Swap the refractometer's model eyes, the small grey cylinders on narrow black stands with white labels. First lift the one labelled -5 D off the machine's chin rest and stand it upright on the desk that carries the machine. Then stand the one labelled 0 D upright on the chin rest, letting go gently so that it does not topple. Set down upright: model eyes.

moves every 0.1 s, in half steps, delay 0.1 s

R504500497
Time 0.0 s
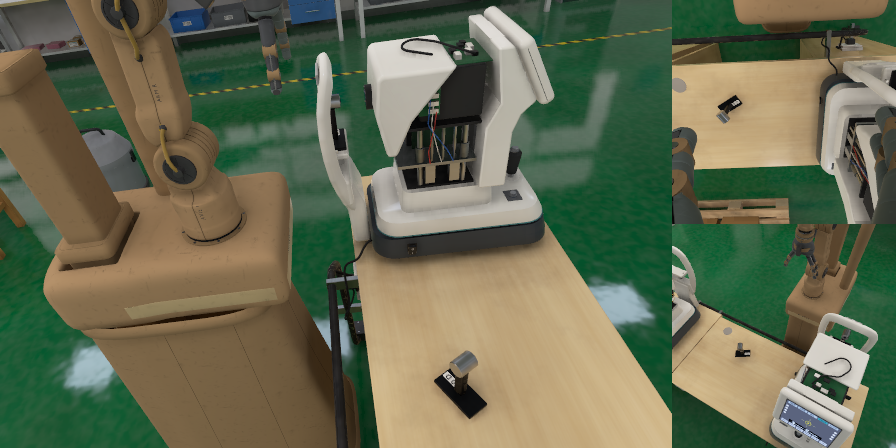C540 R472558404500600500494500600106t500437622i510562623m490562623e429532405

R502504505t500506500i500494500m500494500
R499510517498500499500t500512500i500489500m500489500
R495518529t500511500i500489500m500489500
R493524539496500498500t500510499i500490499m500490499
R492528545497500496500t500507499i500490499m500490499
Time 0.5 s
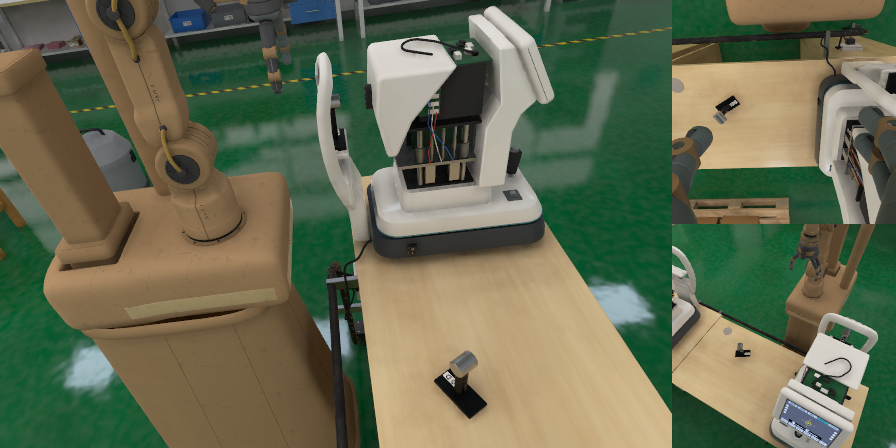C540 R472561409501600498494502600089t500448623i510551624m490551624e427532405

R492532549498500495500t500506500i500489500m500489500
R491534556498500495500t500505500i500488500m500488500
R490538559498500495500t500506500i500488500m500488500
R489540561499500493500t500507500i500490500m500490500
R488542563501500489500t500508500i500495500m500495500
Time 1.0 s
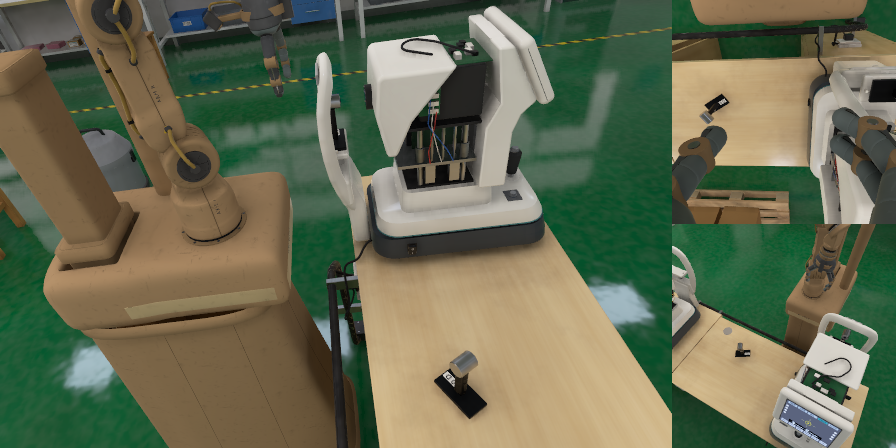C540 R469571425506600493495507600063t500457622i510534623m490534623e423533402

R487544565502500487500t500509500i500497500m500497500
R484544566500500487500t500509500i500498500m500498500
R484546566501500485500t500507499i500491499m500491499
R486546566501500483500t500501500i500499500m500499500
R485546564503500479500t500506499i500496499m500496499
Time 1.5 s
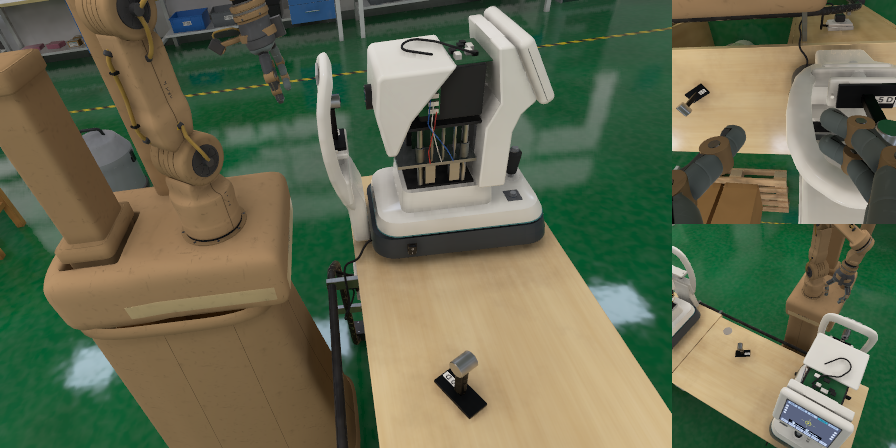C540 R464583443520598491496510599044t500469622i510527623m490527623e426532402

R484546561505498476500t500500501i500503500m500503500
R485544559507498472500
R486540558508498469500
R489538552509496467500t500499500
R489536548510496465500
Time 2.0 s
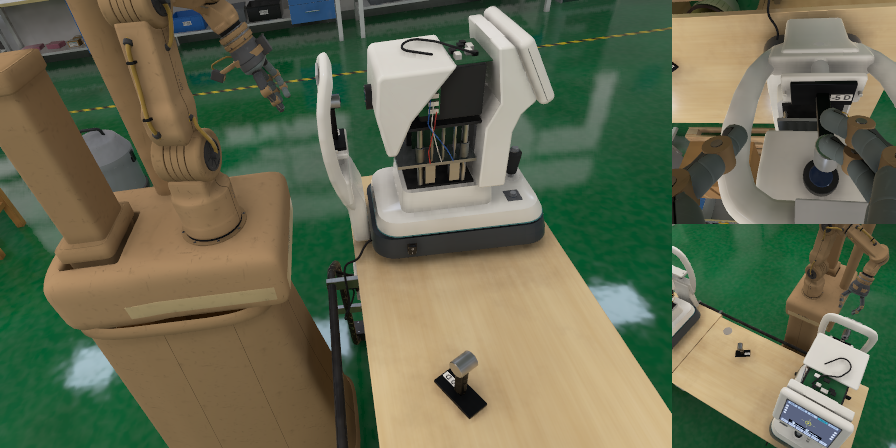C540 R460595460545589494498507600045t500469623i510529623m490529623e429533410

R490530540512496466500
R494524531512494466500
R498516519509494476500
hold
hold
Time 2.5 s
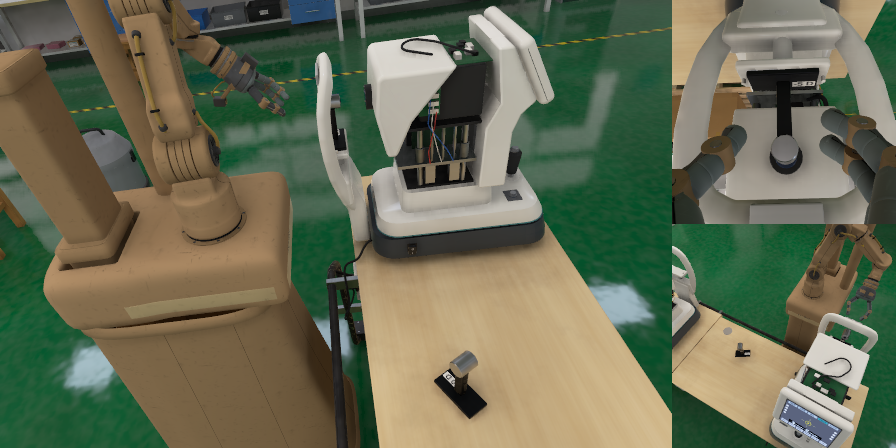C540 R458601470568573503495500600046t500469623i510529623m490529623e426534420

hold
hold
hold
R504500495
hold
R504498497
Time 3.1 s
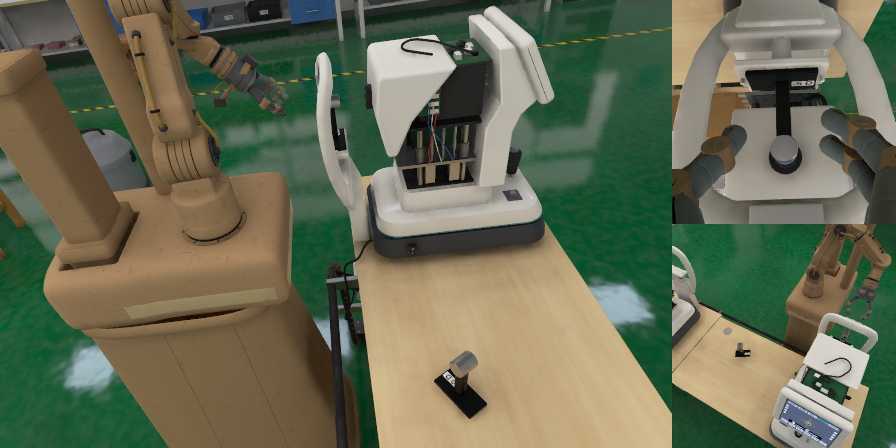C540 R459601469568573504495500600046t500469623i510529623m490529623e426534420

hold
hold
R512502497502500492500
R521504497501500483500
R529504498502500477500
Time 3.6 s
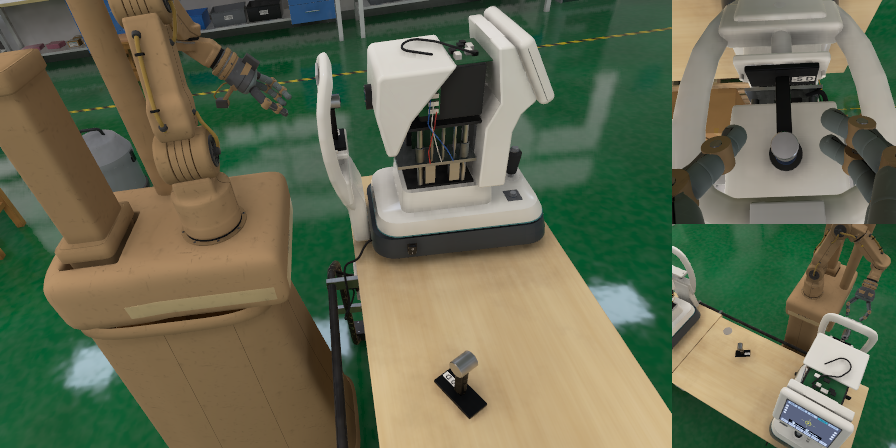C540 R460601469571570504495500600046t500469623i510529623m490529623e426534420

R536504499502500472500
R540504499501500470500
R543504498502500468500
R543504498502500468500
R545504499502500472500
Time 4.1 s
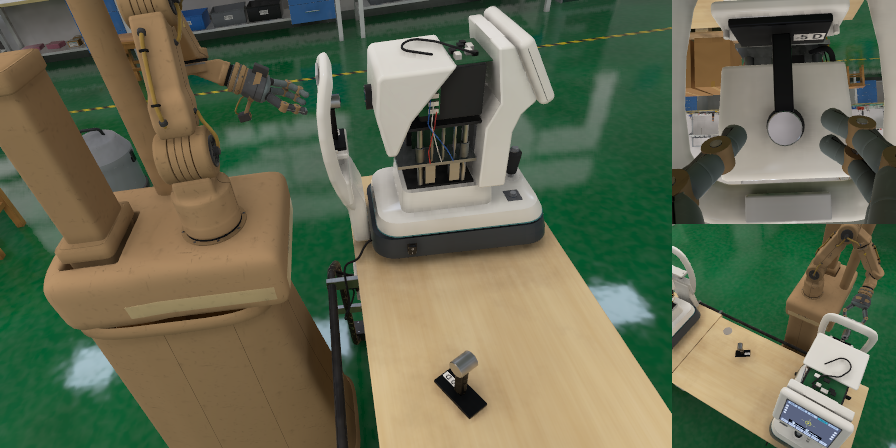C540 R471602469587548504495500600046t500469623i510529623m490529623e426537427

R547506500502500477500
R548506501502498481500
R543504498502498487500
R534502498499500493500
R521500499
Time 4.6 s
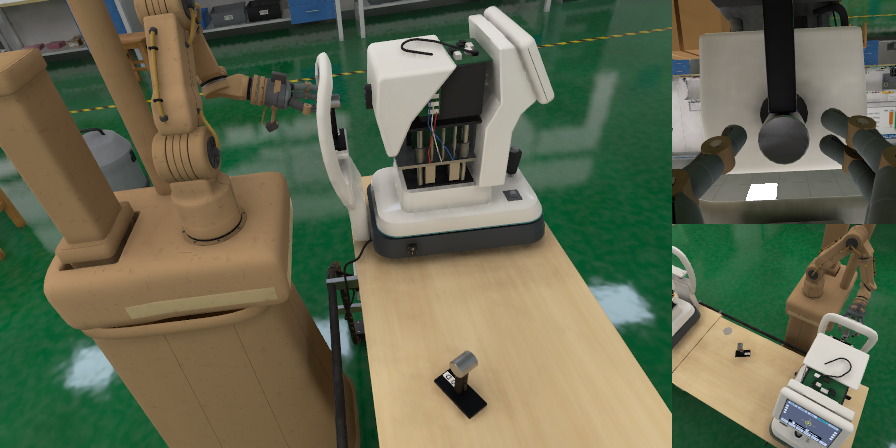C540 R482603470595532505494500600046t500469623i510529623m490529623e428541436

R508500497501500498500
hold
hold
Rt500503499i500498500m500498500
Rt500505499i500495500m500495500
Rt500505500
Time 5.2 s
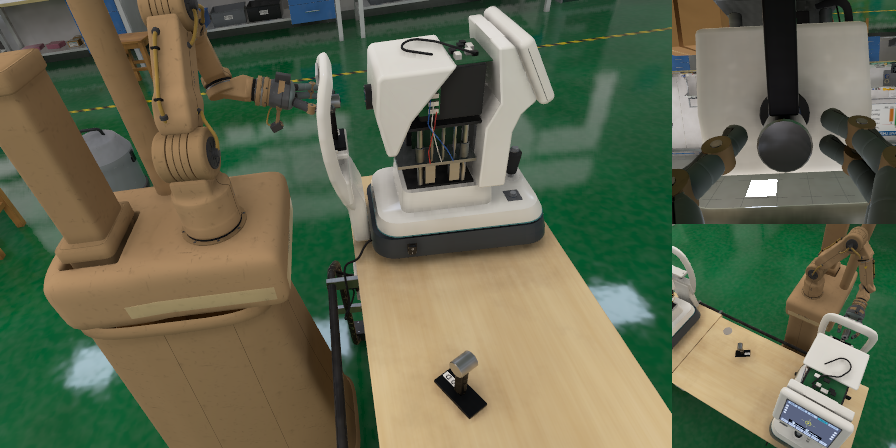C540 R484603470595531505495500600044t500470622i510529623m490529623e429541436

Rt500504500i500496500m500496500
Rt500504500i500496500m500496500
Rt500505500i500496500m500496500
Ri500496500m500496500
Rt500504500i500496500m500496500
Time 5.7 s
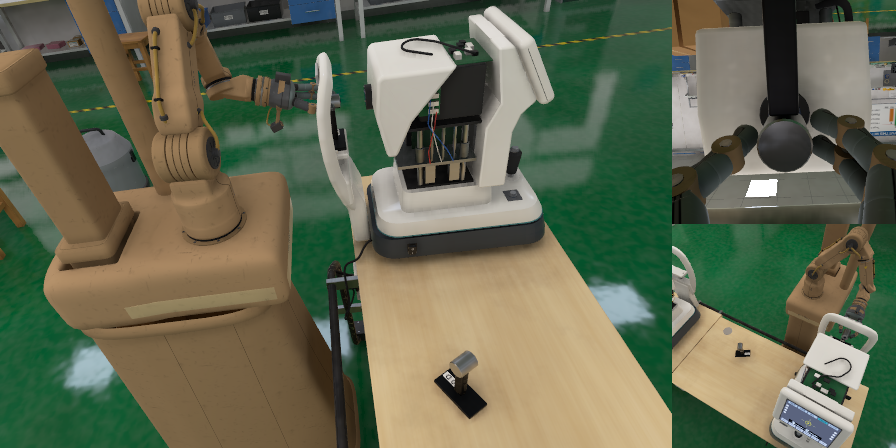C540 R484603470595531505495500600030t500477622i510522623m490522623e429541436

Rt500504500i500496500m500496500
Rt500505500i500496500m500496500
Rt500499500i500496500m500501500
Rt500504498i500498499m500497499
Rt500514495i500491497m500490497
Rt500523490i500485494m500483494
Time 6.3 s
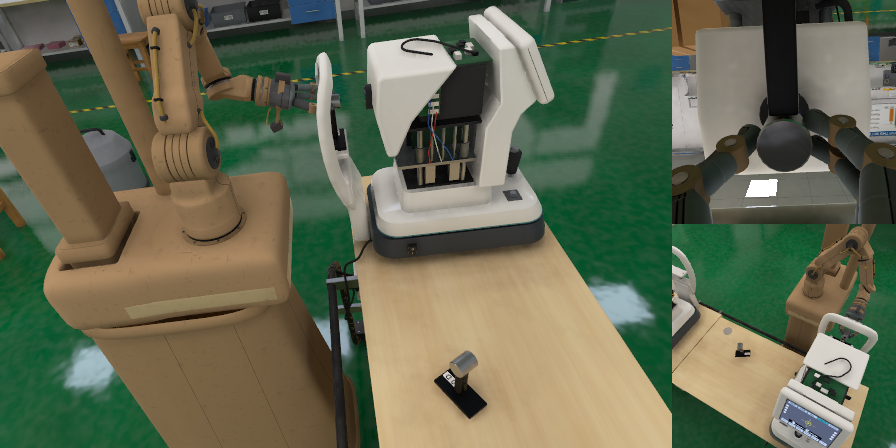C540 R484603470595531505495500600025t500480622i510518623m490519623e429541436

Rt500517493i500488496m500487496
Rt500516494i500487496m500486496
Rt500516494
Rt500517493i500486495m500485495
hold
R503498499t500518493i500486495m500485495
R503496499t500519492i500485495m500484495
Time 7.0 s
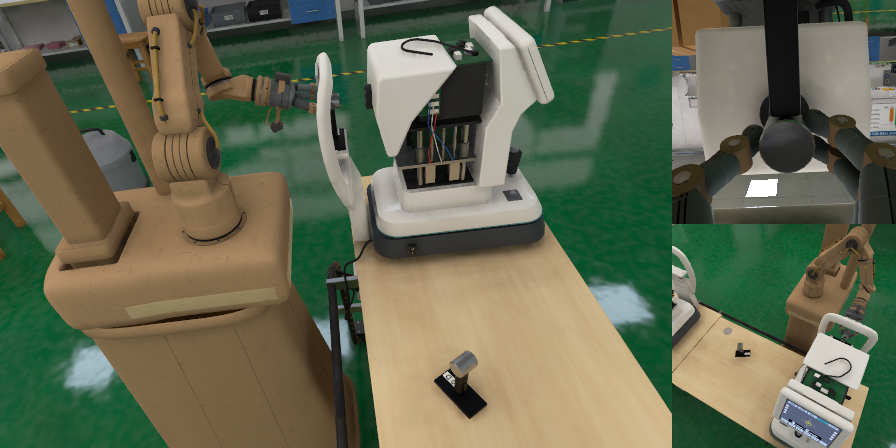C540 R484603470595531505495500600022t500482621i510518623m490519623e429541436

R502492496
R499488497
R493486497
R479488497
R465492494t500521490i500483493m500482493
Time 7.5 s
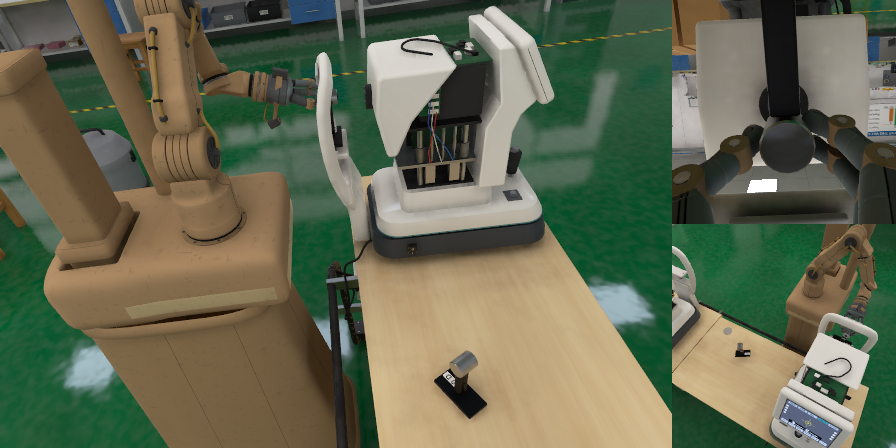C540 R482600470595531505495500600021t500482621i510518623m490519623e429540435

R452496495t500522490i500482493m500481493
R440500491
R433502482
R434502471499502502500
R455492459499512502500
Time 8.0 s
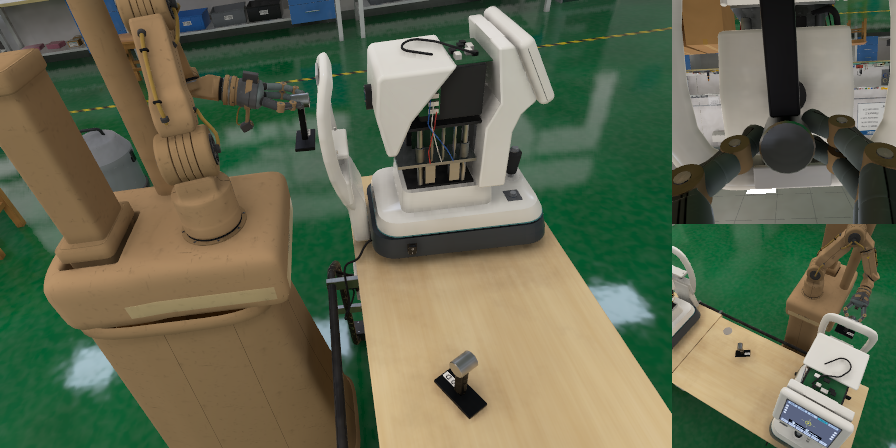C540 R466600467595531506494500600021t500482621i510517623m490518623e422540433

R482480449497524501500
R500478436496532503500
R505482423496536503500
R509486411496536500500
R512492404495536497500
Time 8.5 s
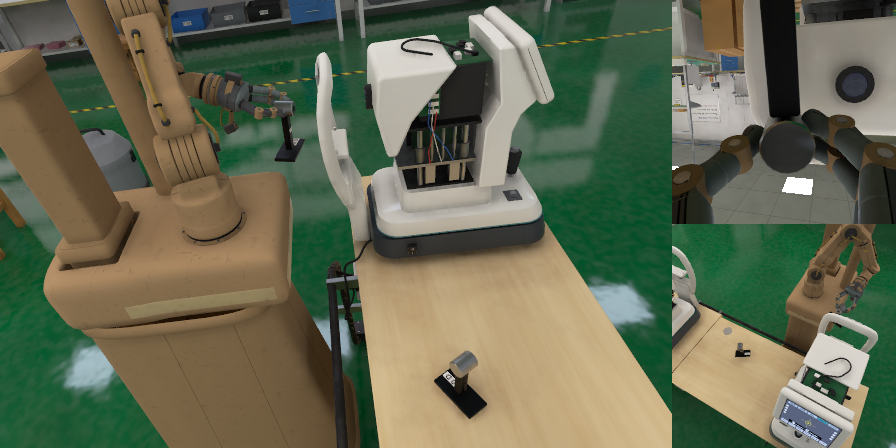C540 R462596450593532482518502598021t500482621i510517623m490518623e421537428

R521492399495536497500
R529490401496536498500
R543486405497538501500
R557482412501538503500
R568478422510536507500
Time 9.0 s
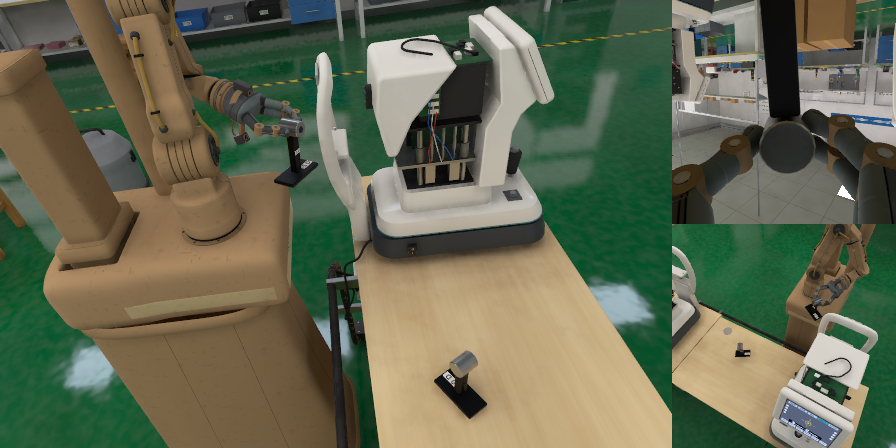C540 R470593424582531452549506587021t500482621i510517623m490518623e426534419

R576474432515530510500
R586472444514510507500
R597474455510492502500
R599474467504476500500
R601472479502466501500
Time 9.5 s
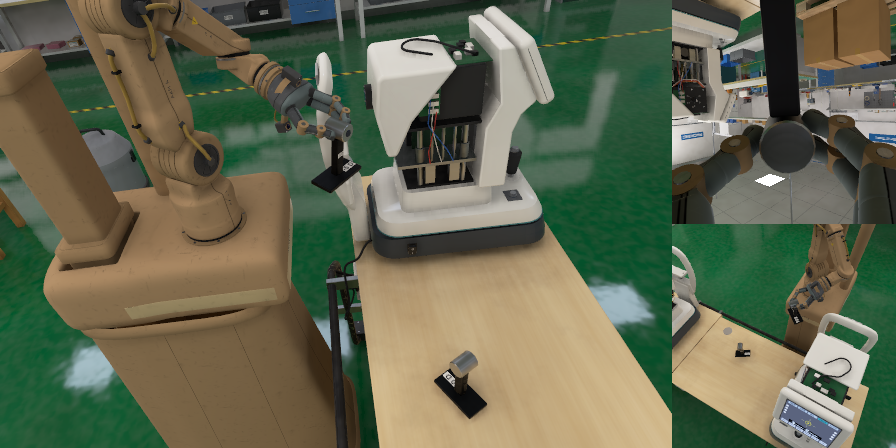C540 R492586409574543447558500581021t500482621i510517623m490518623e427532402

R597472486499462502500
R596476488498460504500
R595484487500462509500
R592494484502466514500
R576504480504472511500
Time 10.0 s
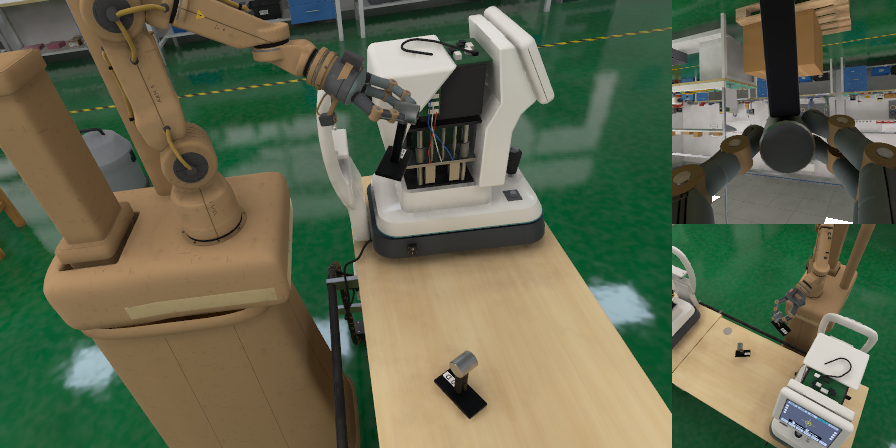C540 R518581406584549475528502596021t500482621i510517623m490518623e424533404

R558510481504476506500
R547516480506480507500
R552524478505478504500
R565544471504472500500
R564568468505468498500
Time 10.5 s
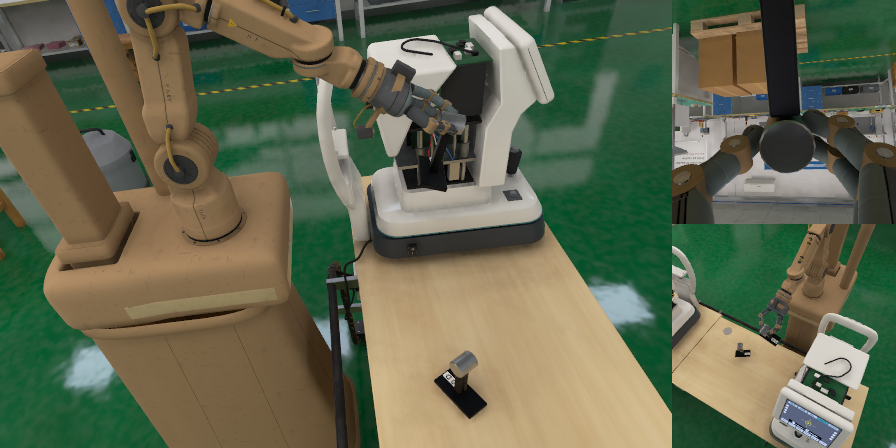C540 R534587402583555496505499600021t500482621i510517623m490518623e437533405

R551578476506472492500
R541580479503476484500
R531588481500478480500
R523600484501478479500
R515606487501478479500
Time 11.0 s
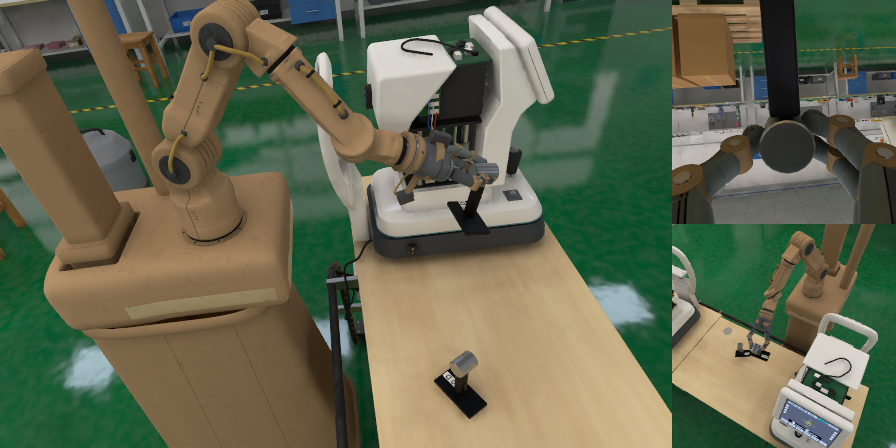C540 R546610397587545519480497598021t500482621i510517623m490518623e460543397

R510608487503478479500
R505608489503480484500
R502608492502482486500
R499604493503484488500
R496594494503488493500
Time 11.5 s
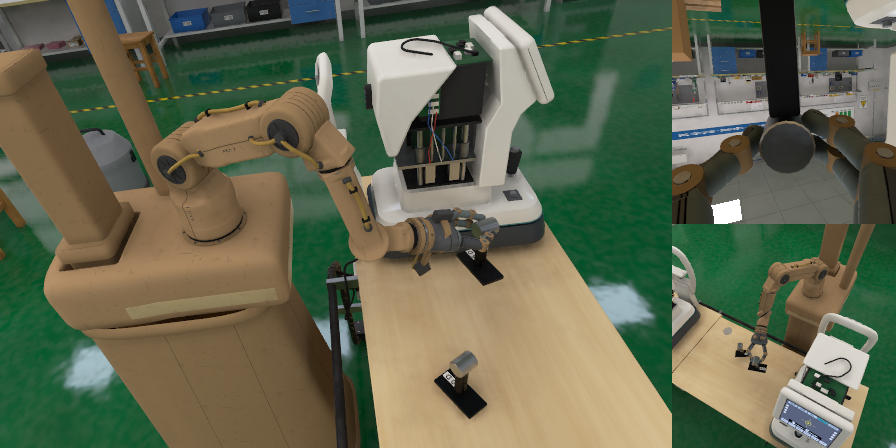C540 R549639395588530537461500592021t500482621i510517623m490518623e478570384

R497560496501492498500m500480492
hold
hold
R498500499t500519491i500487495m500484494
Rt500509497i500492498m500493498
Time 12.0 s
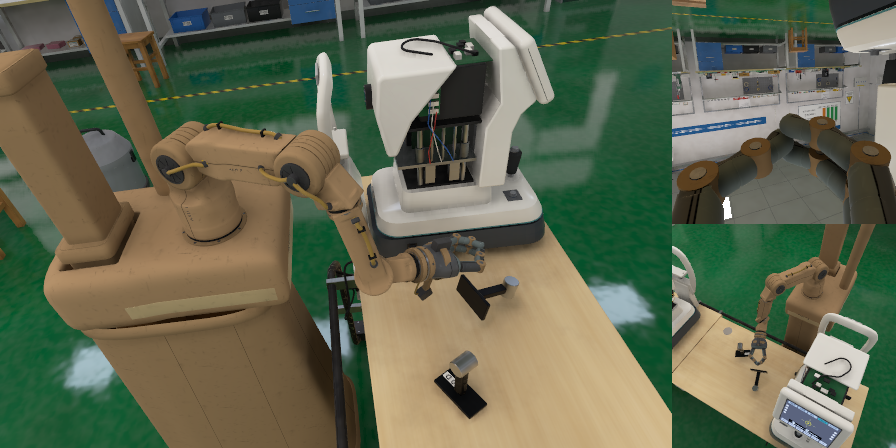C540 R548649395587528542457500590000t500499615i510504618m490504617e480584380

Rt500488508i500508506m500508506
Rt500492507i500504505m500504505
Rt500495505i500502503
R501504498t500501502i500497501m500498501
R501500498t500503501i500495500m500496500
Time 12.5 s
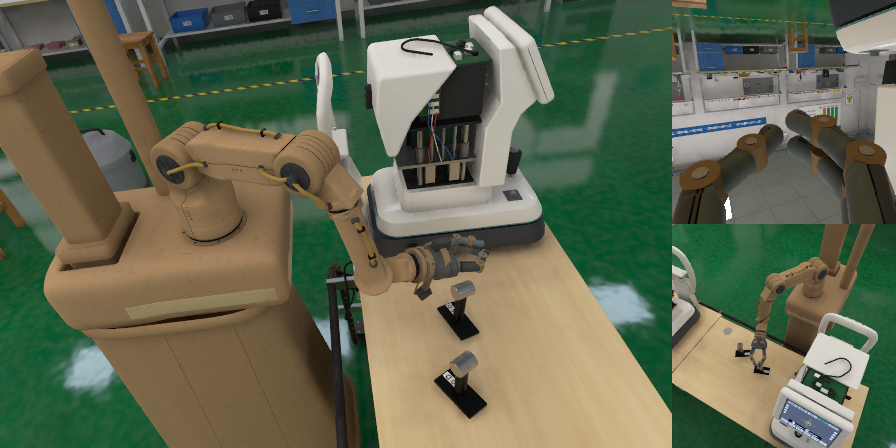C540 R548649395586528542457500590001t500493622i510507623m490508623e480584380

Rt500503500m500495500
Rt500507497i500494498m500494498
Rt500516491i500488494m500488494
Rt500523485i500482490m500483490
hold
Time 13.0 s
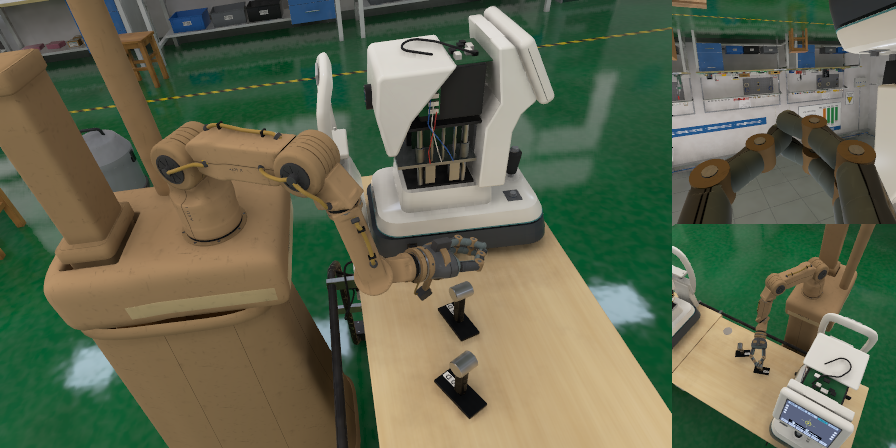C540 R548649395586528542457500590000t500499620i510502622m490502622e480584380

R486500493497502505500t500512492i500491494m500491495
R467498486494502513500t500489501i500512501m500511502
R449496481491504518500t500475503i500528503m500526503
R439496475490504522500t500470504m500531503
R439498475490504522500t500472503i500525502
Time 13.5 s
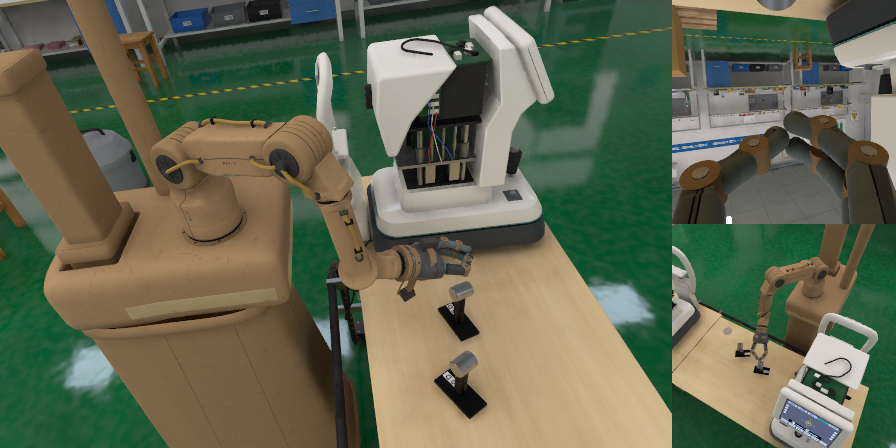C540 R540649392584539538459500591009t500489620i510513622m490513622e478578379

R446498479492504521500t500484501
R455498483494502517500m500505500
R465500486494502513500i500503500
R478500490496502509500
hold
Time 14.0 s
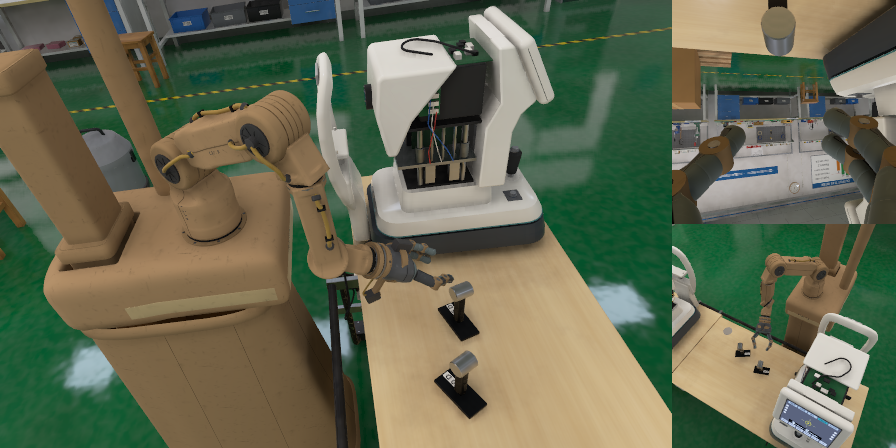C540 R527648387578553532462500593048t500468622i510531623m490531624e472567376

hold
hold
R501502498
R500512500e500512500
R500528500e500528500
R501542498e501542498
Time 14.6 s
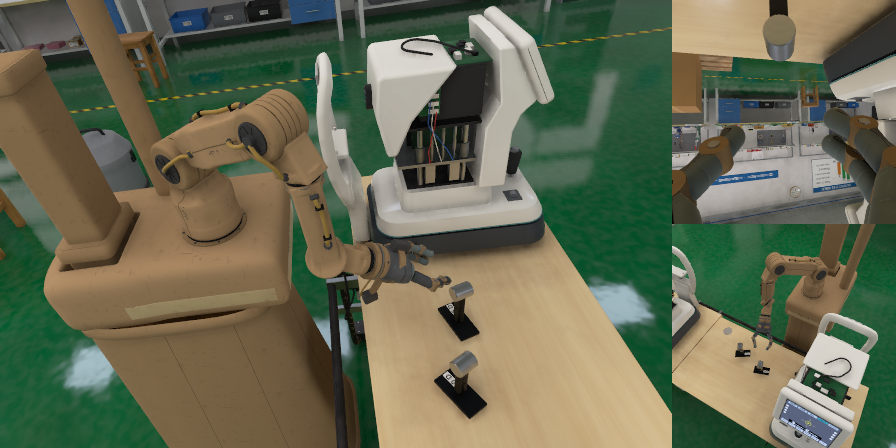C540 R526650387578554532462500593048t500468622i510531623m490531624e472567376

R501552498e504550497
R500548500e503548499
R502540501e500540500
R503538499e500538500
R501538498e500538500
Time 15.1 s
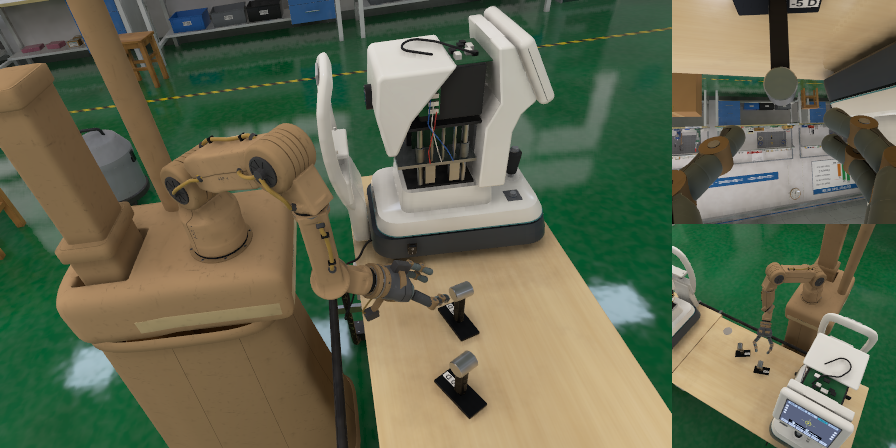C540 R526662387578554532462500593048t500468622i510531623m490531624e472579376

R501532498e497532501
R500518500e495520502
R500506500
hold
hold
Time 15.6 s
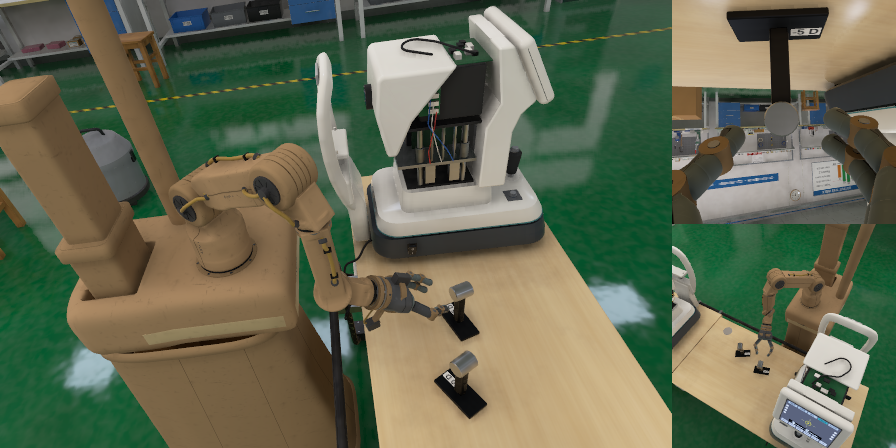C540 R526668387578555532462500593048t500468622i510531623m490531624e472586376

hold
R503502499501500498500
R508504502503500493500
R514508502506500487500
R522512506509500482500
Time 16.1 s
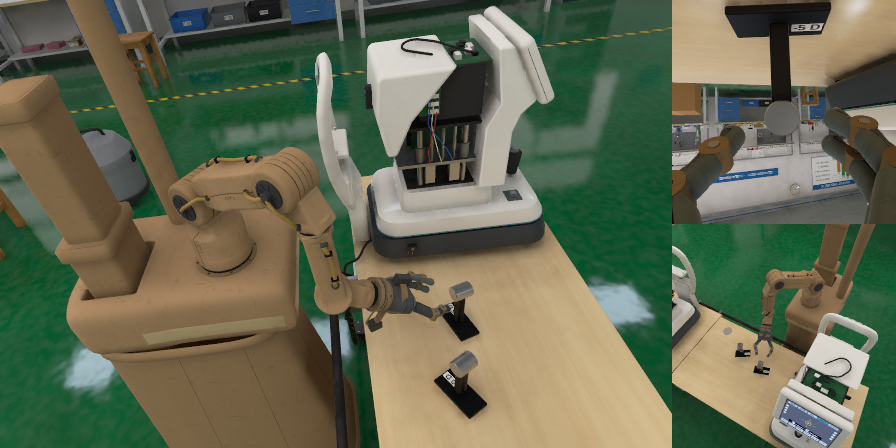C540 R528669387580551533462500592048t500468622i510531623m490531624e472587376

R529514509508500477500
R534514512508500477500
R537512511509500482500
R536508513506500487500
R530506512503500493500
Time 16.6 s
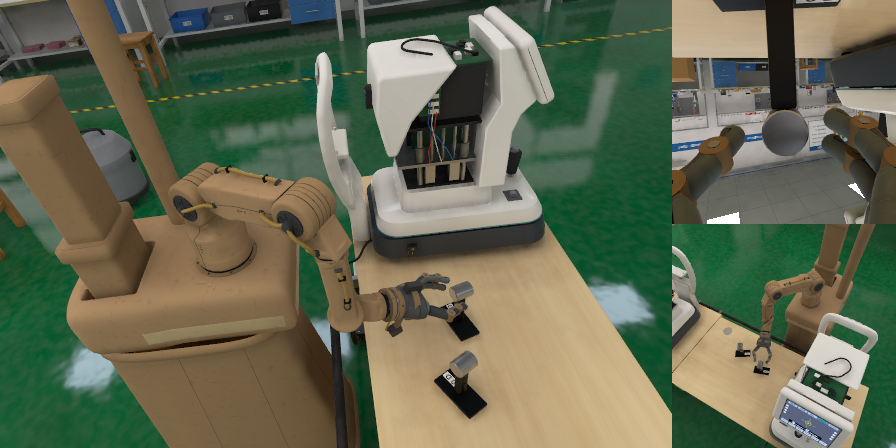C540 R536672390587533536462500592048t500468622i510531623m490531624e477600375

R517502506
R506500501
hold
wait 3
R498500499
hold
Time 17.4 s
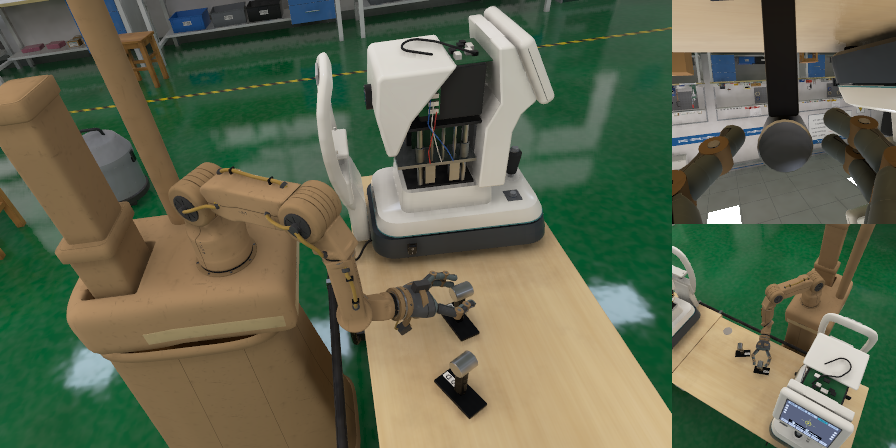C540 R540672391588531537462500592048t500468622i510531623m490531624e478603377

R500502500
hold
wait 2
Rt500505500i500495500m500495500
hold
Rt500505500i500495500m500495500
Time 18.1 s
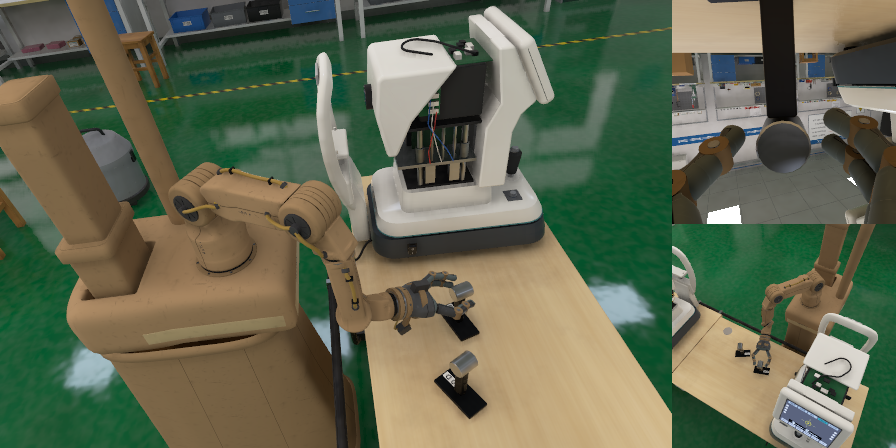C540 R539672392588531537462500592047t500469622i510530623m490530624e478603377

Rt500505500i500495500m500494500
Rt500505500i500495500m500494500
Rt500505500i500495500m500494500
Rt500505500i500495500m500494500
Rt500505500i500495500m500494500
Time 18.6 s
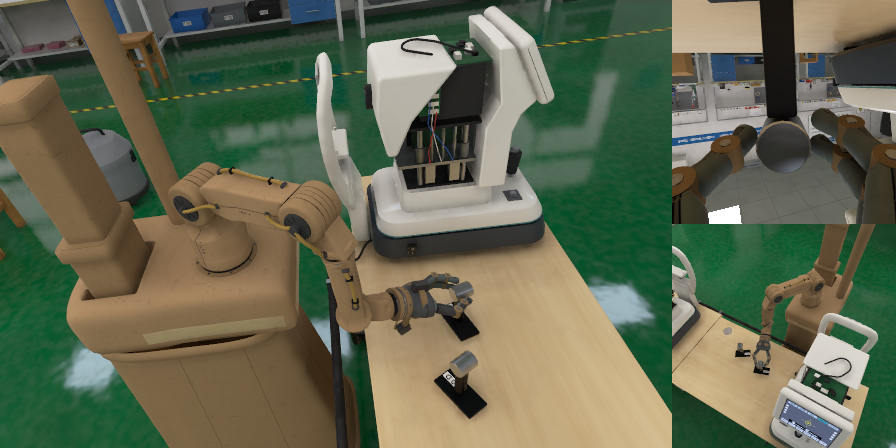C540 R539672392588531537462500592031t500477622i510523623m490522624e478603377

Rt500501500i500495500m500494500
Rt500499500i500495500m500499499
Ri500495500
R501500498i500495500
Rt500502500i500499500m500498500
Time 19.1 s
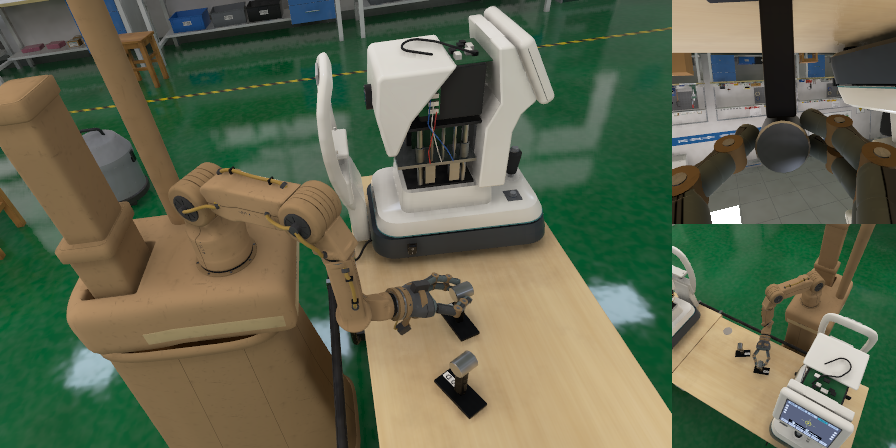C540 R539672392588531537462500592026t500477623i510516623m490519624e478603377

Rt500509497i500495498m500493498
Rt500514495i500492496m500490497
Rt500515495i500490496m500489497
Rt500516494i500488495m500487495
Rt500517494i500487495m500486495
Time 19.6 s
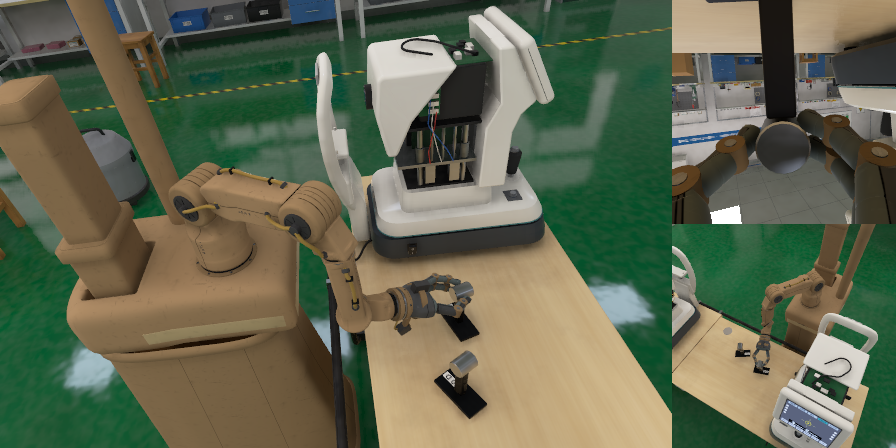C540 R539672392588531537462500592022t500479622i510515623m490517623e478603377

hold
hold
R500494500
R500486500
R504478500
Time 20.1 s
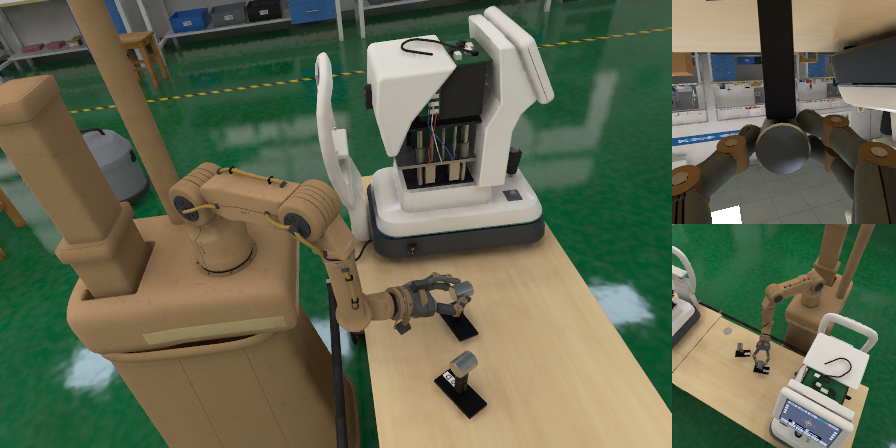C540 R539672392588531537462500592021t500480622i510514623m490517623e478603377

R510472502501500498500
R521474508502496496500t500518493i500487495m500485495
R528482511502494496500t500520492i500485494m500484494
R530496512502494496500t500522490i500483493m500482493
R528508511502496496500t500523489m500481492
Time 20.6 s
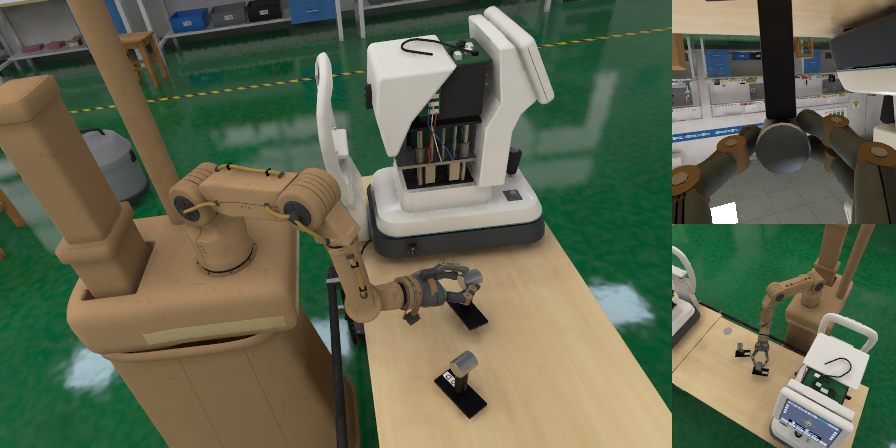C540 R544666394587529539459500591021t500480622i510514623m490517623e479599379

R519516507501498498500
R509518504t500523490
R502512501
hold
hold
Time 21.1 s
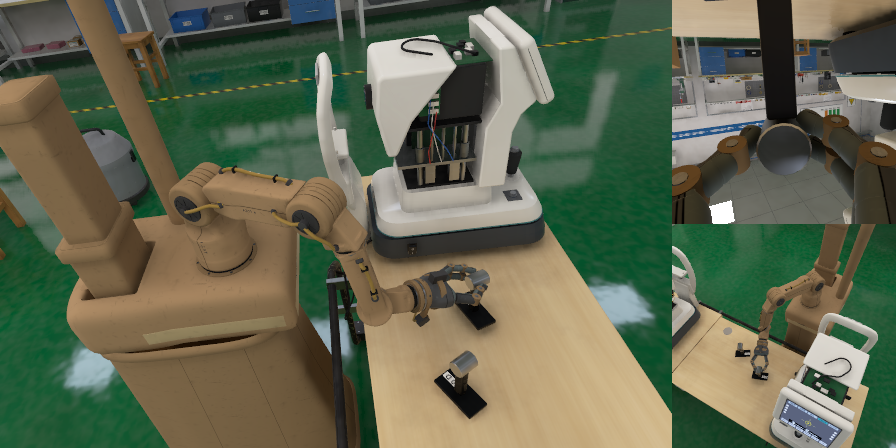C540 R548669395587528541458500591021t500480621i510514623m490517623e480604381

hold
R501500498501500498500
R501504498504500495500
R501506498504500495500
R500506500
R500506500
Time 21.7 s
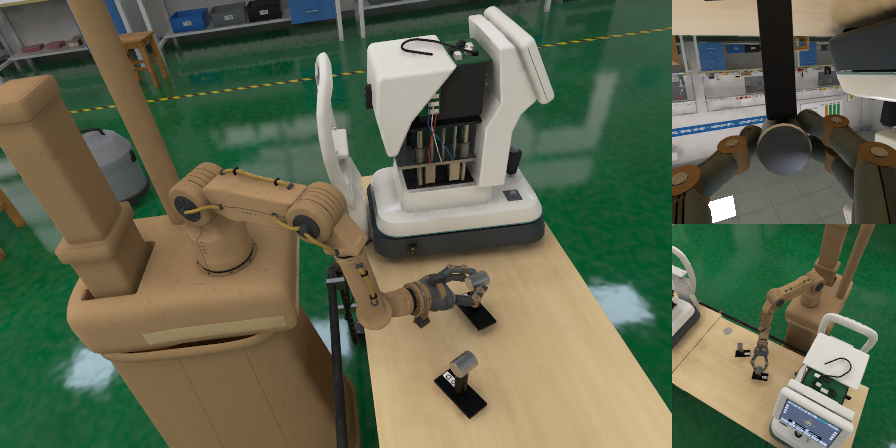C540 R548670395588525541457499590021t500480621i510514623m490517623e480607380

R498506499
R499508497
R501508498
R500506500
R500506500
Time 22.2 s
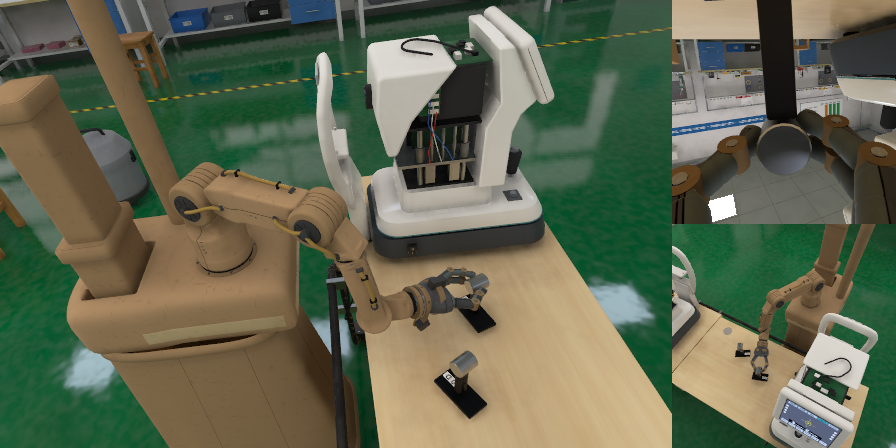C540 R548672395588525541457499591021t500480621i510514623m490517623e480609380

R500506500
R500508500
R501500498
hold
hold
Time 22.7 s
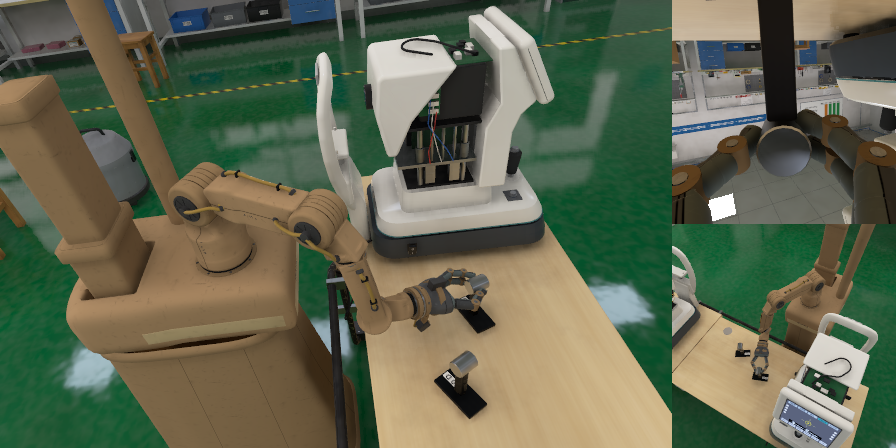C540 R548673395588524541458499591020t500480621i510514623m490517623e480609380

hold
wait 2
Rt500512497i500491497m500489497
Rt500499500i500499500m500499500
Ri500501500m500501500
Rt500499500i500502500m500502500
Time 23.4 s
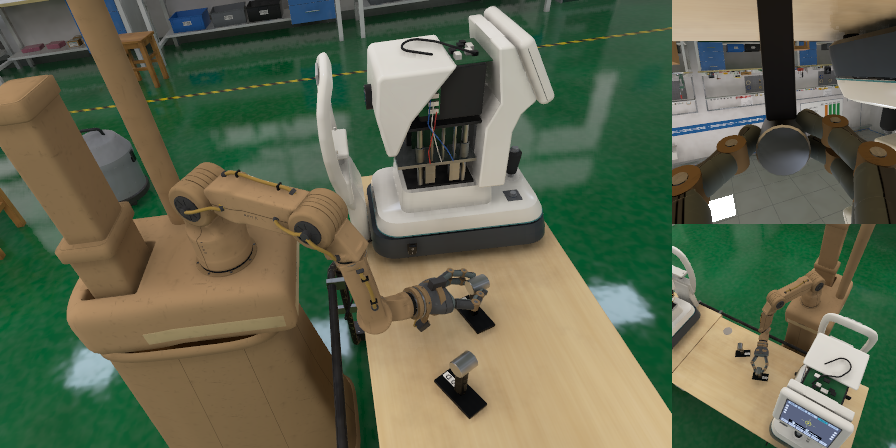C540 R548673395588525541458499591022t500479622i510514623m490518623e480609380

Rt500499500i500502500m500502500
Rt500498500i500503500m500503500
Rt500491500i500512500m500509500
Rt500488500i500515500m500512500
Rt500491500
Rt500496500
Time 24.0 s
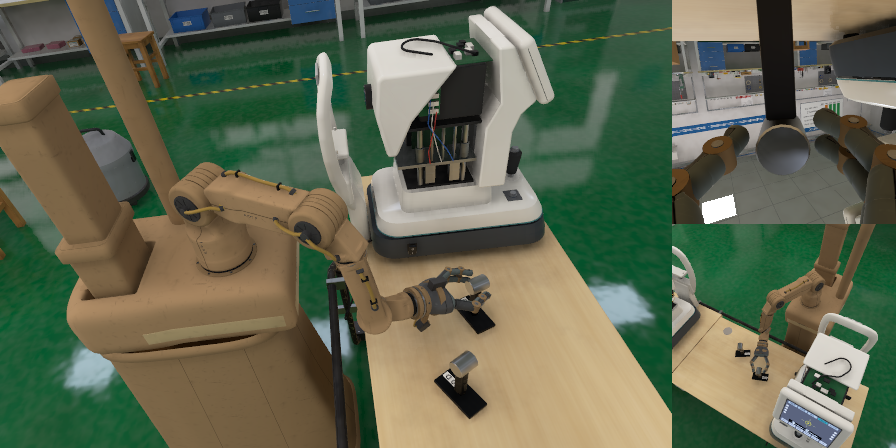C540 R548673395588525541458499591044t500469622i510527623m490528623e480609380

hold
hold
Ri500501500
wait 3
R496500498
R495500497
R486498491
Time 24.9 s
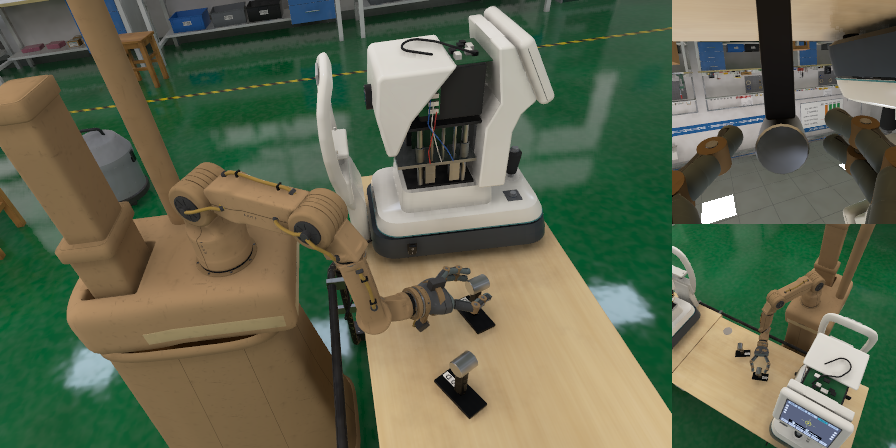C540 R547673395588525541458499591050t500467622i510532623m490532623e480609380

R472496485
R454496476
R439496469
R432494457
R433492442500498504500
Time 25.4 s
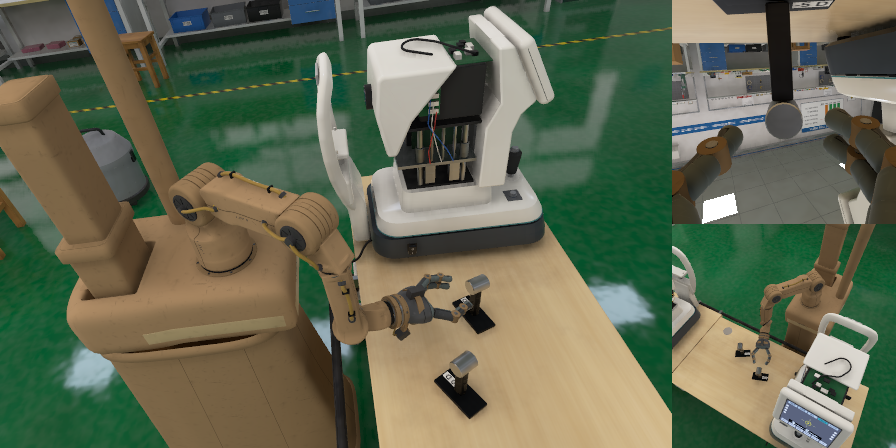C540 R536672389588525541458499591051t500467622i510532623m490532623e477606374

R435494427498498508500
R440494416496500509500
R448494409495500511500
R458494407494500513500
R469494406492500512500
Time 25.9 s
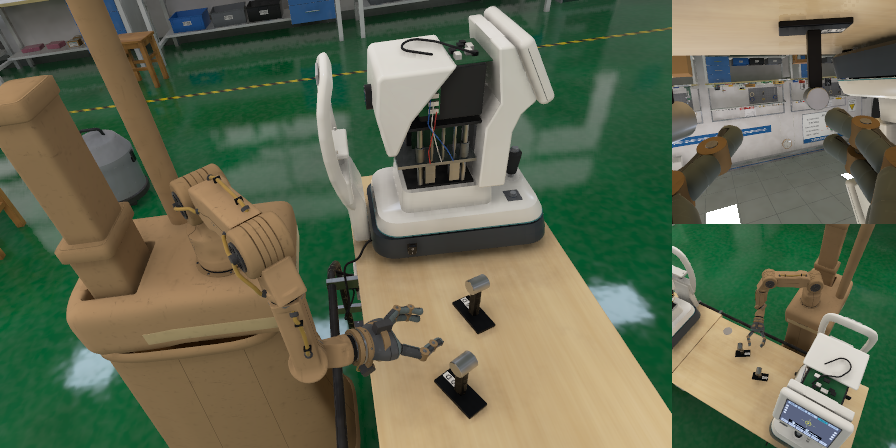C540 R519670368585532541457498591051t500467622i510532623m490532623e462601360

R483494410492500512500
R495496418492500512500
R502496430493500510500
R503498453495500506500
R501500479498502504500
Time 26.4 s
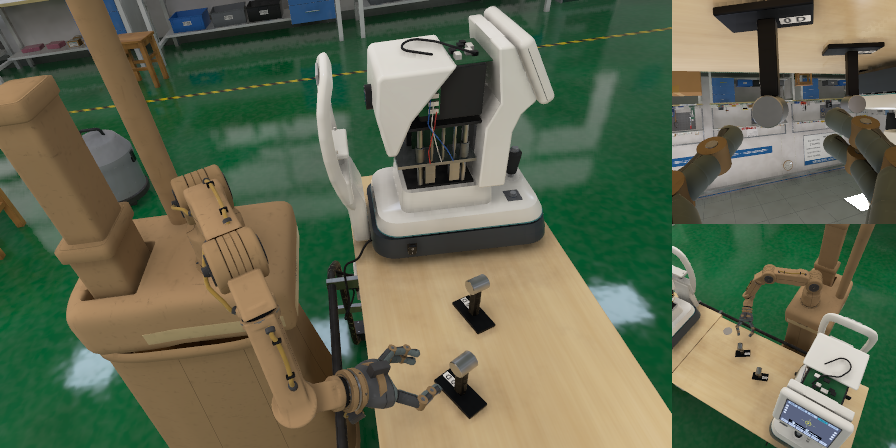C540 R515669347581543539457500590051t500467622i510532623m490532623e454602354

R503500495499502502500
hold
hold
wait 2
R504500502
hold
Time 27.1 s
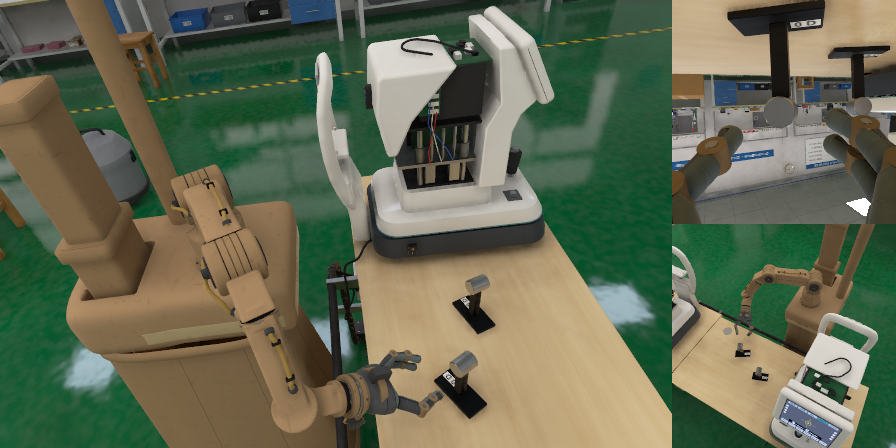C540 R515669345581544538457500590051t500467622i510532623m490532623e454603354

hold
hold
R515506505503500495500
R532512511505500489500
R543514516506500487500
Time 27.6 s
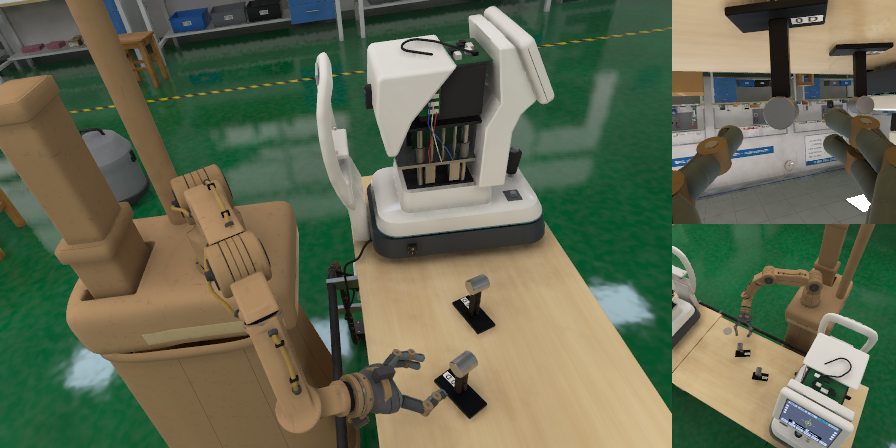C540 R518669346582541539457500590051t500467622i510532623m490532623e455604354

R548514520506500487500
R544510519505500489500
R539508516503502493500
R533506514502502496500
R525504512501500498500
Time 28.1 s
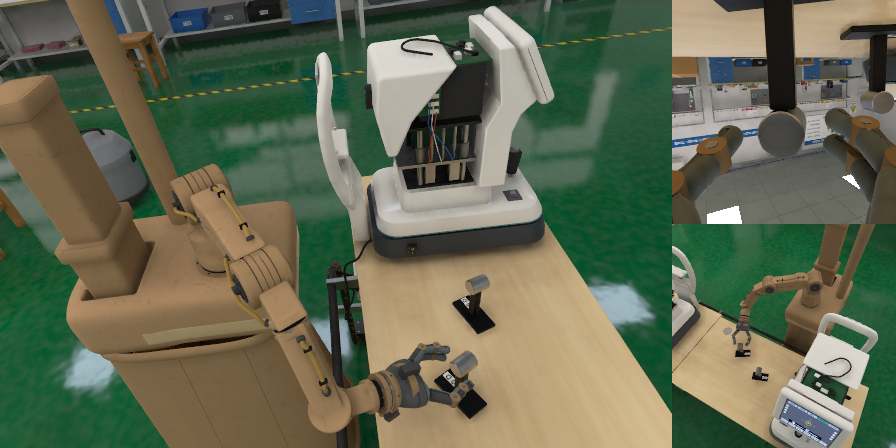C540 R530672351586532541457500590051t500467622i510532623m490532623e460614357

R513500506501500498500
R504500502
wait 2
Rt500503500i500497500m500497500
Rt500505500i500495500m500495500
Rt500505500i500495500m500495500
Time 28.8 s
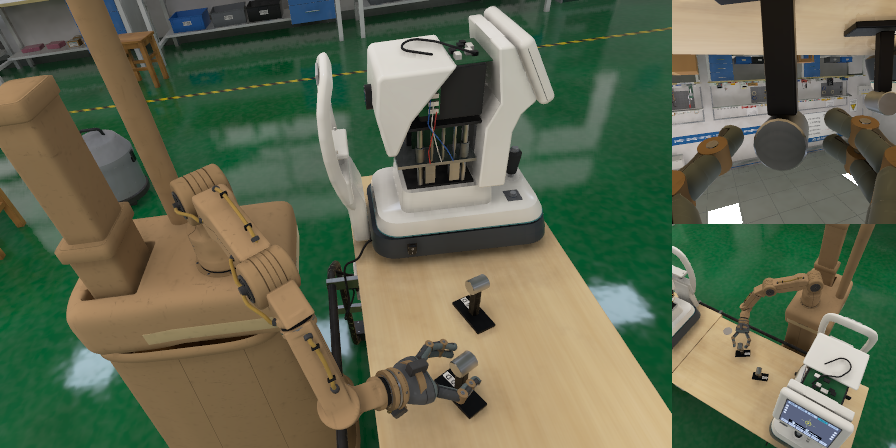C540 R532672352586531541457500590048t500468622i510531623m490531623e462616359

Rt500505500i500495500m500495500
Rt500505500i500495500m500495500
Rt500505500i500495500m500495500
Rt500505500i500495500m500495500
Rt500505500i500495500m500494500
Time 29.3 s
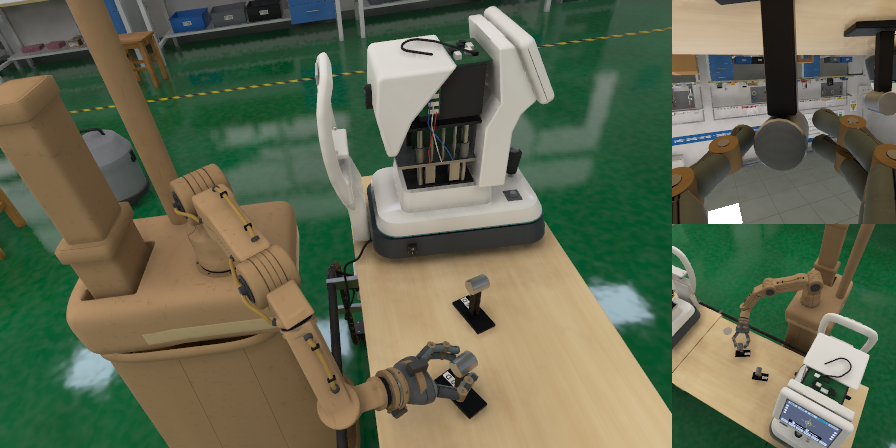C540 R532672352586531541457500590034t500475622i510523623m490524623e462616359

Rt500505500i500495500m500494500
Rt500505500i500495500m500494500
Rt500499500i500495500m500499500
Rt500499500i500495500
Rt500506498i500497499m500495498
Rt500517495i500491497m500488496
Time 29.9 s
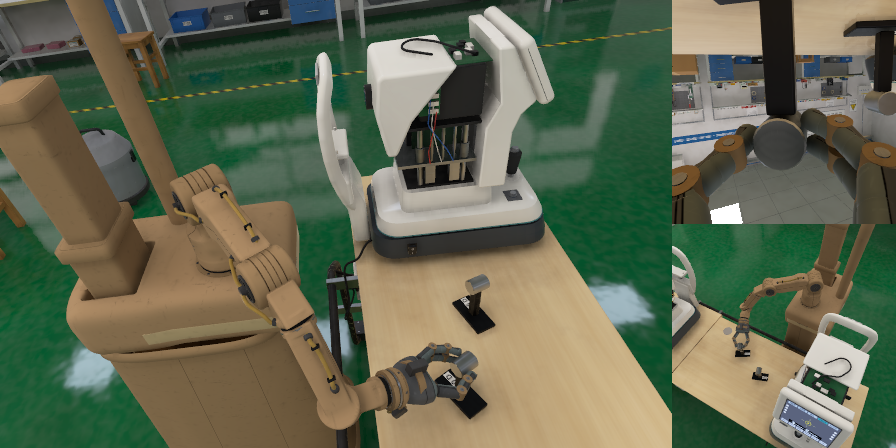C540 R532672352586531541457500590026t500477623i510517624m490519624e462616359

Rt500521492i500488495m500485495
Rm500485495
Rt500518493i500487495m500484495
Rt500518492i500486494m500483494
Rt500521491i500484493m500481493
Rt500523490i500482493m500480493
Rt500524489m500479492
hold
R503496499i500482492
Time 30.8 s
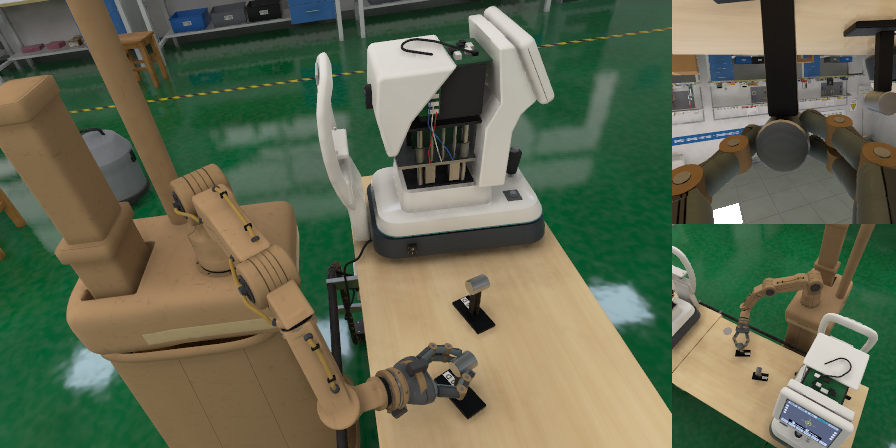C540 R532672352586531541457500590021t500481622i510516623m490518623e462616359

R503488499
R500478500
R500468500
R500456500
R503446504500502500500
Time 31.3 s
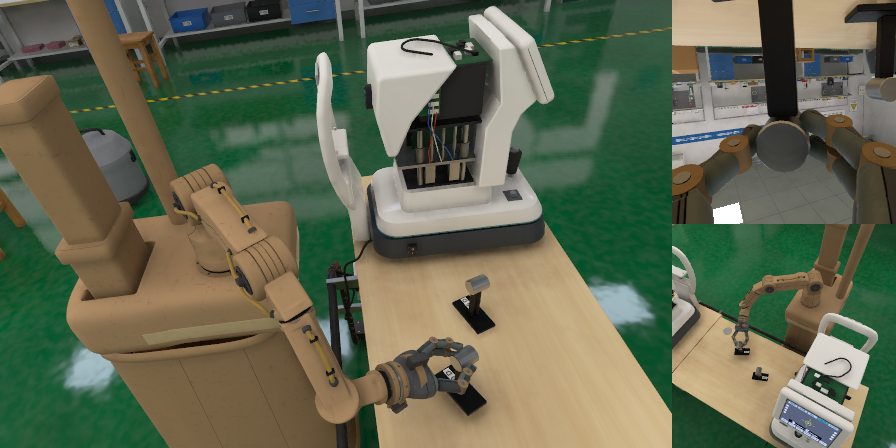C540 R532666352586531541457500590021t500481622i510516623m490518623e462611358

R515440525503514495500
R530438549502528490500
R532436568502534492500
R524434580503534495500
R511432585501536498500
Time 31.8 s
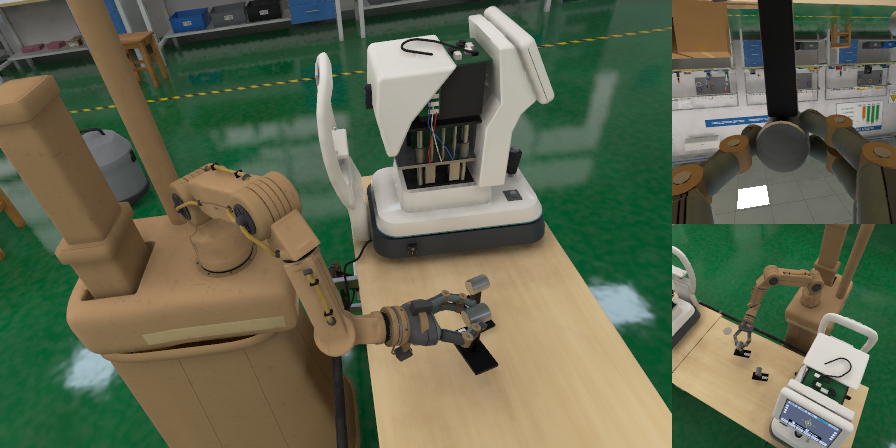C540 R538649363594526521478501597021t500481622i510516623m490518623e466590366

R500432584500536500500
R488432581499536502500
R477430576499536502500
R467428571501536503500
R460426565501534503500
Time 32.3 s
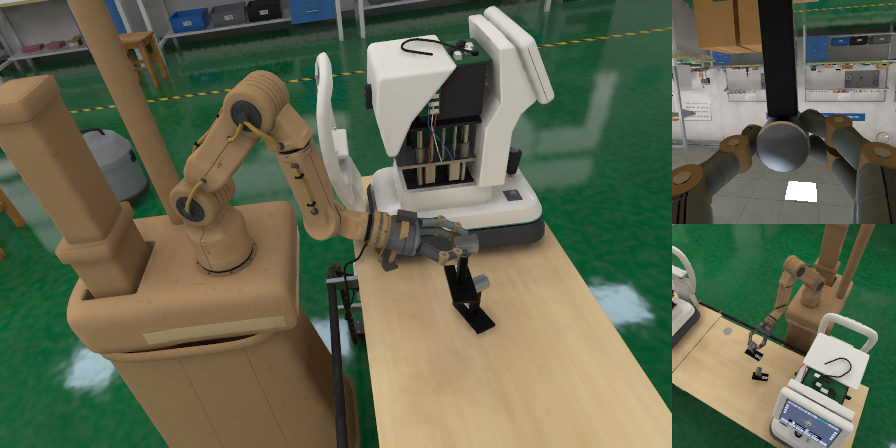C540 R535630385595528487512502599021t500481622i510516623m490518623e465566394

R454426560504530502500
R448428557505526503500
R441432554505522503500
R434436551504516502500
R428444545503512504500
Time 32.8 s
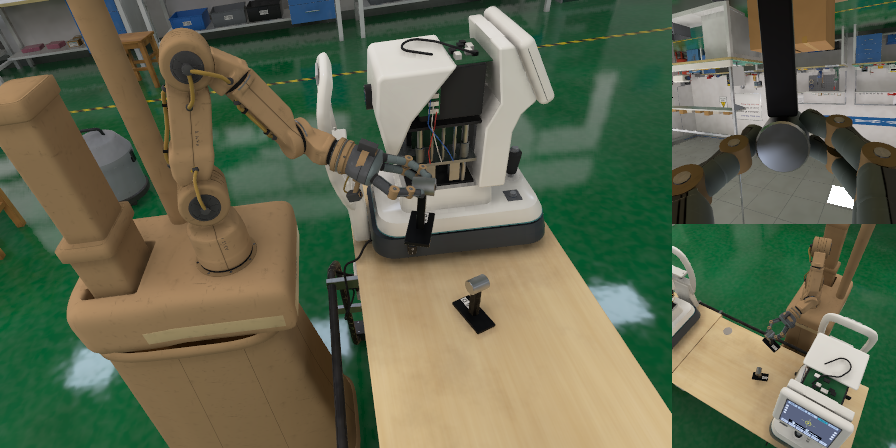C540 R520611401588531465537501593021t500481622i510516623m490518623e440553409

R420450542503508504500
R413458539501504507500
R410468535500502509500
R409476534499496511500
R408484536498488513500
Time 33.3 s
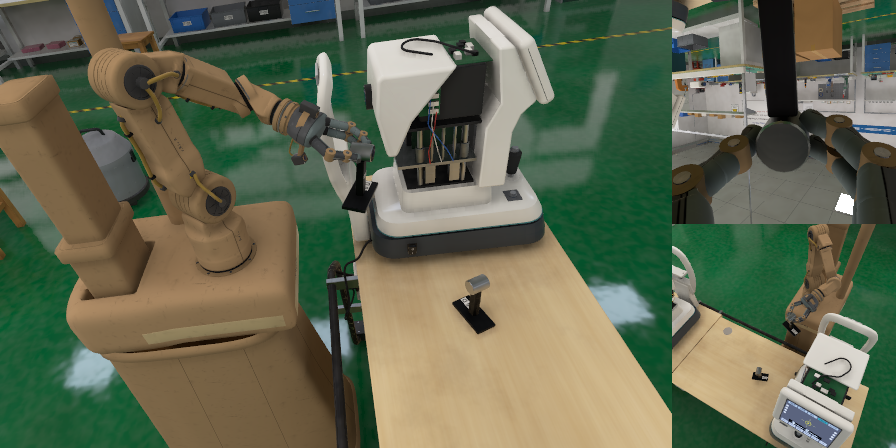C540 R495600413585537462540502592021t500481622i510516623m490518623e422553397

R411494544499482511500
R418500556501476507500
R430502573503474499500
R444504586504472491500
R459504596505476485500
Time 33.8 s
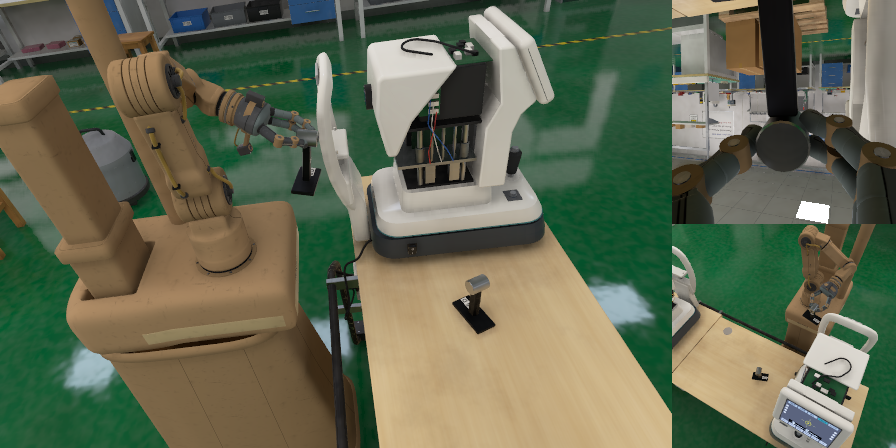C540 R472599430589541481519504598021t500481622i510516623m490518623e430554390

R469500603506484483500
R478498607505490485500
R486496609504492486500
R493496607505492489500
R495496599505494494500
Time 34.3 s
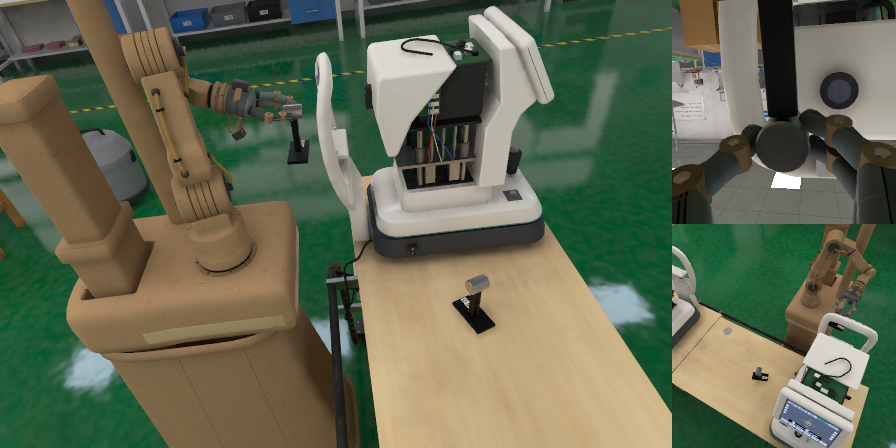C540 R464599458596529493507500600021t500481622i510516623m490518623e425553417

R499498564504496495500
hold
hold
hold
hold
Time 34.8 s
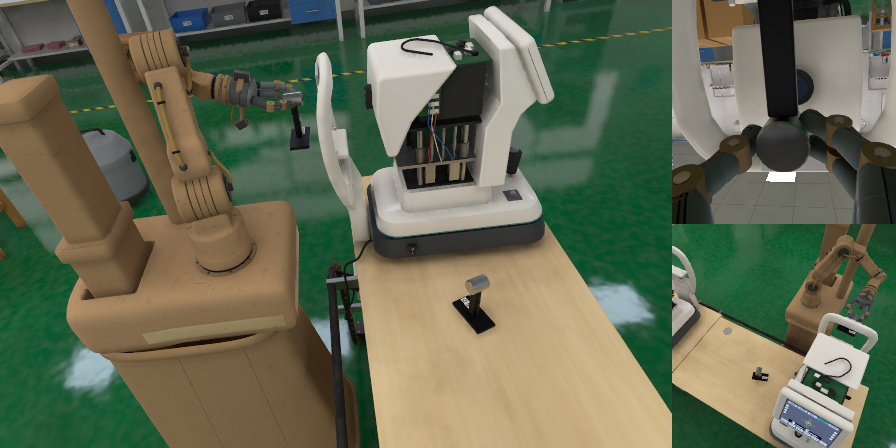C540 R464599469596526495505498600021t500481622i510516623m490518623e422557427

hold
R520500500
R538500500501498498500
R549502499
R554502499501498498500
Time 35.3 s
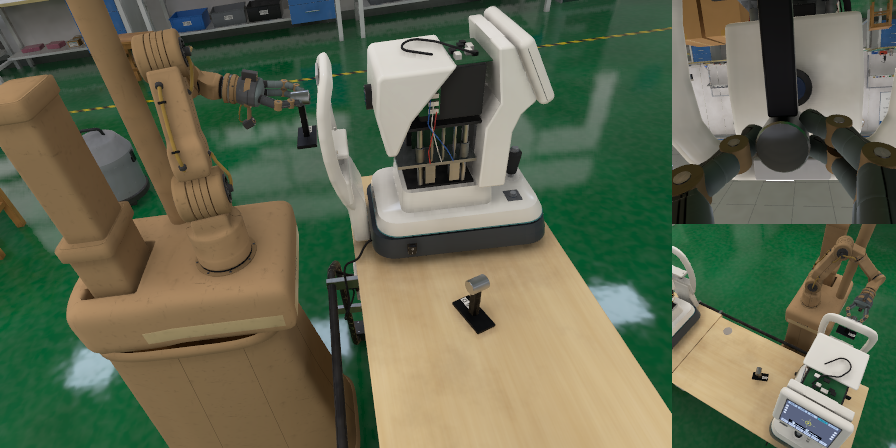C540 R469599470597525496504498600021t500481622i510516623m490518623e423557427

R553502501
R550500502501498498500
R539502501
R529504498
R519508498
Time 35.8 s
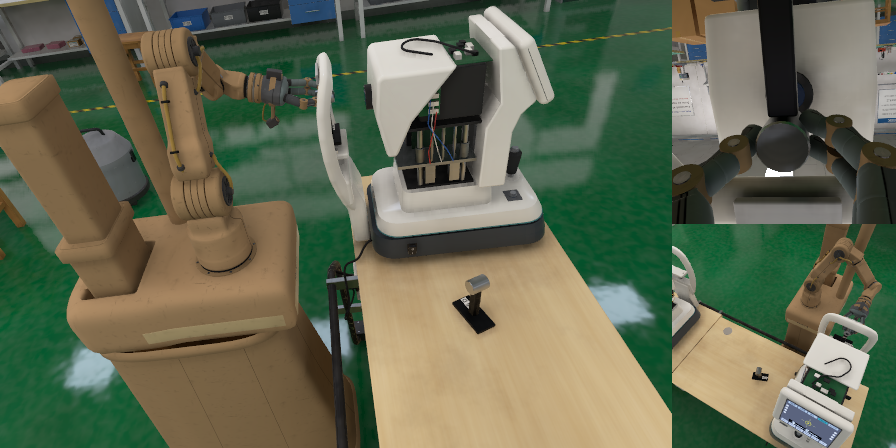C540 R481600470597524497503497600021t500481622i510516623m490518623e428556427

R512512499
R507508499
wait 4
R502500496
hold
R502498496
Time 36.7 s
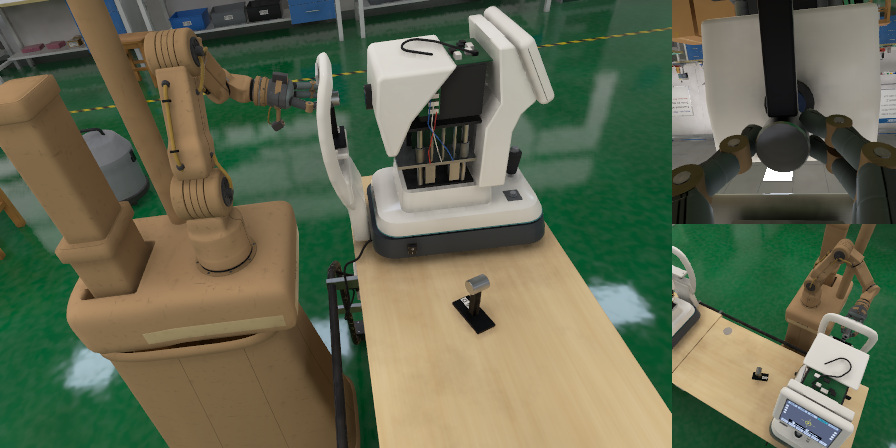C540 R483602470597524498503497600021t500481622i510516623m490518623e428557428

hold
hold
hold
R504502497
R504504497
R503506499
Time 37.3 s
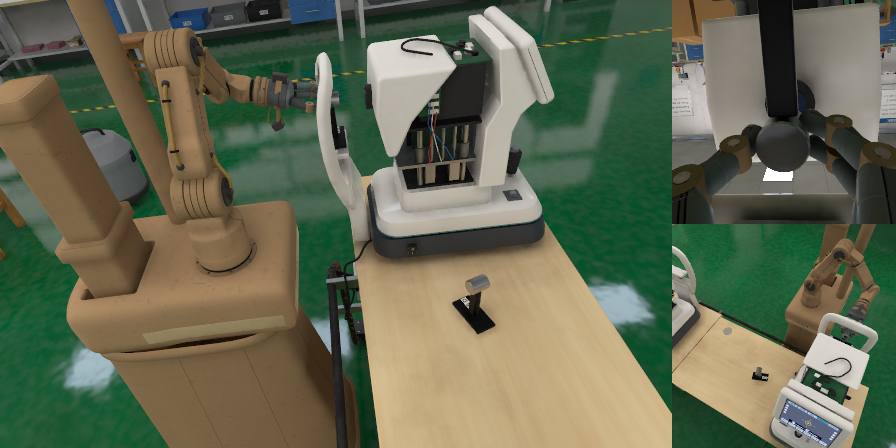C540 R483602470597524498503497600021t500481622i510516623m490518623e428557428

R501506498
R502506496
R502506496
R504500497
hold
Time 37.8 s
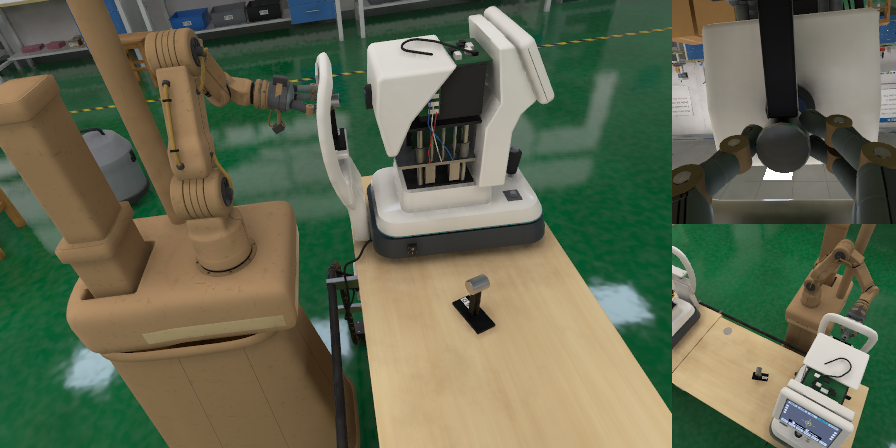C540 R483603470597524498503497600021t500482622i510516623m490518623e428557429

R501500498
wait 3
Rt500521491i500483493m500481493
Rt500510497i500492498m500491498
Rt500499500i500501500m500501500
R504500497
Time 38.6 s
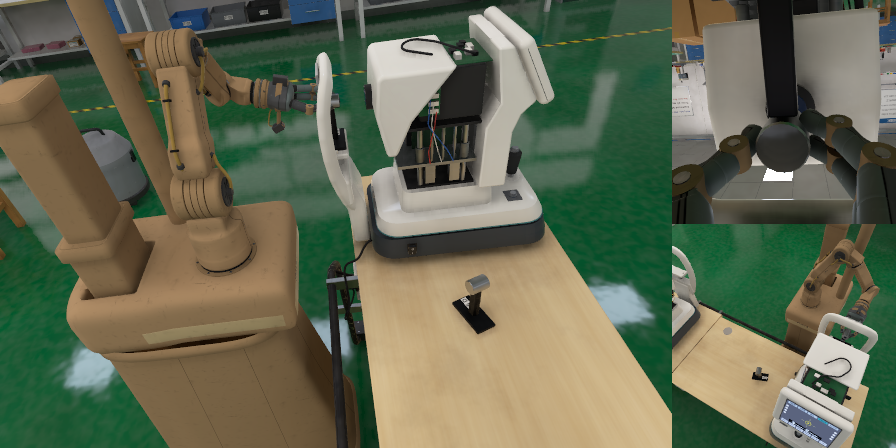C540 R483603470597524498503497600022t500481622i510516623m490518623e428557429

Rt500499500i500501500m500501500
Rt500499500i500502500m500502500
Rt500497500i500504500m500503500
Rt500490500i500512500m500510500
Rt500485500i500516500m500514500
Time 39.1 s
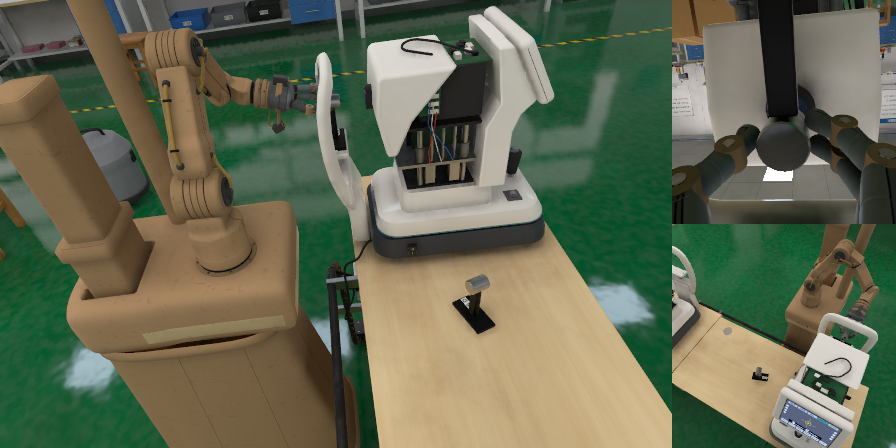C540 R483603470597524498503497600030t500477622i510520623m490522624e428557429

Rt500482500i500518500m500517499
Ri500514500m500513499
hold
hold
hold
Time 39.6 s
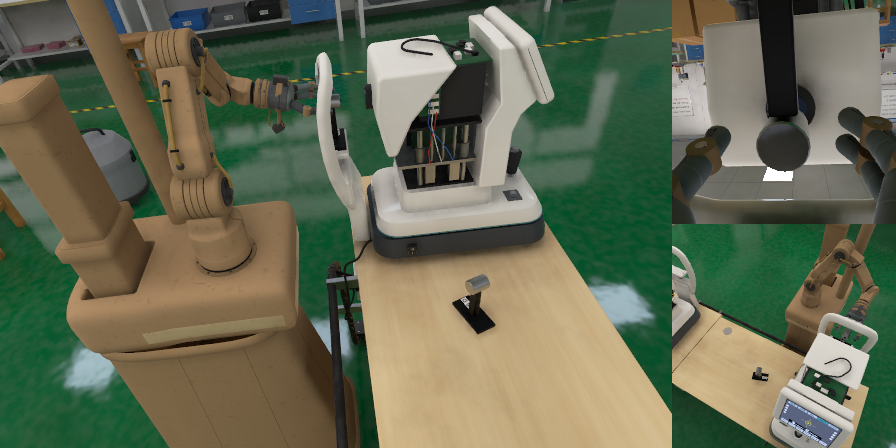C540 R483603470597524498503497600068t500458622i510541623m490541623e428557429

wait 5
R499500497
R495500497
R483498499
R467498500
R447496499
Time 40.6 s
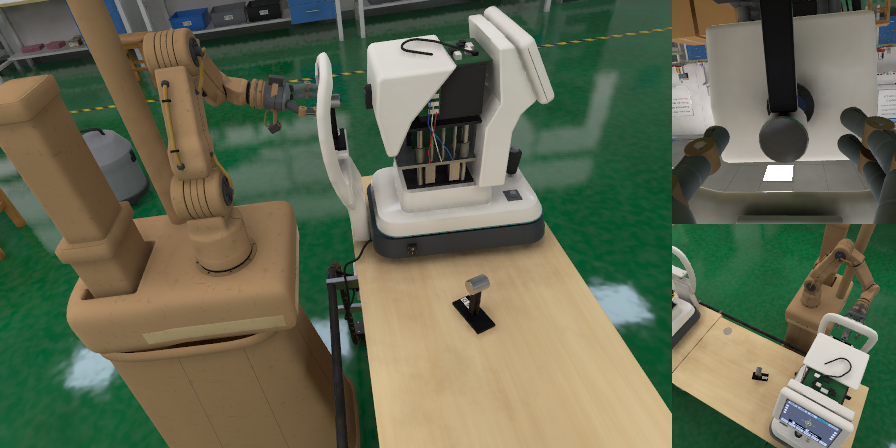C540 R480603470597524498503497600069t500458622i510541623m490541623e428557429

R432494499
R430494498
R437494497
R452492495
R469494494
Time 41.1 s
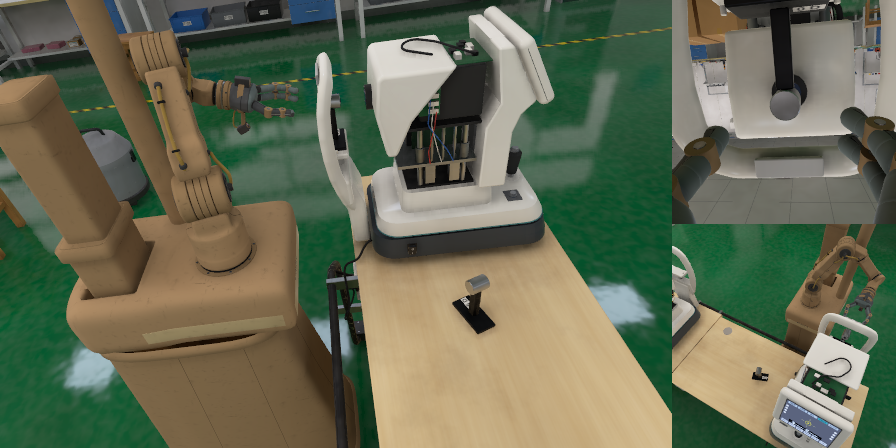C540 R462601470597524498503497600069t500458622i510541623m490541623e421558429

R485496495
R496498498
hold
hold
hold
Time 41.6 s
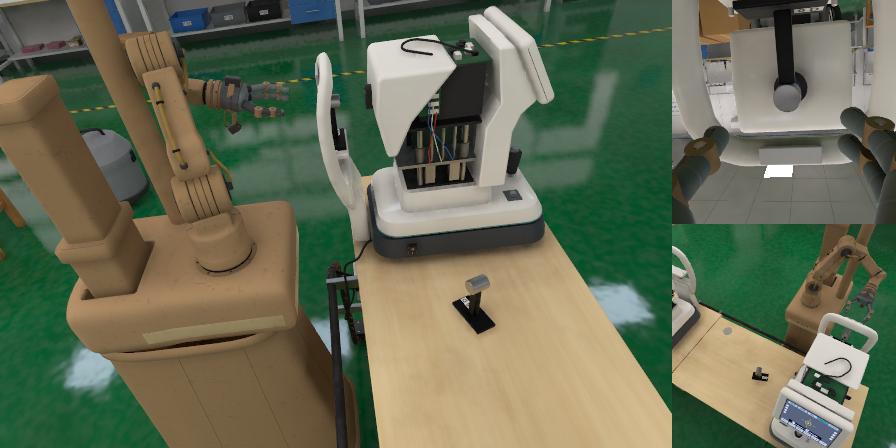C540 R459601470597524498503497600069t500458622i510541623m490541623e420558429

hold
hold
hold
hold
hold
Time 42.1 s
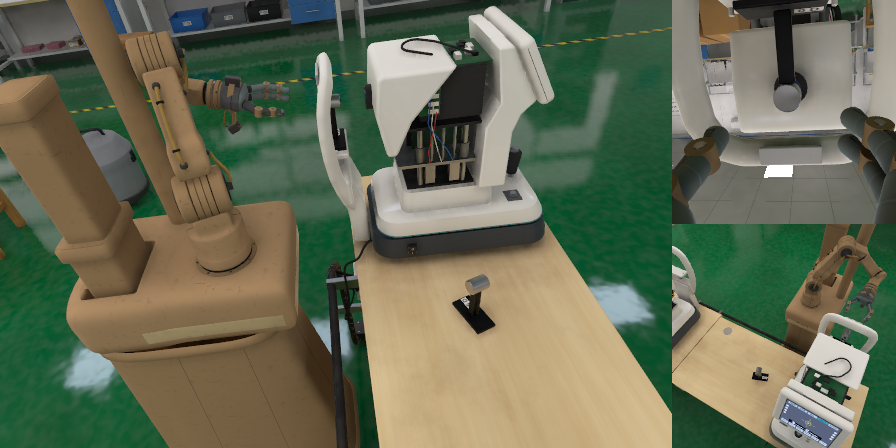C540 R459601470597524498503497600069t500458622i510541623m490541623e420558429

hold
hold
hold
hold
hold
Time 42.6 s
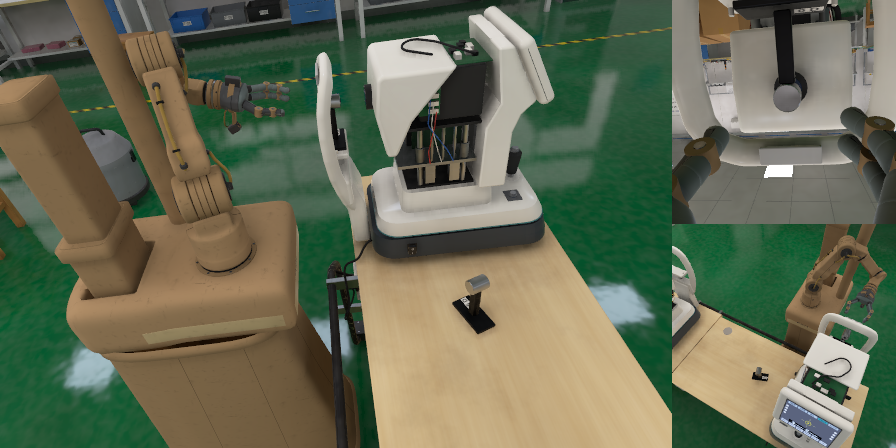C540 R459601470597524498503497600069t500458622i510541623m490541623e420558429

done
